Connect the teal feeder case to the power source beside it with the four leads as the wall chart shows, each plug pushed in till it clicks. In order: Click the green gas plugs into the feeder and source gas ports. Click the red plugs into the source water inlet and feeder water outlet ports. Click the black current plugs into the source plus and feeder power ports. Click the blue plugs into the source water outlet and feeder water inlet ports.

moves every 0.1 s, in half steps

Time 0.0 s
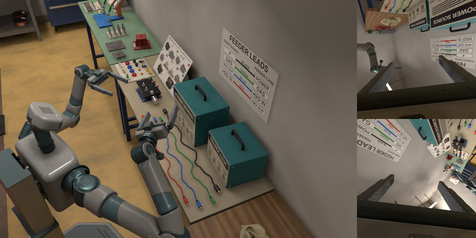C542 R485730517522507597411543517128e499781395 L421768608587507452548502588128e330839624

R496498500 L498498500
R496496500 L498496500
R498488500e502492502 L496490500e502492500
R498478498e500482500 L496480500e500482498
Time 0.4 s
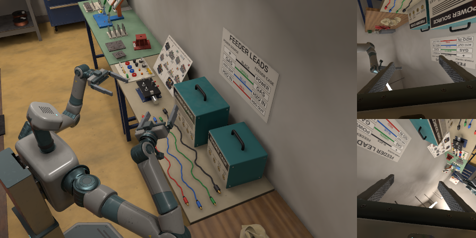C542 R485729517522507597411543517128e499780395 L421767608587507452548502587128e331839624

R498466498e500468500 L496466500e500468498
R496456498e500458500 L496456498e500458498
R496446500e503450506 L498446498e502448500
R496436500e509446513 L498436498e504440504
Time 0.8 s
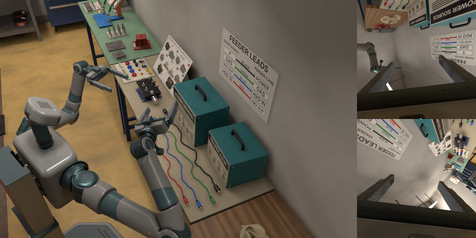C542 R485721517522507597411543517128e499774395 L421759608587507452548502587128e331833624

R496432500e512446520 L498432500e505436507
R498438500e507448513 L496440500e504442502
R496440500e505448509 L496442500e502444500
R496444500e502446502 L496444500e500446498
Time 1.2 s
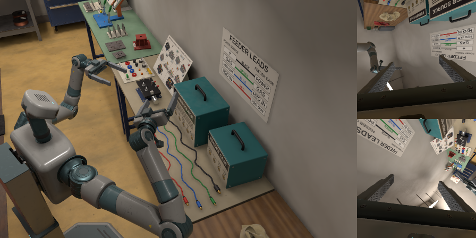C542 R486711517522507597411543517128e500765397 L421749608587507452548502587128e331822625

R496442498e500444500 L496442498e500444500
R496446498e500446500 L498444500e500448498
R498440498e502446504 L498440500e502444500
R496442500e502446502 L498442500e502444498
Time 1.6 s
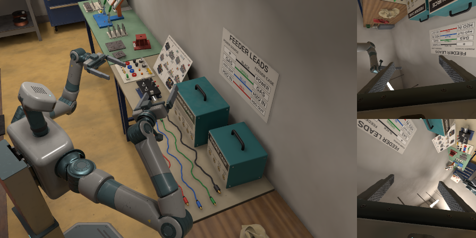C542 R486702517522507597411543517128e500755397 L421739608587507452548502588128e331813625

R498440500e502444502 L498442500e502444498
R496442500e500444500 L496442498e500444498
R496438500e504442504 L496438498e502442500
R496440498e502444502 L496442498e502444500
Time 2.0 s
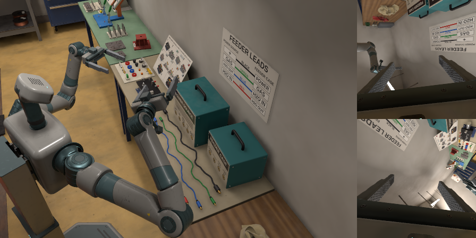C542 R486693517522507597411543517128e500746397 L421731608587507452548502587128e331803625

R496442500e504446504 L496442500e502446500
R496444500e502448502 L498444500e502446500
R496444500e502448504 L498444500e502446500
R496446500e502450502 L496446500e500448498
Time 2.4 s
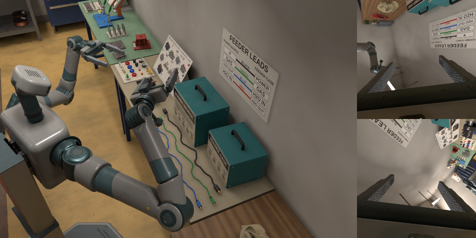C542 R485683517522507597411543517128e500736397 L421721608587507452548502587128e331794625

R496444498e502448502 L496444500e502446498
R496442498e502446502 L496442500e502444498
R496440498e502444502 L496440498e502444500
R498444500e502446502 L496444498e502446500
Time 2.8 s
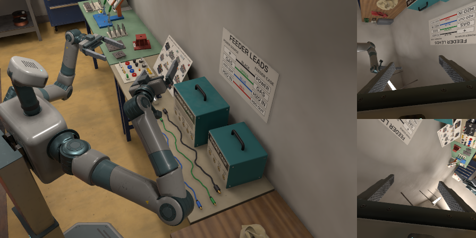C542 R485674517522507597411543517128e500727397 L421711608587507452548502588128e331785625

R498448500e500448500 L496448498e500450498
R496456500e495450489 L498456500e499456494
R496464500e493458487 L498466500e499466494
R496476498e495472491 L496478500e498478496
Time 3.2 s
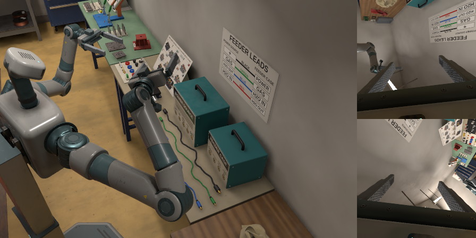C542 R486667517522507597411543517128e499718395 L421705608587507452548502588128e331777624

R496488498
hold
hold
hold
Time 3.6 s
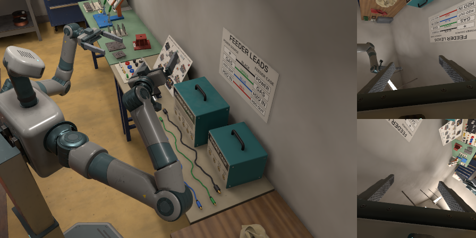C542 R486666517522507597411543517128e499717395 L421704608587507452548502588128e330776624

B505502493
B515506480
B528510464
B538514451
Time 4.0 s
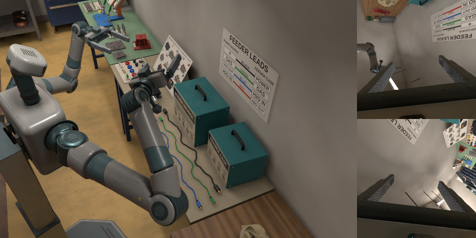C542 R490665513529507595413543524128e497717393 L433703609584507446555501584128e341776631

L507504511 B546517440
B552518433
B554518430
B553518432
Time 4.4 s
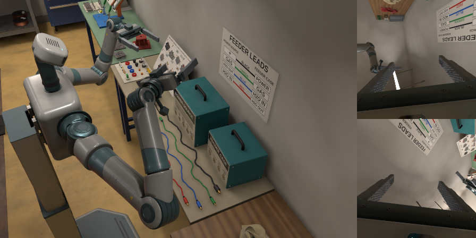C542 R507666509547507588419543540128e488717387 L469704613571507430570502571128e380776650

B548517437
B541514445
B532511457
B521508472
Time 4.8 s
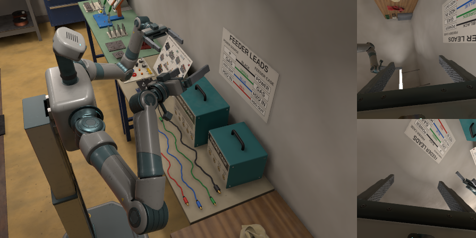C542 R517666500560507580426543551128e479717382 L495704609560507420580502560128e415776660

hold
hold
hold
hold
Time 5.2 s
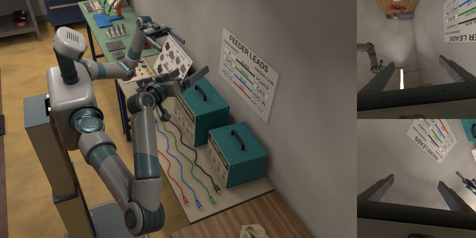C542 R516666499560507579427543552128e478717382 L495703608559507420580501560128e420776661

hold
hold
hold
hold
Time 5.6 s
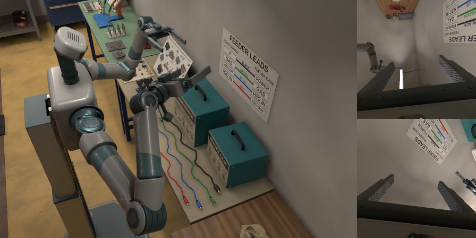C542 R517666499560507579426543552128e479717382 L496704609559507420580502560128e420776661

hold
hold
hold
hold
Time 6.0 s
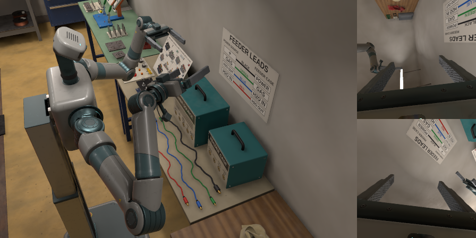C542 R516666499560507579426543552128e478717382 L495704608559507420580502560128e420776661

hold
R505508505496500500500 L501506494504500498500
R511520509492500497500 L504514484510500499500
R528546519482500496500 L514530469520502498500
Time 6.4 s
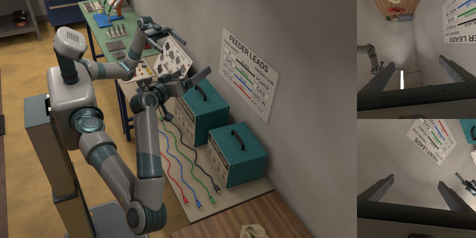C542 R518667500560508579427544551128e479717383 L496705607559508420580500560128e420776661

R543570529473500493500 L523548456530502498500
R554594537465500492500 L528564447538502499500
R560610541459498491500 L531574445543504497500
R555620543457496491500 L526580447545504497500
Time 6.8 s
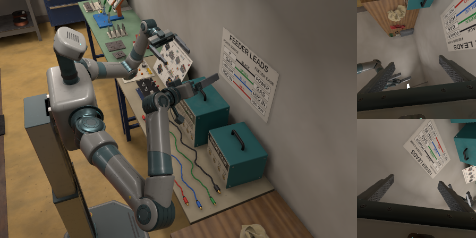C542 R528684506561522577429558540128e485721387 L502716598558526423581486557128e423773660

R549622542455494491500 L522582450547506495500
R539624541455492491500 L518584454547506495500e523492491
R536624538455492491500e541526541 L515584459547508495500e523492489
R530624538455490491500 L510588465547508497500e519496490
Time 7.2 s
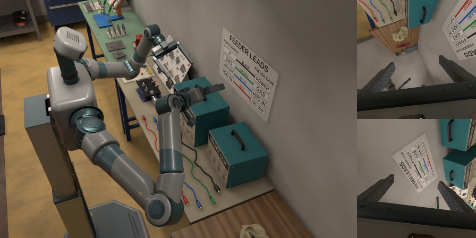C542 R535705513559538572431570520128e492725393 L506730590556544430583470547128e426772659

R524624535455488491500 L508588471547510497500
R516624532455486491500 L503590476545510495500
R513622530455484491500 L502588482545512495500
R507620527457482491500 L498588486545514495500
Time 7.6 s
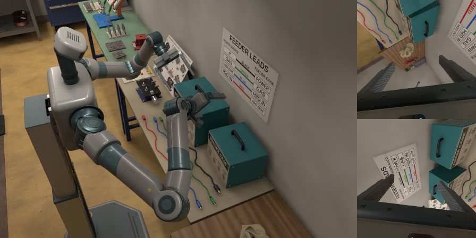C542 R539726518556552565435575495128e497730399 L507746586554560441584457532128e428771658

R503618523457482491500 L495588491545514497500
R498616520459480491500 L491590495545514497500
R496614518459480491500 L488588501545516497500
R492612515459478491500e520526533 L485588504545516497500e498508498
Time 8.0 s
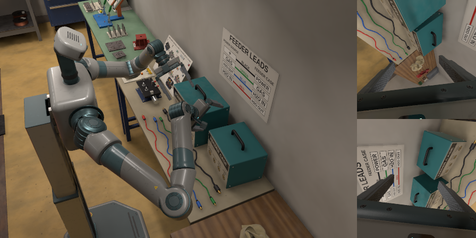C542 R540746521552564557441575470128e501736405 L506761585550573453585449512128e428771658

R488610513459478491500e520524533 L483586510543518497500e494508497
R485608510459476491500 L480586514543518497500
R483604508461476491500 L478582518543520497500
R479602506461474491500 L473580521542520499500
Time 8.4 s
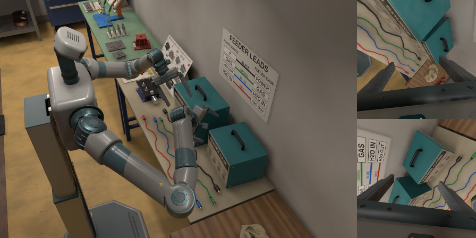C542 R538762523548573549449569448128e504740410 L504774587548581466585447493128e427772659

R478600501461474491500 L471580525542520499500
R476598499463472492500 L468578528542522501500
R474596495463472492500 L468576532542522501500
R473592493463472494500 L465574536540524501500
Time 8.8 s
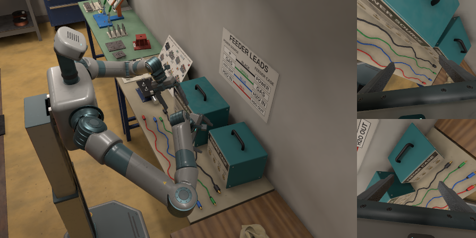C542 R535779523545580539462557427128e505745414 L499787592544587481582452470128e423772661

R473588493463472494500 L461572538540524501500
R471586491464470494500 L459570541540524503500
R469584488464470494500 L456566545540524503500
R467582486464468494500 L454564547538526504500
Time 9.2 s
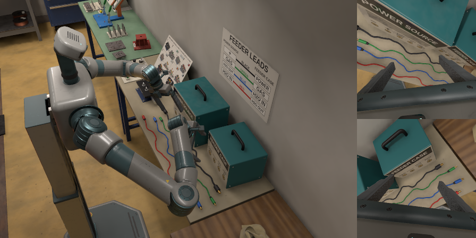C542 R530796521542586528481539410128e506749418 L492801599542591497576463446128e418773663

R470578482464468494500 L452562549538526504500
R468576480464468494500e506516521 L450558550537528506500e462502518
R468574480466468494500e506516521 L447554552537528506500e462500518
R470568478468470494500 L447550552535526508500
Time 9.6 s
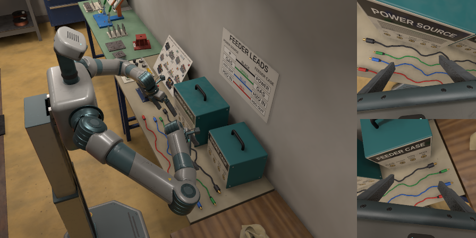C542 R525809518541589518500520402128e507752421 L484811608540591511566480428128e412772667

R472560479472472495500 L450544548531524508500
R478544483478478497500 L459532537523518507500
R483530488484484498500 L471522525516514504500
L482512514
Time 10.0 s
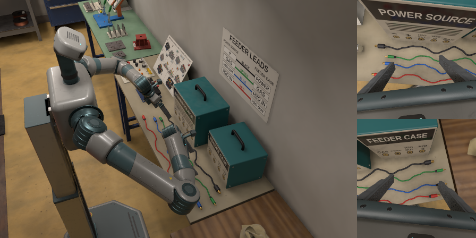C542 R522817516541590512512508401128e507755423 L478817614538591519559492419128e406771670

R495506495496496500500
L496500502502500500500
hold
R498498500
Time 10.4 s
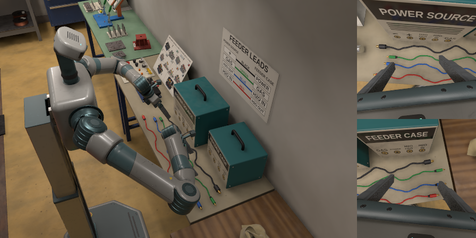C542 R522817515541590512514507401128e507755424 L478817615538590519558493419128e405771670

hold
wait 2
R496496500 L496496498
hold
hold
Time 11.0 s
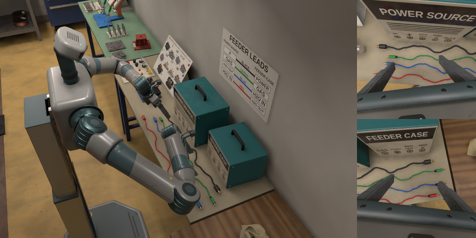C542 R521817515541590512513507401128e507755424 L477817614538590519558493419128e405771670

hold
R500502498500504500497 L498502504500496500497
R505508495500510500489 L497508510500488500488
R512518487498520500500 L496518518500478502500
R518526480498528500490 L495528526502468502491e507508493
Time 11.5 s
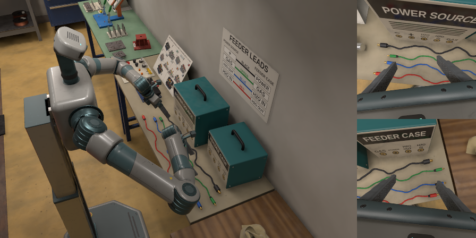C542 R522818515541591510509507401117e507756424 L477818616537591521563493422116e405772670

R525532477498536500500 L494534532502460502500e513500495
R527536475498540500490 L494536536502456502490e518490498
R527538475498542500500 L496536538502456502500e520486500
R527538473498542500490 L494536537502454502490e522486501
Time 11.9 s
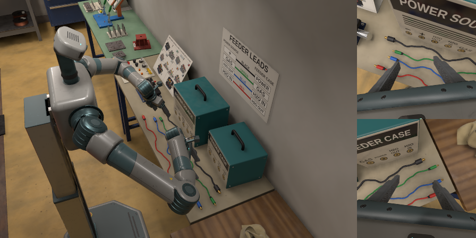C542 R527824511542591500487506401097e507760427 L477824621529591530579495439097e407771669

R527536473498542500500 L494536536502454502500e522486501
R527536475498540500490 L494536534500454502490e522486499
R527534475498540500500 L494534534500456502500e522484501
R527534475498542502490 L494534534500456502490e524482501
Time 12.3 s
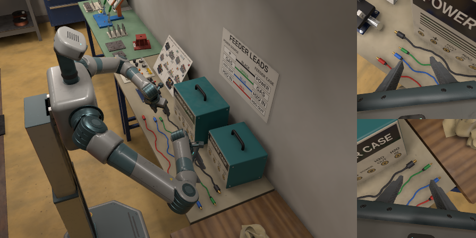C542 R532831506540591488464504407077e506764430 L476831627519591537593496463077e411769669

R525534475498542502500 L494532534500454502500e524482499
R525532477498542502489 L494532532500454502489e524482499
R525530477498542502500 L494530530500454502500e525482497
R525530479498542502489 L494528530500456502489e525482497
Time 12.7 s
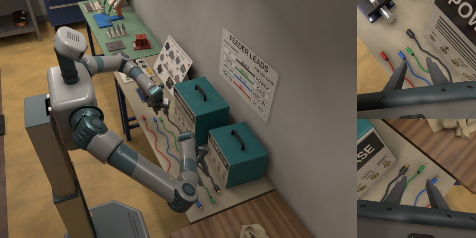C542 R537837503535591478442503419056e506767433 L476837633507591540599497488056e415766669

R524528481498542502500 L495526528498456504500e521492494
R524526481498542500490e507508527 L497526528498454504490
R522530481498540500500e507506525 L497528528498454502500
R523534477500540500494 L494534530498454502494
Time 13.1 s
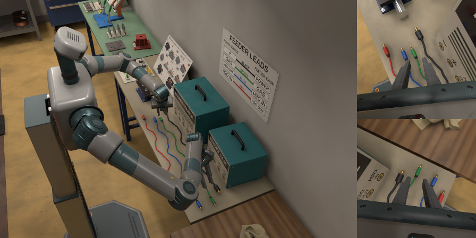C542 R541842499527591469424501435035e506769437 L475841638495592540599499515035e417766668

R523548473500540502500 L490546531500456502500
R520556470500538502500 L488556531500458500500
R515554476500528500500 L487556527500468500500
R511544479500520500500 L487546521500478500500
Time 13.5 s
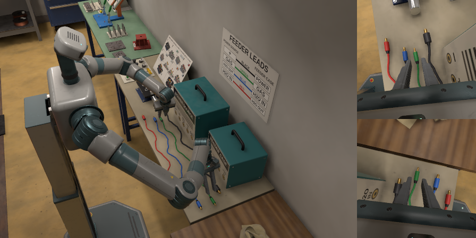C542 R545850495519591464412500453029e506772440 L474850643484592537592500539029e416770666

R504526486 L492528513500488500500
L495512505
hold
hold
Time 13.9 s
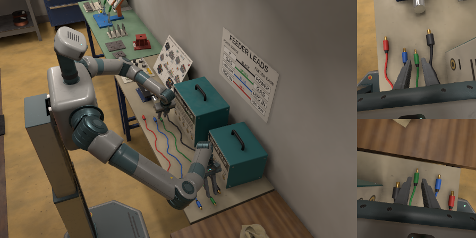C542 R546854493517591463410500457029e505774440 L473854645482592536590500543029e416771666

hold
R500510496 L496510504
R503520490 L495522507
R506534487 L492534513
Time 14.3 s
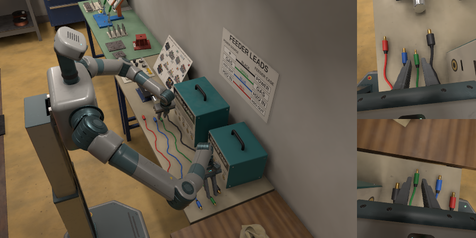C542 R546856492517591463410500457029e505774440 L473856645482592536590501543029e415772666

R508538485 L494538515500502498500
R506534487 L494534513
R503524490 L495524509
R501512494 L495514505
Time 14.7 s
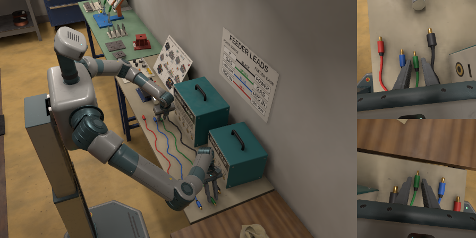C542 R547861491517591463410500457029e504776440 L472861648483592536590500543029e414774665

L496504502
hold
R498498498500500498471 L498498500500500500471
hold
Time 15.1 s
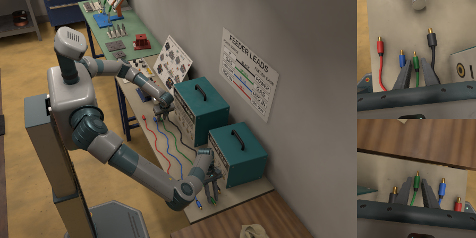C542 R547862490518591463410500457016e503776440 L472862648483592536590500543029e413774665

R498498500
hold
hold
hold
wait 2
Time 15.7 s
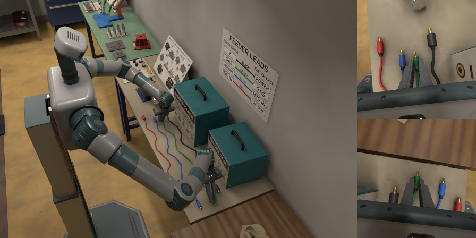C542 R547862490518591463410500457014e503776440 L472862648483592536590500543014e414774665

R496482500500496500500 L495482495500504500500
R490464499500492500500 L493464493500508500500
R484432500500486500500 L487432488500516500500
R476408499500480500500 L484408484500522500500
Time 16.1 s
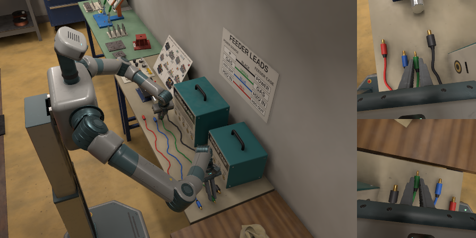C542 R546856490520591464412501452014e504774438 L471856647485592537593500537014e413772667

R466390498500474500500 L476390479500530500500
R456386495500470500500 L471386476500534500500
R441392491502464498500 L461394471500538498500
R427402485502460496500 L453406468500542496500
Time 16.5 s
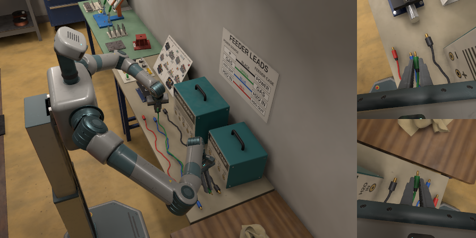C542 R540839490526591468420502439014e505766429 L467839643493592539598499521014e409763673

R414418480504456496500 L447420468501544494500
R404432477505454495500 L446432465501546492500
R404442479507454495500 L448442464501546492500
R405450487507454495500 L450450462501546492500
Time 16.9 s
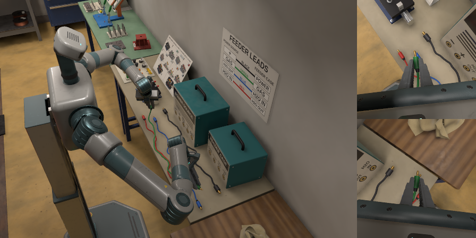C542 R526827487537591480439507421014e501759416 L459827638508592539600494494014e402758678

R417460502506456497500 L463460457499544492500
R431470524508456497500 L478468451497544492500
R452484551508454497500 L497480443497546492500
R467496573508454497500 L518490436497546492500
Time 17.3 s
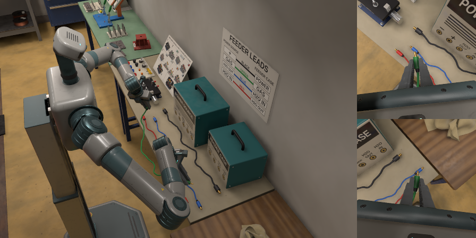C542 R513821491543590496465512407014e498757410 L454821629524591534593488465014e398755680

R488510599508454497500 L539502428497546494500
R502522617508456499500 L558512420495546493500
R517530629508460499500 L577524414495544493500
R527534632508464499500 L589532412493544493500
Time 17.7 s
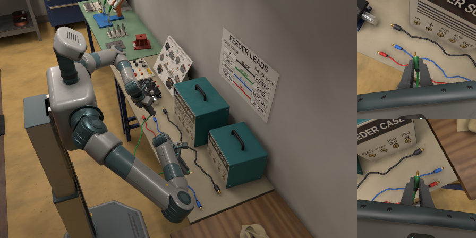C542 R514825510543590510489516402014e502761419 L465824615535591524581484443014e404758677

R531538631508468499500 L597540411495540493500
R535540629508468499500 L601542413495538493500
R535540627508470501500 L603544416495536493500
R537538625508472501500 L602544417495534493500
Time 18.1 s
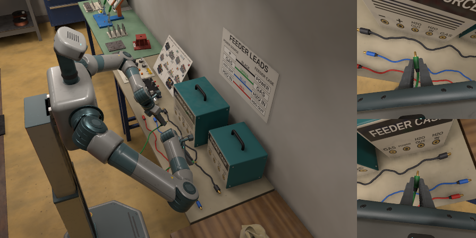C542 R520832532540589521507520402014e506766433 L482831601542590513566480427014e417764670

R538538623508472501500 L602544419495534495500e568514454
R538542619508472501500 L601544425493532495500e564510455
R542546604506474499500 L596548441494530497500
R546550586504476498500 L585552460494528497500
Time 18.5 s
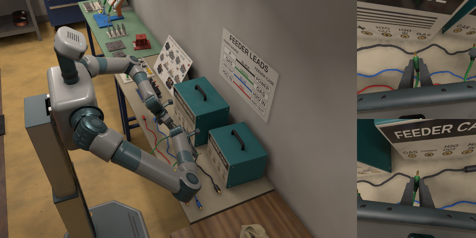C542 R527840551535589530522523405014e509769446 L499840590544590503551477417014e428766662

R549550562504480500500 L573554480496524498500
R549548544502484500500 L563552497498520498500
R543542527502488500500 L547546508498514498500
R534534516502490500500 L535536510498510498500
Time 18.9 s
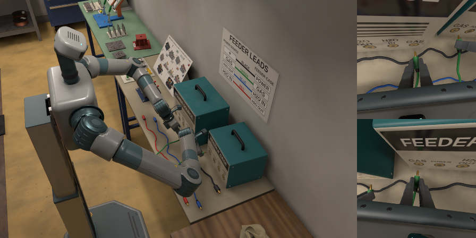C542 R535848559532589534531524408014e510770453 L509848589545589497541476412014e431767658

R521522507 L521522509
L509508505500504500500
hold
hold
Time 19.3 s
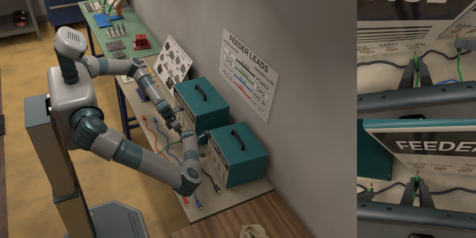C542 R537850560531588535532525409014e510771454 L511851590545589495539475411014e432768658

hold
R498498500
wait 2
R502498502500498498500 L502498500500500498500
R506498503 L506498501
R509498505 L508500503500502498500
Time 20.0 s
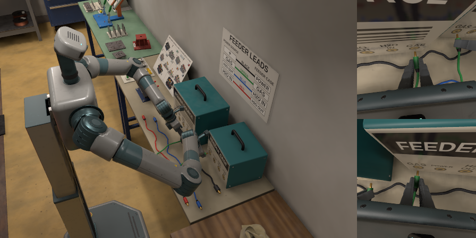C542 R537851560531588535533524409014e510771454 L512851590546589495539475411014e432768658

R509498505 L510498503
R510498503 L509498505
R510498503 L509498505
R510498503 L509498505
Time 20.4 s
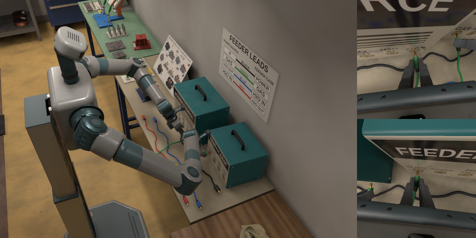C542 R539851561531588535533524409014e511770455 L514851591546589495538475411014e432767658

R510496503 L509498505
R510496503 L511496505
R512496503 L511498505
R513496506 L513498506
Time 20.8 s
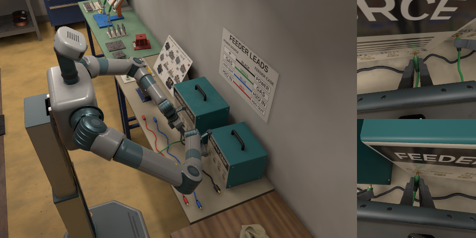C542 R541851561531588535533524409014e511770456 L515851591546589495538475411014e433767658

R515496506 L515498506
R517496506 L517498506
R517496506 L515498506
R517496506 L517498508
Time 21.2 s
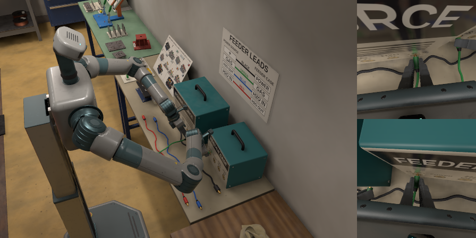C542 R542851562530589535533524409014e511769457 L516851592545589495538475411014e434766657

R521496509 L521498509
R523496509 L525498511
R525498509 L527498511
R523498509
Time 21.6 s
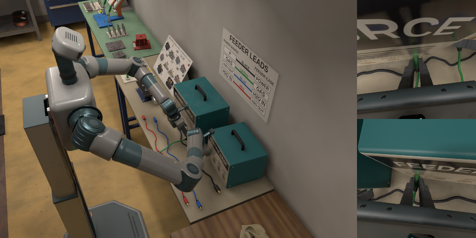C542 R543851562530589535533524409014e512769458 L518851592544590494538476411014e434765657

hold
hold
R510496503 L511498505
R504496502 L504498500
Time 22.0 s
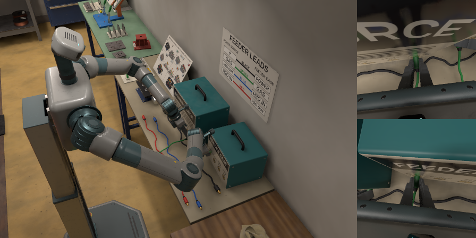C542 R543851562530589534533524409014e512769458 L518851592544590494538476411014e435765657

R496496500 L498498498
R492496497502500496514 L492498497502500496514
R492496497
R490498497
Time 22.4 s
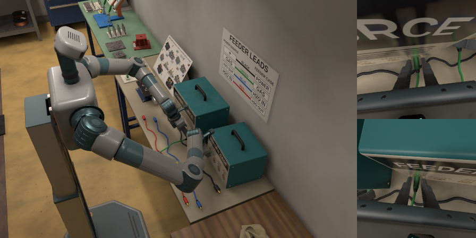C542 R544850562531588535533524409028e512769457 L518851593545589495538476411028e434766657

L493498495500500498500
hold
L496498498
hold
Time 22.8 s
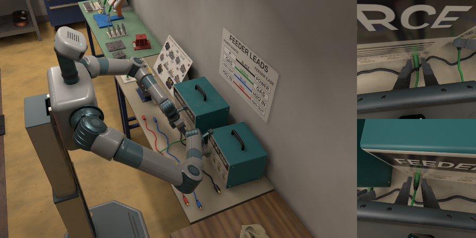C542 R543850562531588535533525409028e511769456 L517851592546589495538476411028e433766657

hold
R493486495 L492484501
R486470486 L482468502500498500500
R475444469498506500500 L460442511502494500500
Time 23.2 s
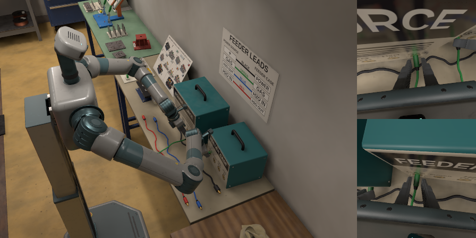C542 R542849561531588535533525409028e511769455 L516849592546589495538476411028e433766658

R467430452498514500500 L441428521502486500500
R463432435496526500500 L427432536504474502500
R462450427494534499500 L424450549504464504500
R466470428492542499500 L427470558505458505500
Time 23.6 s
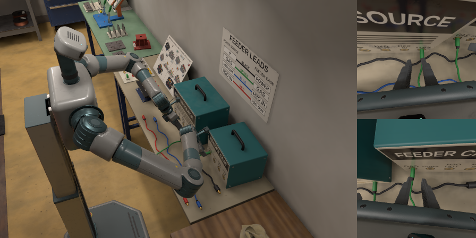C542 R537838552536588530523523405028e512766448 L506838597545589502549477416028e427762664

R470486428492544501500 L430486560505454505500
R472494432492546501500 L432496560505454505500
R474496432492546501500 L433498558505454507500
R472498432492544501500 L432498560505454507500
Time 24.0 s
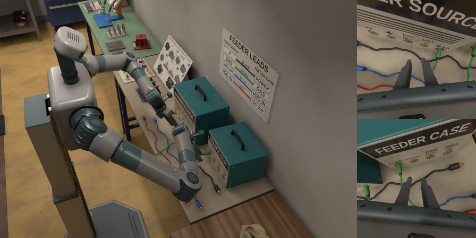C542 R532836541541590516497519402028e510768445 L494837607540590516570481431028e421763667

R472500432492544503500 L431500558505454507500
R470500432492544503500 L429502558505452507500
R470502432492546503500 L429502558505452509500
R468504434492546503500 L429502556503454508500
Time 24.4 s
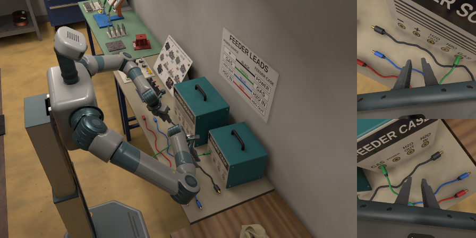C542 R527837530542591502472515405028e508771444 L483837617531591528586485452028e416765669

R468506434492544503500e496506498 L427504556503454508500
R466508433493544505500e502494496 L427506556503454508500
R464508431493544505503e509482495 L425508556503454508503e468498514
R464510431493546505500e509480493 L423510555503454508500
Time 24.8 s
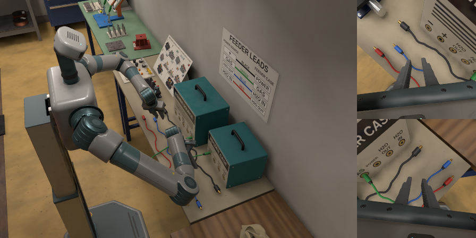C542 R523838520539591489451511413029e508771443 L473838626520592534596489473030e410766672

R462512433493544507500e509480493 L423510553501454508500
R459514435493544507500e507482491 L421514553501454510500
R457518435493544507500e507480489 L421516553499454510500
R459524435495544507500e508476487 L423522551499454510500
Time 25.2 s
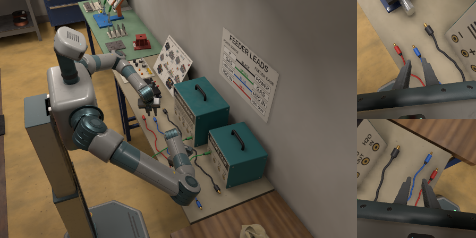C542 R516841508530592476428505431031e509767441 L458841636503592538600495503031e402765675

R463532435495544507500e502484480 L426530550499454508500
R471546438497544508500e491502475 L434544549499456506500
R479556443497542506500e483516474 L444556546500458504500
R489556454500534504500 L462556536500466502500
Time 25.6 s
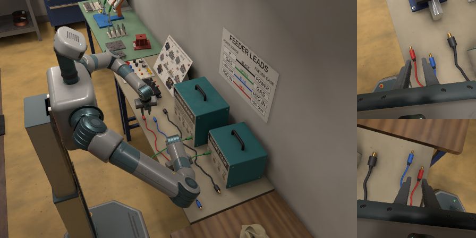C542 R511848497519592467413501451031e508767437 L447847644490593537596499528031e394765677

R496546469500524502500 L475548525500474502500
R498528484 L486530512
L493514505
hold
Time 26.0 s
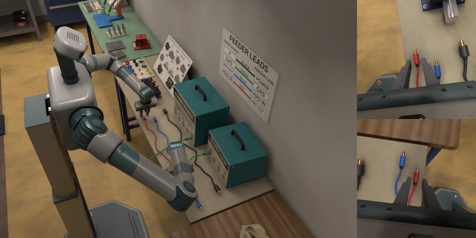C542 R510854493515593465408500461031e506769435 L444854648485592535592500539031e391767676

hold
hold
hold
R500500498
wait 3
R501510494500502500500 L498510504
R503522490 L495522507
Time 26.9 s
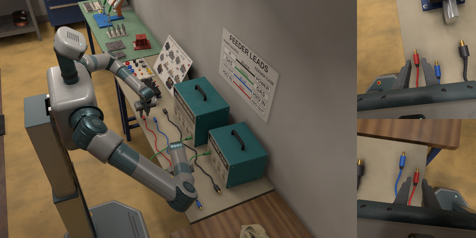C542 R510854493515593465408500461031e506769435 L444854648485593535592500539031e391767676

R506534485500504500500 L495534511500498500500
R508538485 L494538513
R506534487 L495534511
R505526489 L495524509
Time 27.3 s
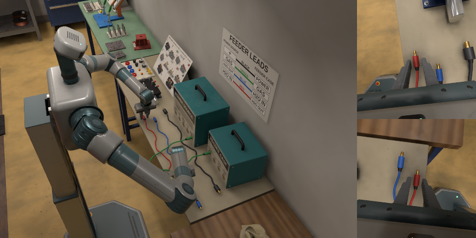C542 R512860491514593465407500462031e504771434 L443860650484592535592501540031e390769675

R501514492 L496514504
hold
L498500500
R498498498500500500469 L498498500500500500469
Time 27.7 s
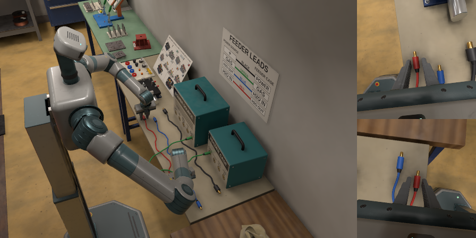C542 R512862490514593465407500462031e504771434 L443862651485593535592500540031e390769675

hold
hold
hold
hold
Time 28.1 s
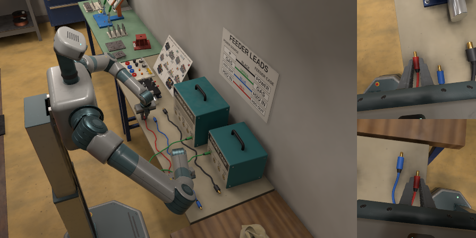C542 R512862490514593465407500462016e504771434 L443862651485593535592500540016e390769675

hold
R498500500
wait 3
R498484502500498500500 L500482496500504498500
R498466504500494500500 L503464494500508498500
R501436512500486498500 L512432487500516498500
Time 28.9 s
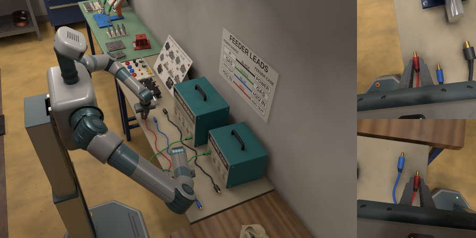C542 R512859491515593465408500460016e504771434 L443859650486593535593500537016e390768676

R506414519500476500500 L521412478500524500500
R515410526500466500500 L534408468500534500500
R525422531500460500500 L543422461500540500500
R532438534500456500500 L552440456500544500500
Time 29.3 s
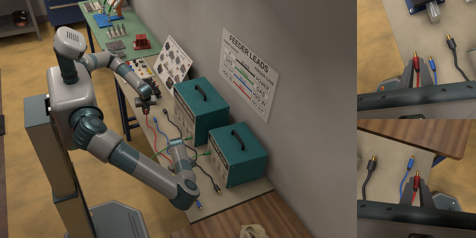C542 R514847495521593468416500446016e508764434 L448846646493593537598499522016e393764678

R536450536500454500500 L558454454500546498500
R538458537500454498500 L560460453500548498500
R538462537500456498500 L560464453500548496500
R538466537502456498500 L560466451500546496500
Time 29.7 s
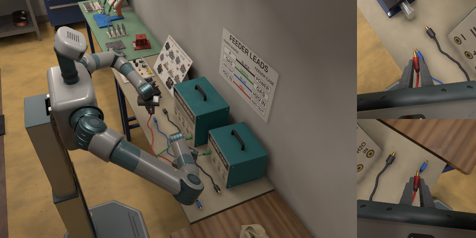C542 R522839502530592476435501424016e511758436 L459839638505593537600498491016e400763676

R536470536502454500500 L560470451500546496500
R534474536502454500500 L559476447498546498500
R532478538502454500500 L559480445498548498500
R532484540502454498500 L559484443498548496500
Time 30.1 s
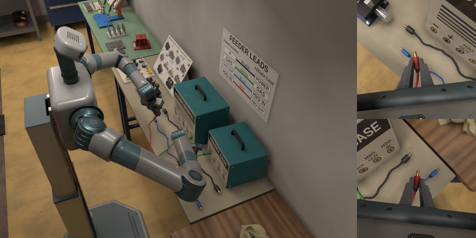C542 R528835508535593485458501409016e513753436 L470835629516593534593497465016e408762674

R530490540502454498500 L559490441498546496500
R525496541502454498500 L560496437498546496500
R523500541502454500500 L560502435498546498500
R521508543502454500500 L560508433498548498500
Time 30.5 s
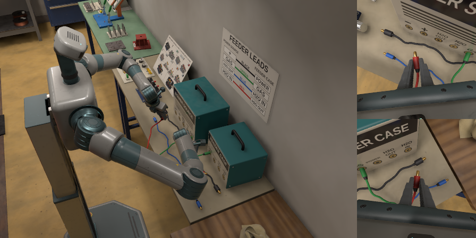C542 R532835515538593495483502401016e514750436 L480835619526592528580495441016e415762671

R519514543502454500500 L559514430498548498500
R521522543502456498500 L559520428498546498500
R523526543502456498500 L561526429496546498500
R529536544502456500500 L566534439496546498500
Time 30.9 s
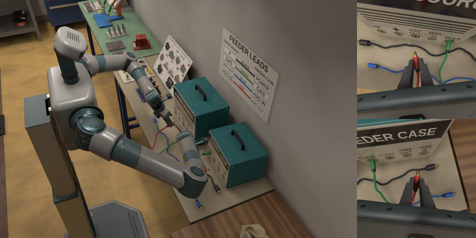C542 R536839522538592506509503400016e515750438 L490839607533593519562494421016e423763667

R535542542500456500500 L568542452496544498500
R542548539500464500500 L566548474498536498500
R542548533502472498500 L559552491498528498500
R538544523502480500500 L548546504498520498500
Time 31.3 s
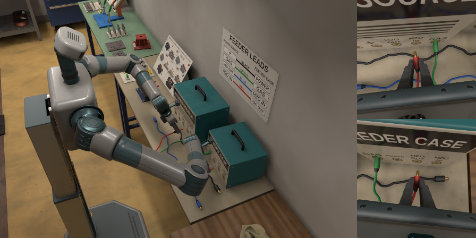C542 R543847529535593513529503404016e516751441 L502847603537592511544493411016e428764663

R533534514502486498500 L535536508498514498500
R519518508 L519520508
R507508505 L507508505
R500500502500500500500
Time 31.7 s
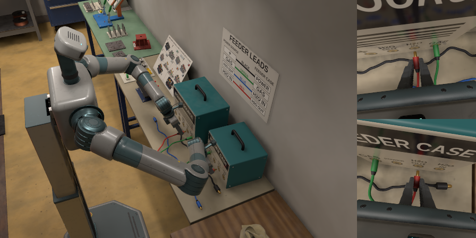C542 R547851530535592516534503406016e515753443 L505851604538592508540492409016e428765662

hold
hold
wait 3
R500498500 L500498500
R506498503500498500500 L502498500502502502500
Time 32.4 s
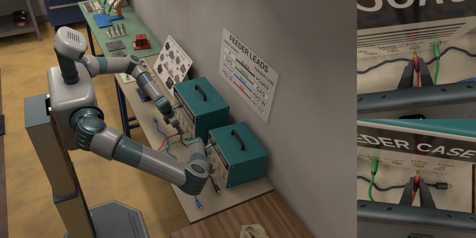C542 R547851530535592516533503406016e516753443 L506851604538592508540492409016e428765662

R510498503 L506498501
R511498505 L510498503
R510498503 L510498503500502500500
R510498503 L510498503
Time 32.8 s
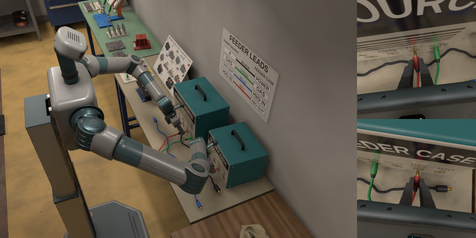C542 R549851531535592516534503406016e516752444 L507851605537593509539493408016e430764661

R510498503 L510498503
R509496505 L509498505
R511496505 L509498505
R511498505e506492515 L511498505
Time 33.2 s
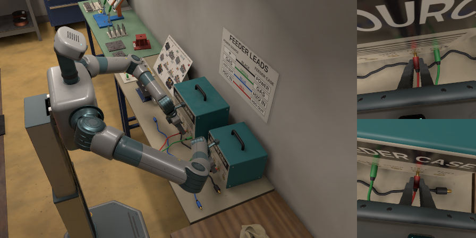C542 R551851532534593516534503406016e516752445 L509851606537593508539493408016e430764661

R512498503 L513498506
R514498504 L515498506
R515498506 L515498506
R515498506 L515498506
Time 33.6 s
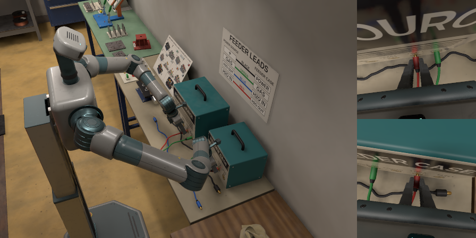C542 R552851533534593516534503406016e517751446 L510851606536593508539493408016e431764661

R515498506 L517498508
R519498506 L521498509
R521498507 L523498511
R525498509 L527498511
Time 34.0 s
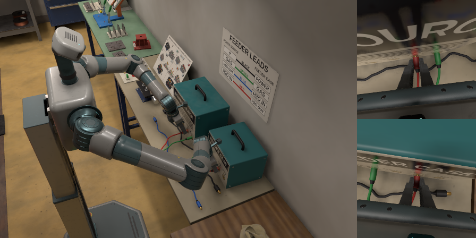C542 R553851533533593515534503406016e517751448 L511851607536593508539493408016e432763660

R525498509500500496500
L519498508
hold
hold
R510498503 L511498505
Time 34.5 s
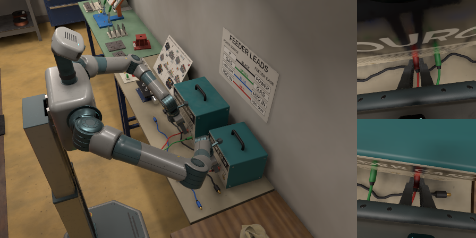C542 R554851533533593515534503406016e517751449 L512851607535593508539493408016e432763660

R502498500 L506498503
R496498498 L500498500
R490498497502500496514 L494498497500500496514
R490498497 L494498497500500496500
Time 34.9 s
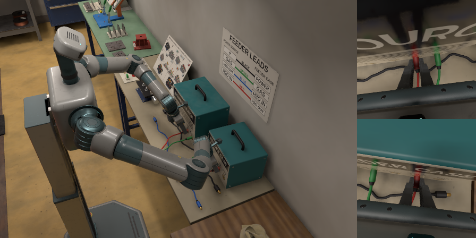C542 R554851533534593515534503406016e517751448 L512851607536593508539493408016e432763661

hold
hold
hold
hold
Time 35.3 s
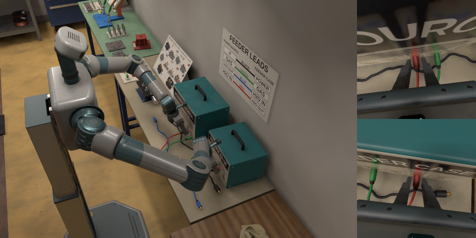C542 R553851533535592516534503406030e517751446 L511851606537592508539492408030e431764661

hold
hold
R494486497 L492484499
R487470494 L482466498500498500500
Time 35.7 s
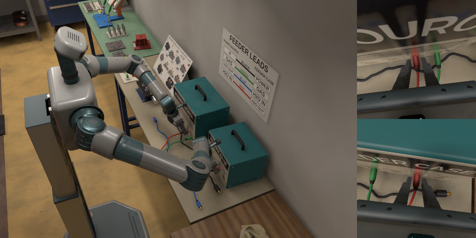C542 R553851533535592516534503406030e517751446 L511851606537592508539492408030e431764661

R476444485500506500500 L465440504500492500500
R466430480500516500500 L450424512498482500500
R467432472502528500500 L443430525498470498500
R471448472502536500500 L443450538496462498500
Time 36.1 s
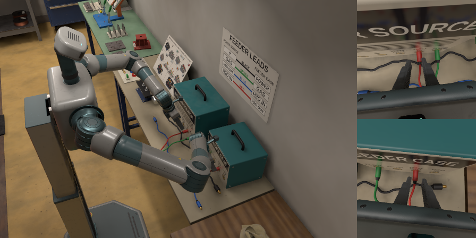C542 R549841530536592514527504404030e517747442 L504840608537592511547491412030e427759666

R477468473504540498500 L448472546496456498500
R481480474504542498503 L454488551494454497503e465498520
R485490474504544498500 L456494551496452498500
R485494474502544500500 L456498551496452498500
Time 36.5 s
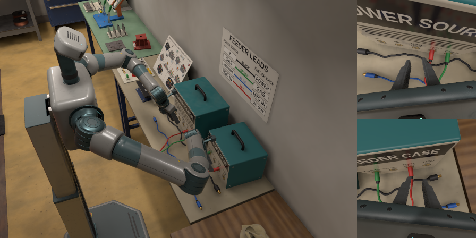C542 R546837526539592508507506400033e516748440 L497837615535592516565488425033e421759670

R487498474502544498500 L456498551496454496500
R489498477502542498500 L456500551496454496500
R489500477504542498500 L457500553498454496500
R490502479504542498500 L461502554498454496500
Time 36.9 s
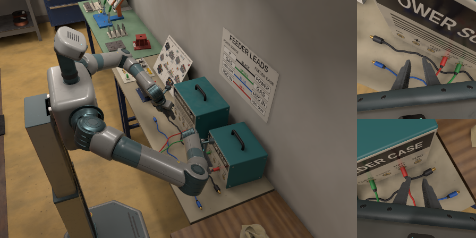C542 R544837521540592499479508403033e516751441 L489837625531592524584485448033e414760672

R494504479504544496500 L463502556498452496500
R496506481502544496503 L465504556498452496503
R500506482502544496500 L467506557499454494500
R502506486502542496500 L471508559499454494500
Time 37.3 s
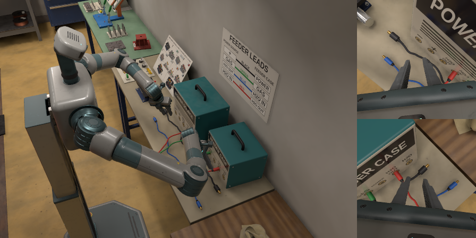C542 R543838518540591491458510410036e515754442 L484837633527591530594483470036e408762674

R505510489502542496500 L475508559499454494500
R507514489502542496500 L477510562499454494500
R511516489502544496500 L481512562501454494500
R515518492502544496500 L483516562501454494500
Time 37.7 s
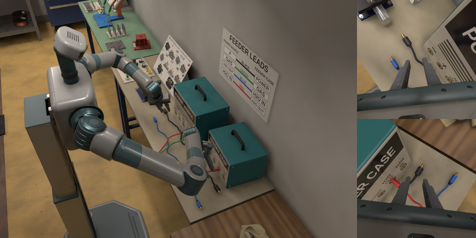C542 R545840516538591482435513425036e515758446 L480840645520591537598479499036e404763675

R517526490500544496500 L485522563501452494500
R520532488500542496500 L486528565501454494500
R520542484500540496500 L490540563503454494500
R520550480500538496500 L491550559502458496500
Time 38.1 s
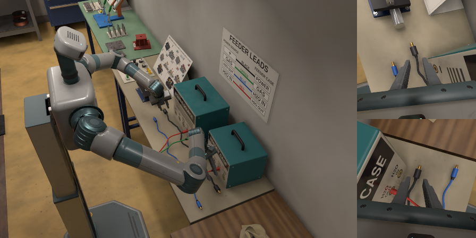C542 R548845515534590473418514444036e514762451 L478844656512590541594476526036e401765675

R518550480500530496500 L495552546502464496500
R514542482500522498500 L496544532500474498500
R508526487 L498528516
hold
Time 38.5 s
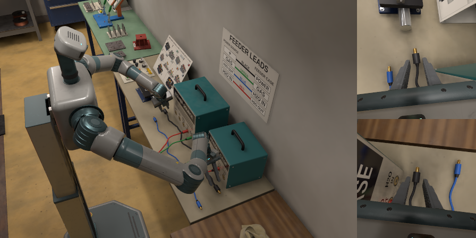C542 R551853512531590468411515457036e512766454 L477853662506590543587475541036e402768673

hold
hold
hold
hold
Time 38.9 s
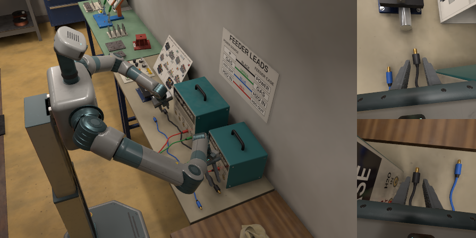C542 R551853512531590468411515457036e512766454 L477853663506590543587474542036e402768673

R503510494 L500508504
R507522491 L501520510
R512534487 L502532516
R514538488 L502536518
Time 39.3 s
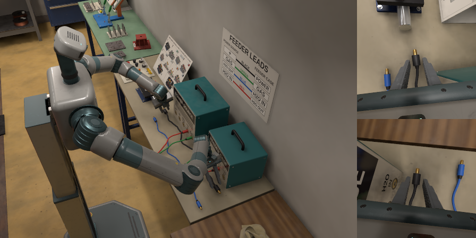C542 R552857510531590468411515457036e512767454 L478857665506590543587475542036e402769673

R512532487502498500500 L502530514
R507524489 L501522512
R505512493
hold
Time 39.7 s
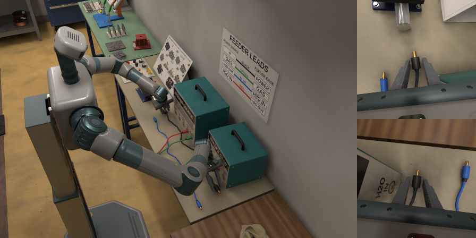C542 R554861509531590469411515457036e511769454 L478861667506590543587475542036e402771672

hold
R498498500500500498464 L498498498500500500464
hold
hold
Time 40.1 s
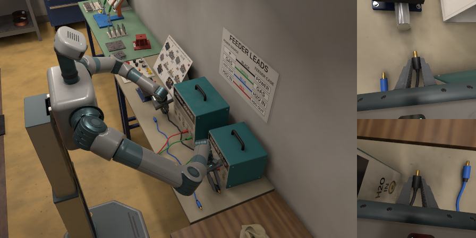C542 R554861509532590469411516457023e511769454 L478861667506590543587475542024e402771672

R498498498500500500500
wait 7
R483496492 L487490492
R465492486 L469478486
R435486474 L447458476502504500500
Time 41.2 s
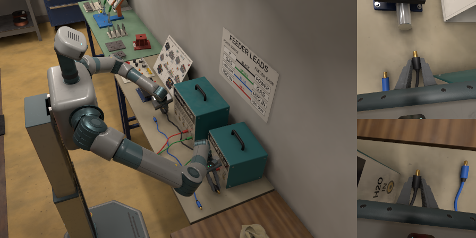C542 R552861508531590469411516457023e511769452 L477860666506590543587475542024e400770672

R413478466500498500500 L433436468500508500500
R404458462500492500500 L434412464500520500500
R409436469500486500500 L446396465500530500500
R424410481498476502500 L460394467500540502500
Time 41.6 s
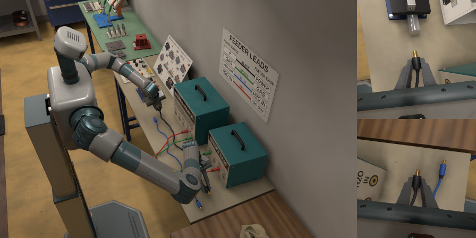C542 R538855503533590471413517453023e509768442 L466847661511590543591474533024e391764678

R439392491498468502500 L470404468499544506500
R448388496498460504500 L473418471499546508500
R450396496498456504500 L475430473499548508500
R450410496498454504500 L473438473499548510500
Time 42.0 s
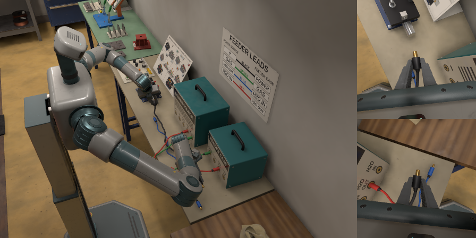C542 R529840502537590476423516438023e510759434 L462834656517590540596476512024e385755682

R448422496496452504500 L473446473499548510500
R452434496496452504500 L477454473501548510500
R454444501496452504500 L481462472501548510500
R465458510496452504500 L491472471503548510500
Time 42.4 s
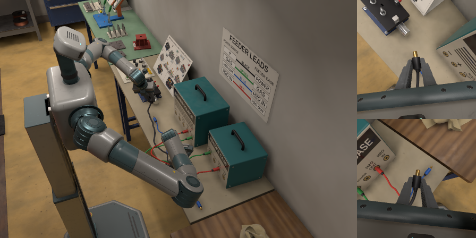C542 R520826502542590487445513417023e511753429 L458825651523591533597482481023e380749685

R471472521496452502500e509470495 L502482468503546510500
R486486537496452502500 L514494465503546510500
R496498550498452502500 L525504461503548510500e532498498
R510514568498452502500 L535516456503548508500
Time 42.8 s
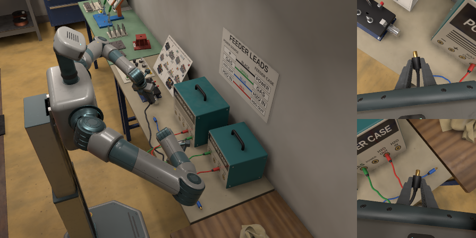C542 R517823507544590496470511405023e512749430 L460823646526592528589489455023e382747685

R521528581498450502500 L546526453505548509500
R535542595498450502500 L554538452505548507500
R544552604498452502500 L564546449505548507500
R550558609498454500500 L571552448505548505500
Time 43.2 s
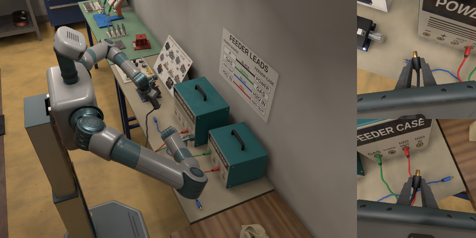C542 R522830522542590506498508400023e515749438 L468829638529593523573494432023e391751683

R552562607498454500500 L577556449505548505500
R553562595498458500500 L577560459505544505500
R553562577500464500500 L576562471506540503500
R554558557500472500500 L568560486504534502500
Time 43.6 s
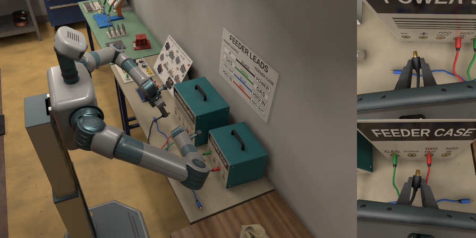C542 R532841539539591515522506403023e517752449 L482840631531593518554499416023e403757678

R552556540502478500500 L561558497502528500500
R545546526502484500500 L550548506500520500500
R536538516502490498500 L537538510500514498500
R523522509500494498500 L521522507
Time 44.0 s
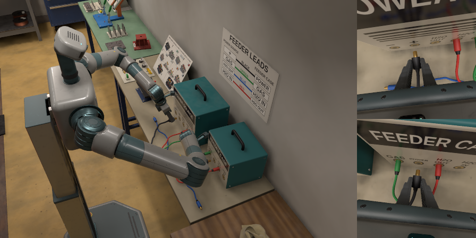C542 R540849544537591519532507406023e517754453 L491849632533593515541500409023e408760675

hold
L500500500500500500500
L498498500
hold
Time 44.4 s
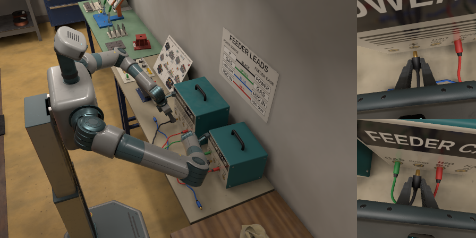C542 R541851545538591519534506406023e517755454 L492850632534593514540500409023e408760675

hold
R500498500 L500498500500502500500
R504496500500498500500 L504496500
R506496501 L506496501500502498500
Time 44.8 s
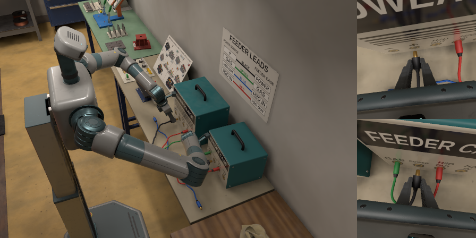C542 R541851545538591519533506406023e517755454 L493850632533593514540499408023e408760675

R510496503 L510496501
R510496503 L510496503
R512496503 L512498503
R512496503 L511498505
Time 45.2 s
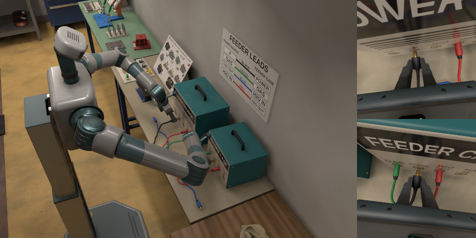C542 R543851546537591520534506406023e517755455 L494850633534593514540499408023e409760675

R514498504 L511498505
R514498504 L511496505
R514498504 L511498505
R512496503 L513498506
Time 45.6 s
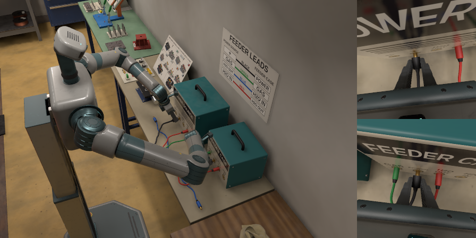C542 R545851546537591520534506406023e518754456 L496850634534593514539499408023e410760674

R514496504 L515498506
R516496504 L515498508
R520496504 L515498506
R519496506 L517498508
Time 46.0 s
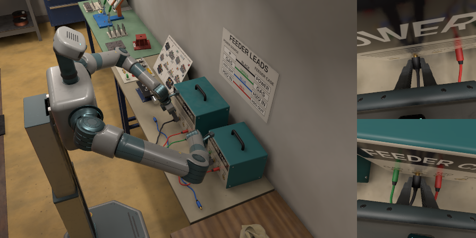C542 R547851547537591519534506406023e518754457 L498850635534593514540499408023e411759674

R519496506 L519498508
R521496507502500496500 L523498511
R523496507 L527498511
R525496507 L525498511
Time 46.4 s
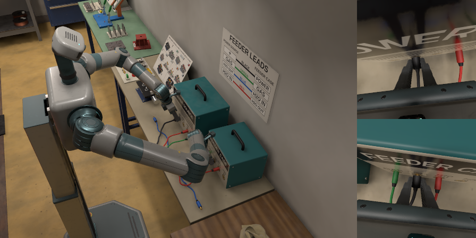C542 R548851547536591519534506406023e518754458 L499850635533594513540499408023e413759673

hold
hold
hold
R510496501 L513498506
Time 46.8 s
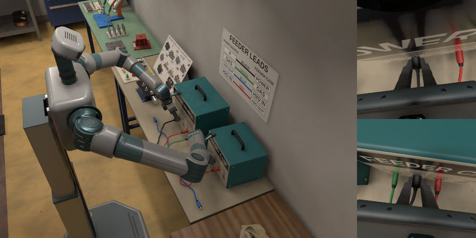C542 R549851548536591520534507406023e518754458 L499850635532594513540499408023e413759673

R502496500 L506498503
R496496498 L500498500
R491496495500500496514 L494498497502500496514
R491496495 L494498497
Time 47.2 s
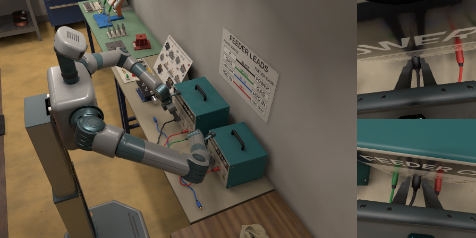C542 R549851548537591520534506406037e518754457 L499850635533593514540499408036e412759674

hold
hold
hold
hold
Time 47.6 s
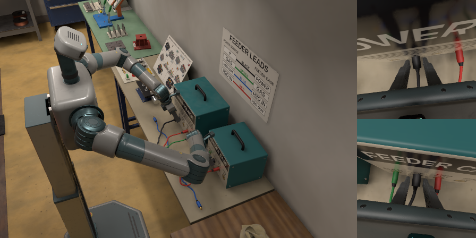C542 R548850547538590520534506406037e518754456 L499850635534593514540500408037e412759674

hold
hold
R493484495 L493484495
R483466490 L485466494
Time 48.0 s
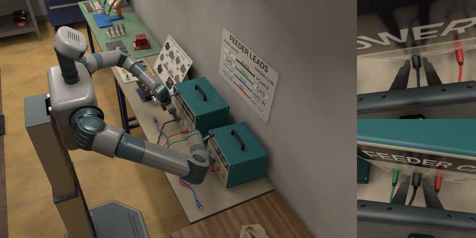C542 R547850547538590520534506406037e518754456 L498849635534593514540499408037e411759674

R471440472500508500500e507466475 L468440494500490498500
R461426455500520502500 L456426495500478498500
R463432441500532502500 L452434498500464500500e493480511
R469450436498542502500 L455452503502456500500e502490504
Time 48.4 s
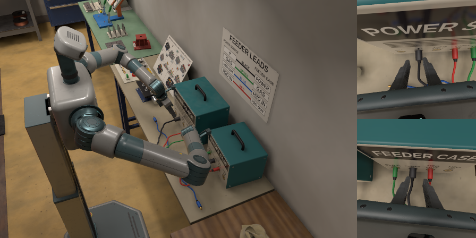C542 R542839540540591515523506403037e519749450 L491839634533593518551499414037e408756677

R478474433498546502500 L461474507502452500500
R482488433498548502497 L465486510502452500497
R484496434498548502500 L464494512500452500500
R484498434496550500500 L465496510500452500500
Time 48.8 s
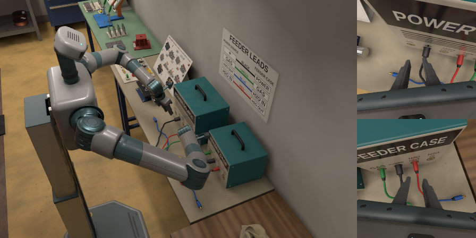C542 R539837529541591503496505400034e518749446 L486836636526593527573499432034e408757676

R483498436496550500500 L465498510500452500500
R481498437496548502500 L465502510502452500500
R481502437498548502500 L467504510502452500500
R481504435498548502500 L467506508502450500500
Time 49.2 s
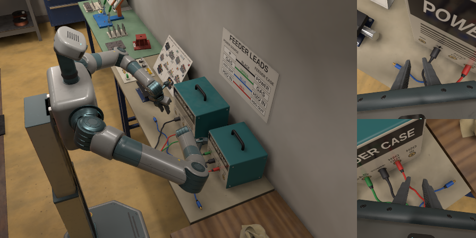C542 R536837519540591490468504405034e516751444 L480837638518593534589499455034e409760675

R480506435498548502500 L465506506502450500500
R480508435498548502497 L463508504500452500500
R477510437498548502497 L463510504500452500500
R475512439498550502500 L463512504500452500497
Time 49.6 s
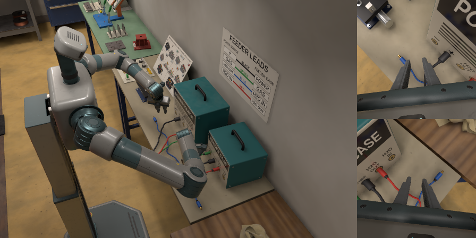C542 R533838508534592479443503418031e514754441 L474839639507593537598499482034e409763673

R473516438498548502500 L463516504502452500500
R473520438500548502500 L466518502502452502500
R475524439500548502500 L464526502502452502500
R477532439500548502500 L465532504500452500500
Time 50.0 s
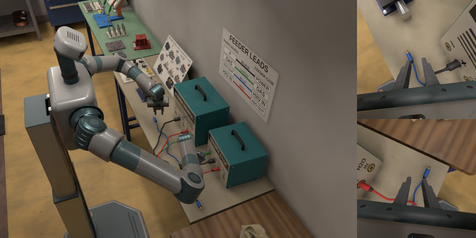C542 R529842498526592470422502437031e512757437 L469842640496592538600500510031e409767671

R483544440500548502500 L465544510500452500500
R487556442500546502500 L468554514500454500500
R493556455500536502500 L474554517502462500500
R498548468500526502500 L482548516502474500500
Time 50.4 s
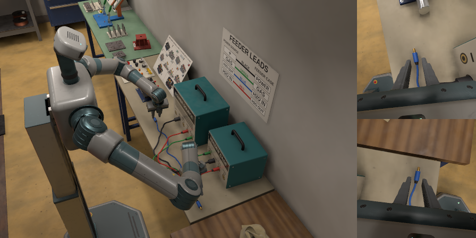C542 R527850490517592465410500456031e508762433 L464850642487592536595500533031e407772669

R500530482500514500500 L489530511500486500500
hold
R498504498
L498500500
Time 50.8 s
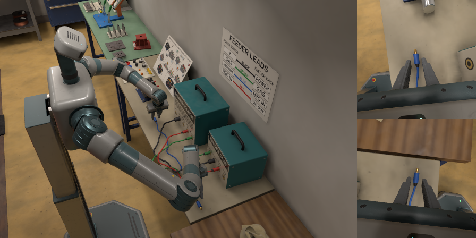C542 R527854488515592464407500462031e507763432 L463854643485592535592501539031e406774668

hold
hold
hold
R500510496 L498510504
R503520490 L495520507
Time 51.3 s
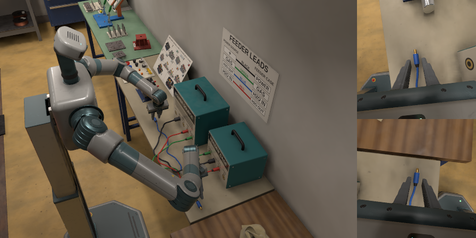C542 R527855487515592464407500462031e507764432 L463855643485592535592501538031e406774668

R506534487 L492534513
R506538485 L492538515
R506534487 L492534513
R503524488 L495524509
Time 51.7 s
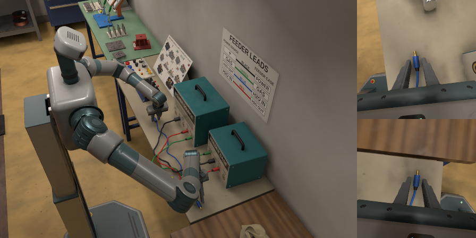C542 R529861485515592464407500462031e506766432 L462860645484592535592501538031e405775668

R501512494
L498506502
hold
R498500498500498500469 L498500500500500500469
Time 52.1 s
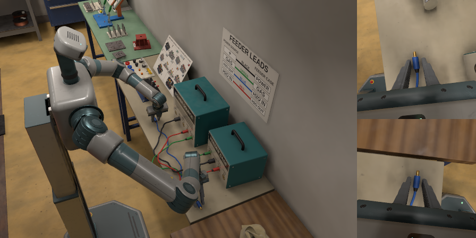C542 R529862485515592464407500462031e506766432 L462862646485592535592501538031e404776668

hold
hold
R498498500
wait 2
R498482502500498500500 L498480496500504498500
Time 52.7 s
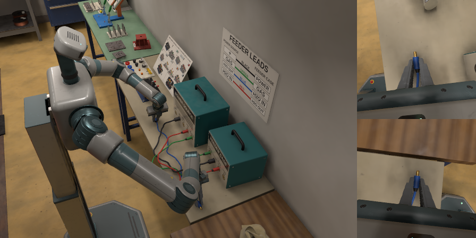C542 R529862485515592464408500461016e506766432 L462862646485592535592501538016e404776668

R497462506500494500500 L501460492500508498500
R499432512500482500500 L506430487500518498500
R502412518500472500500 L511410479500528500500
R507408523500462500500 L515408472502540500500
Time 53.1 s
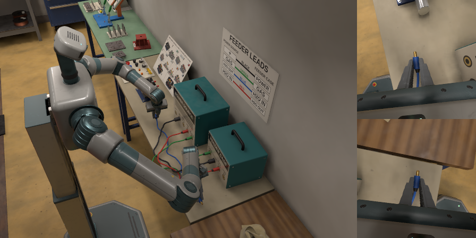C542 R529852487519592466413500451016e507762430 L463851644490592537596499527016e404772670

R511420525500456500500 L518422468502546500500
R513436526498452500500 L518438466500548500500
R517448526500452500500 L518448466500548500500
R517456526500452500500e514460498 L518456466500548500500
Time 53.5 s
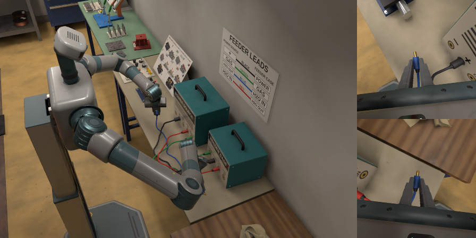C542 R532841491528592472429500430016e510755429 L467841638501592539600499500016e407767672

R517460526500452500500e511466495 L518462466500550498500
R517464526500452500500e510466497 L520468464498550498500
R517470528500452500500 L523472462498550498500
R515476528500452500500 L525478461498548500500
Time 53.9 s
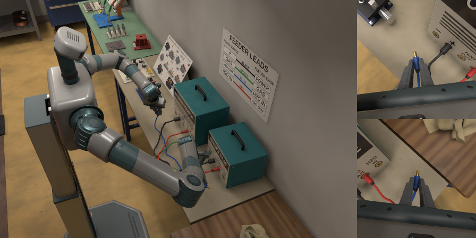C542 R535836496534592481451500413016e511750428 L471836633513592537596498471016e409764673

R517482530500450500500 L529482461498548500500
R516490532500450500500 L533490460498550500500
R516496532500450500500 L535496460498550498500
R514502534500452500500 L537504460498550498500
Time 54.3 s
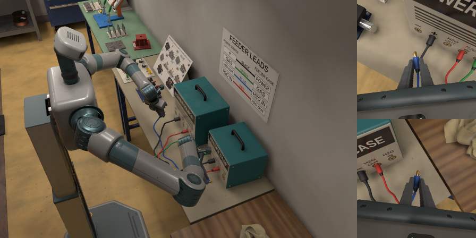C542 R538834501539592491478499402016e512746427 L477834626523592531584498445016e411762673

R514510536500452500500 L541510459498550498500
R514518538500452500500 L545520459498550498500
R517526540500450500500 L551526460496550498500
R525534541502450500500 L556536466496550498500
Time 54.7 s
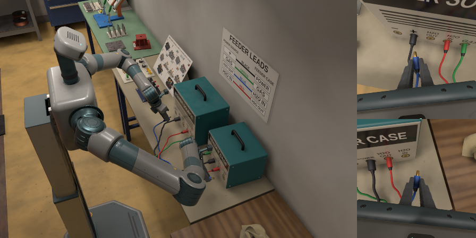C542 R541838508539592502506499400016e512746427 L485838619531592522564497424016e414761672

R533544540502452500500 L560544473498548500500
R540550537502460500500 L560550485498542500500
R544552533500468500500 L559552495498532498500
R541548525500478500500 L550548504498522498500
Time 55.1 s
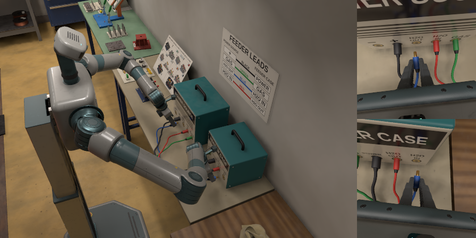C542 R548846514537592511529499404016e513748430 L495847617536592514545496411016e417762670

R534538518500484500500 L537540508498514498500
R521522509 L521524507500508500500
hold
hold
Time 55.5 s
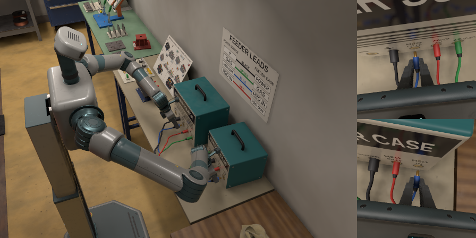C542 R552851516537592512534499406016e513749433 L499851618536592512541496409016e418763669

R498498500 L498498500
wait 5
L496498500
hold
hold
R500498500 L500498500
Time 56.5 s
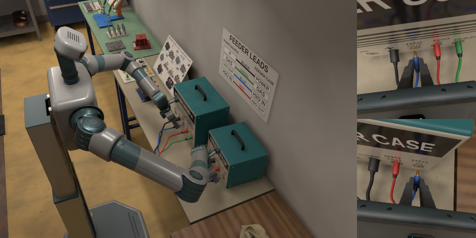C542 R552851516537592513534499406016e513749433 L499851619536592512541496409016e418763669

R504498502 L504498500500502498500
R507498505 L508498503
R509498505 L510498503
R510498503 L509498505
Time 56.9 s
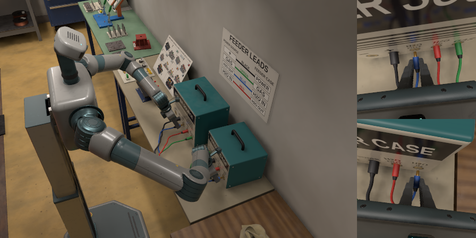C542 R554851516537592513534500406016e514749434 L500851619537592512540496408016e419763669

R510498503 L509498505
R510498503 L509498505
R510498503 L512498503
R512498503 L512498503
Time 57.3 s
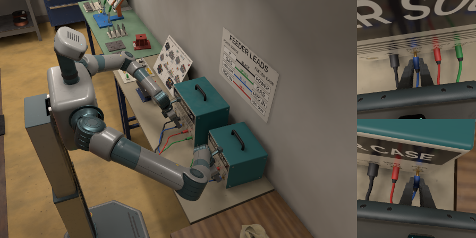C542 R556851517537592513534499406016e514749435 L502851620537592512540496408016e419763669

R512498503 L511498505
R511498505 L511498507
R514496504 L513498508
R515496506500498498500 L515500510
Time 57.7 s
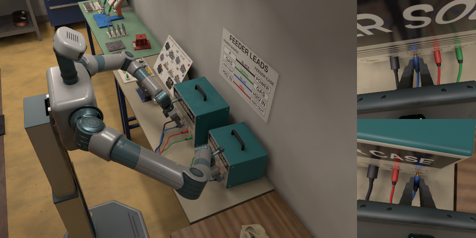C542 R557851518536592512534500406016e514749436 L503851620537592512539496408016e420762668

R517496506 L517500508
R517496506 L517500510
R517496506 L519498510
R521496509 L523498513
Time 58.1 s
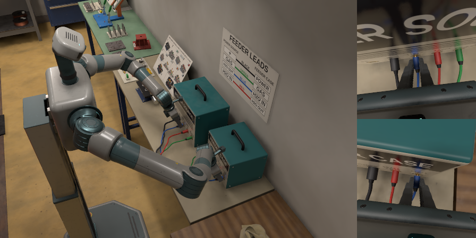C542 R558851518536593513534500406016e515749437 L504851620536593511540496408016e421762668

R523496509 L525498513
R525496509 L525498513
hold
hold
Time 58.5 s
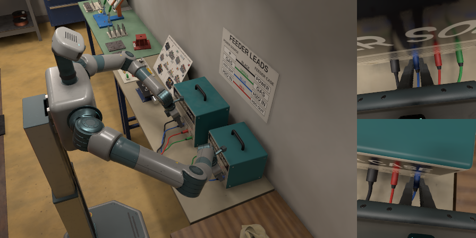C542 R559851518535593512534499406016e515749438 L505851621535593511540496408016e422762668

hold
R510496503 L511500507
R502496500 L505500505
R496496498e499496494 L498500502
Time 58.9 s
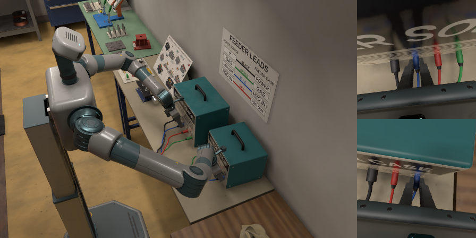C542 R559851518536593512534499406016e515749438 L505851621535593511540496408016e422762668

R490496497500500496514 L492500499502500496514
R490496497
R488498497
hold
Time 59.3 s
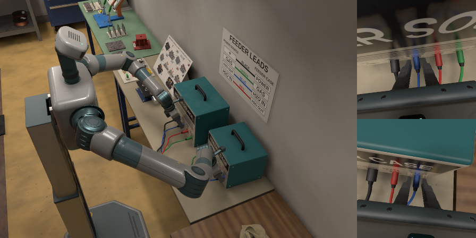C542 R558851518537592512534499406030e515748437 L505851621537592512540496408030e421762668

hold
hold
L498498500
hold
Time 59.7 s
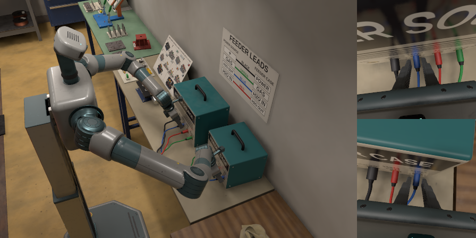C542 R558851518537592513534499406030e515748436 L505851621537592512540496408030e421762668

hold
hold
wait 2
R494486497 L492486497
R489470495 L486472496
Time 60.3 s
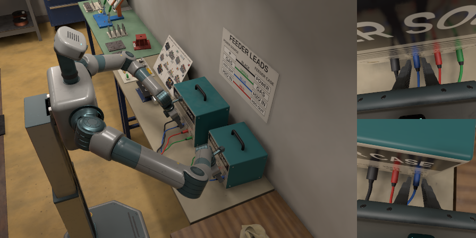C542 R558851518537592512534499406030e515748436 L504851621537592512540496408030e421762668

R475444491 L475444493
R463422486500500500509 L463424490500500500509
R448410476 L447410486
R439408469500500500522 L433410484502500500522
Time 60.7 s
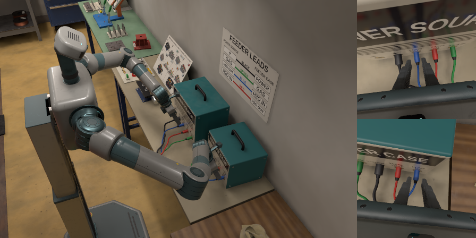C542 R553840516537592513534499406030e514743431 L499840619537592512540496408030e418757672

R431416458 L419416486
R425424451500500502535 L409424485502500502530
R422434446 L407432487
R426440447500500502505 L411438487502500502504
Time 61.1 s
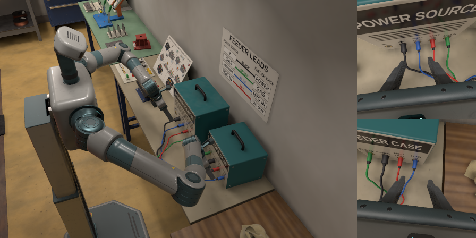C542 R541826508537592513534499406065e510737420 L485827617537592513540497408066e412752677

R439452456 L427452491
R455466469e484482468 L447466492
R474480483e494486485 L468482496e495486505
Re500490498
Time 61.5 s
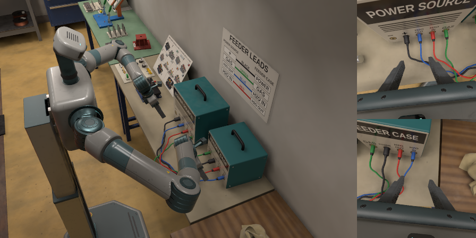C542 R533820502537592513534500406070e507733412 L475820615537592513540498408070e408749679

hold
hold
hold
hold
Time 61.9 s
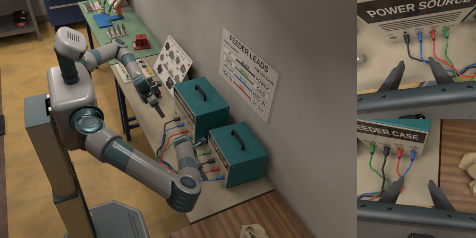C542 R532820502536592513534499406070e507733412 L475820616536592513540498408070e408749679

hold
hold
hold
hold
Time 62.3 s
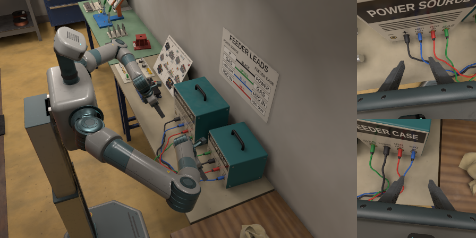C542 R532820502536592513534499406070e507732412 L475820616536592513540498408070e408749679

hold
hold
hold
hold
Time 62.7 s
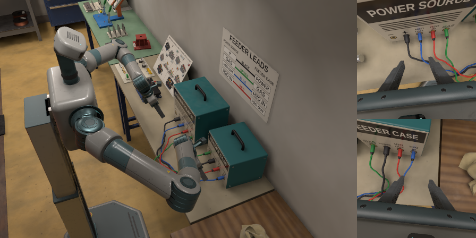C542 R532820502536592513534499406070e507732412 L475820616536592513540498408070e408749679

done
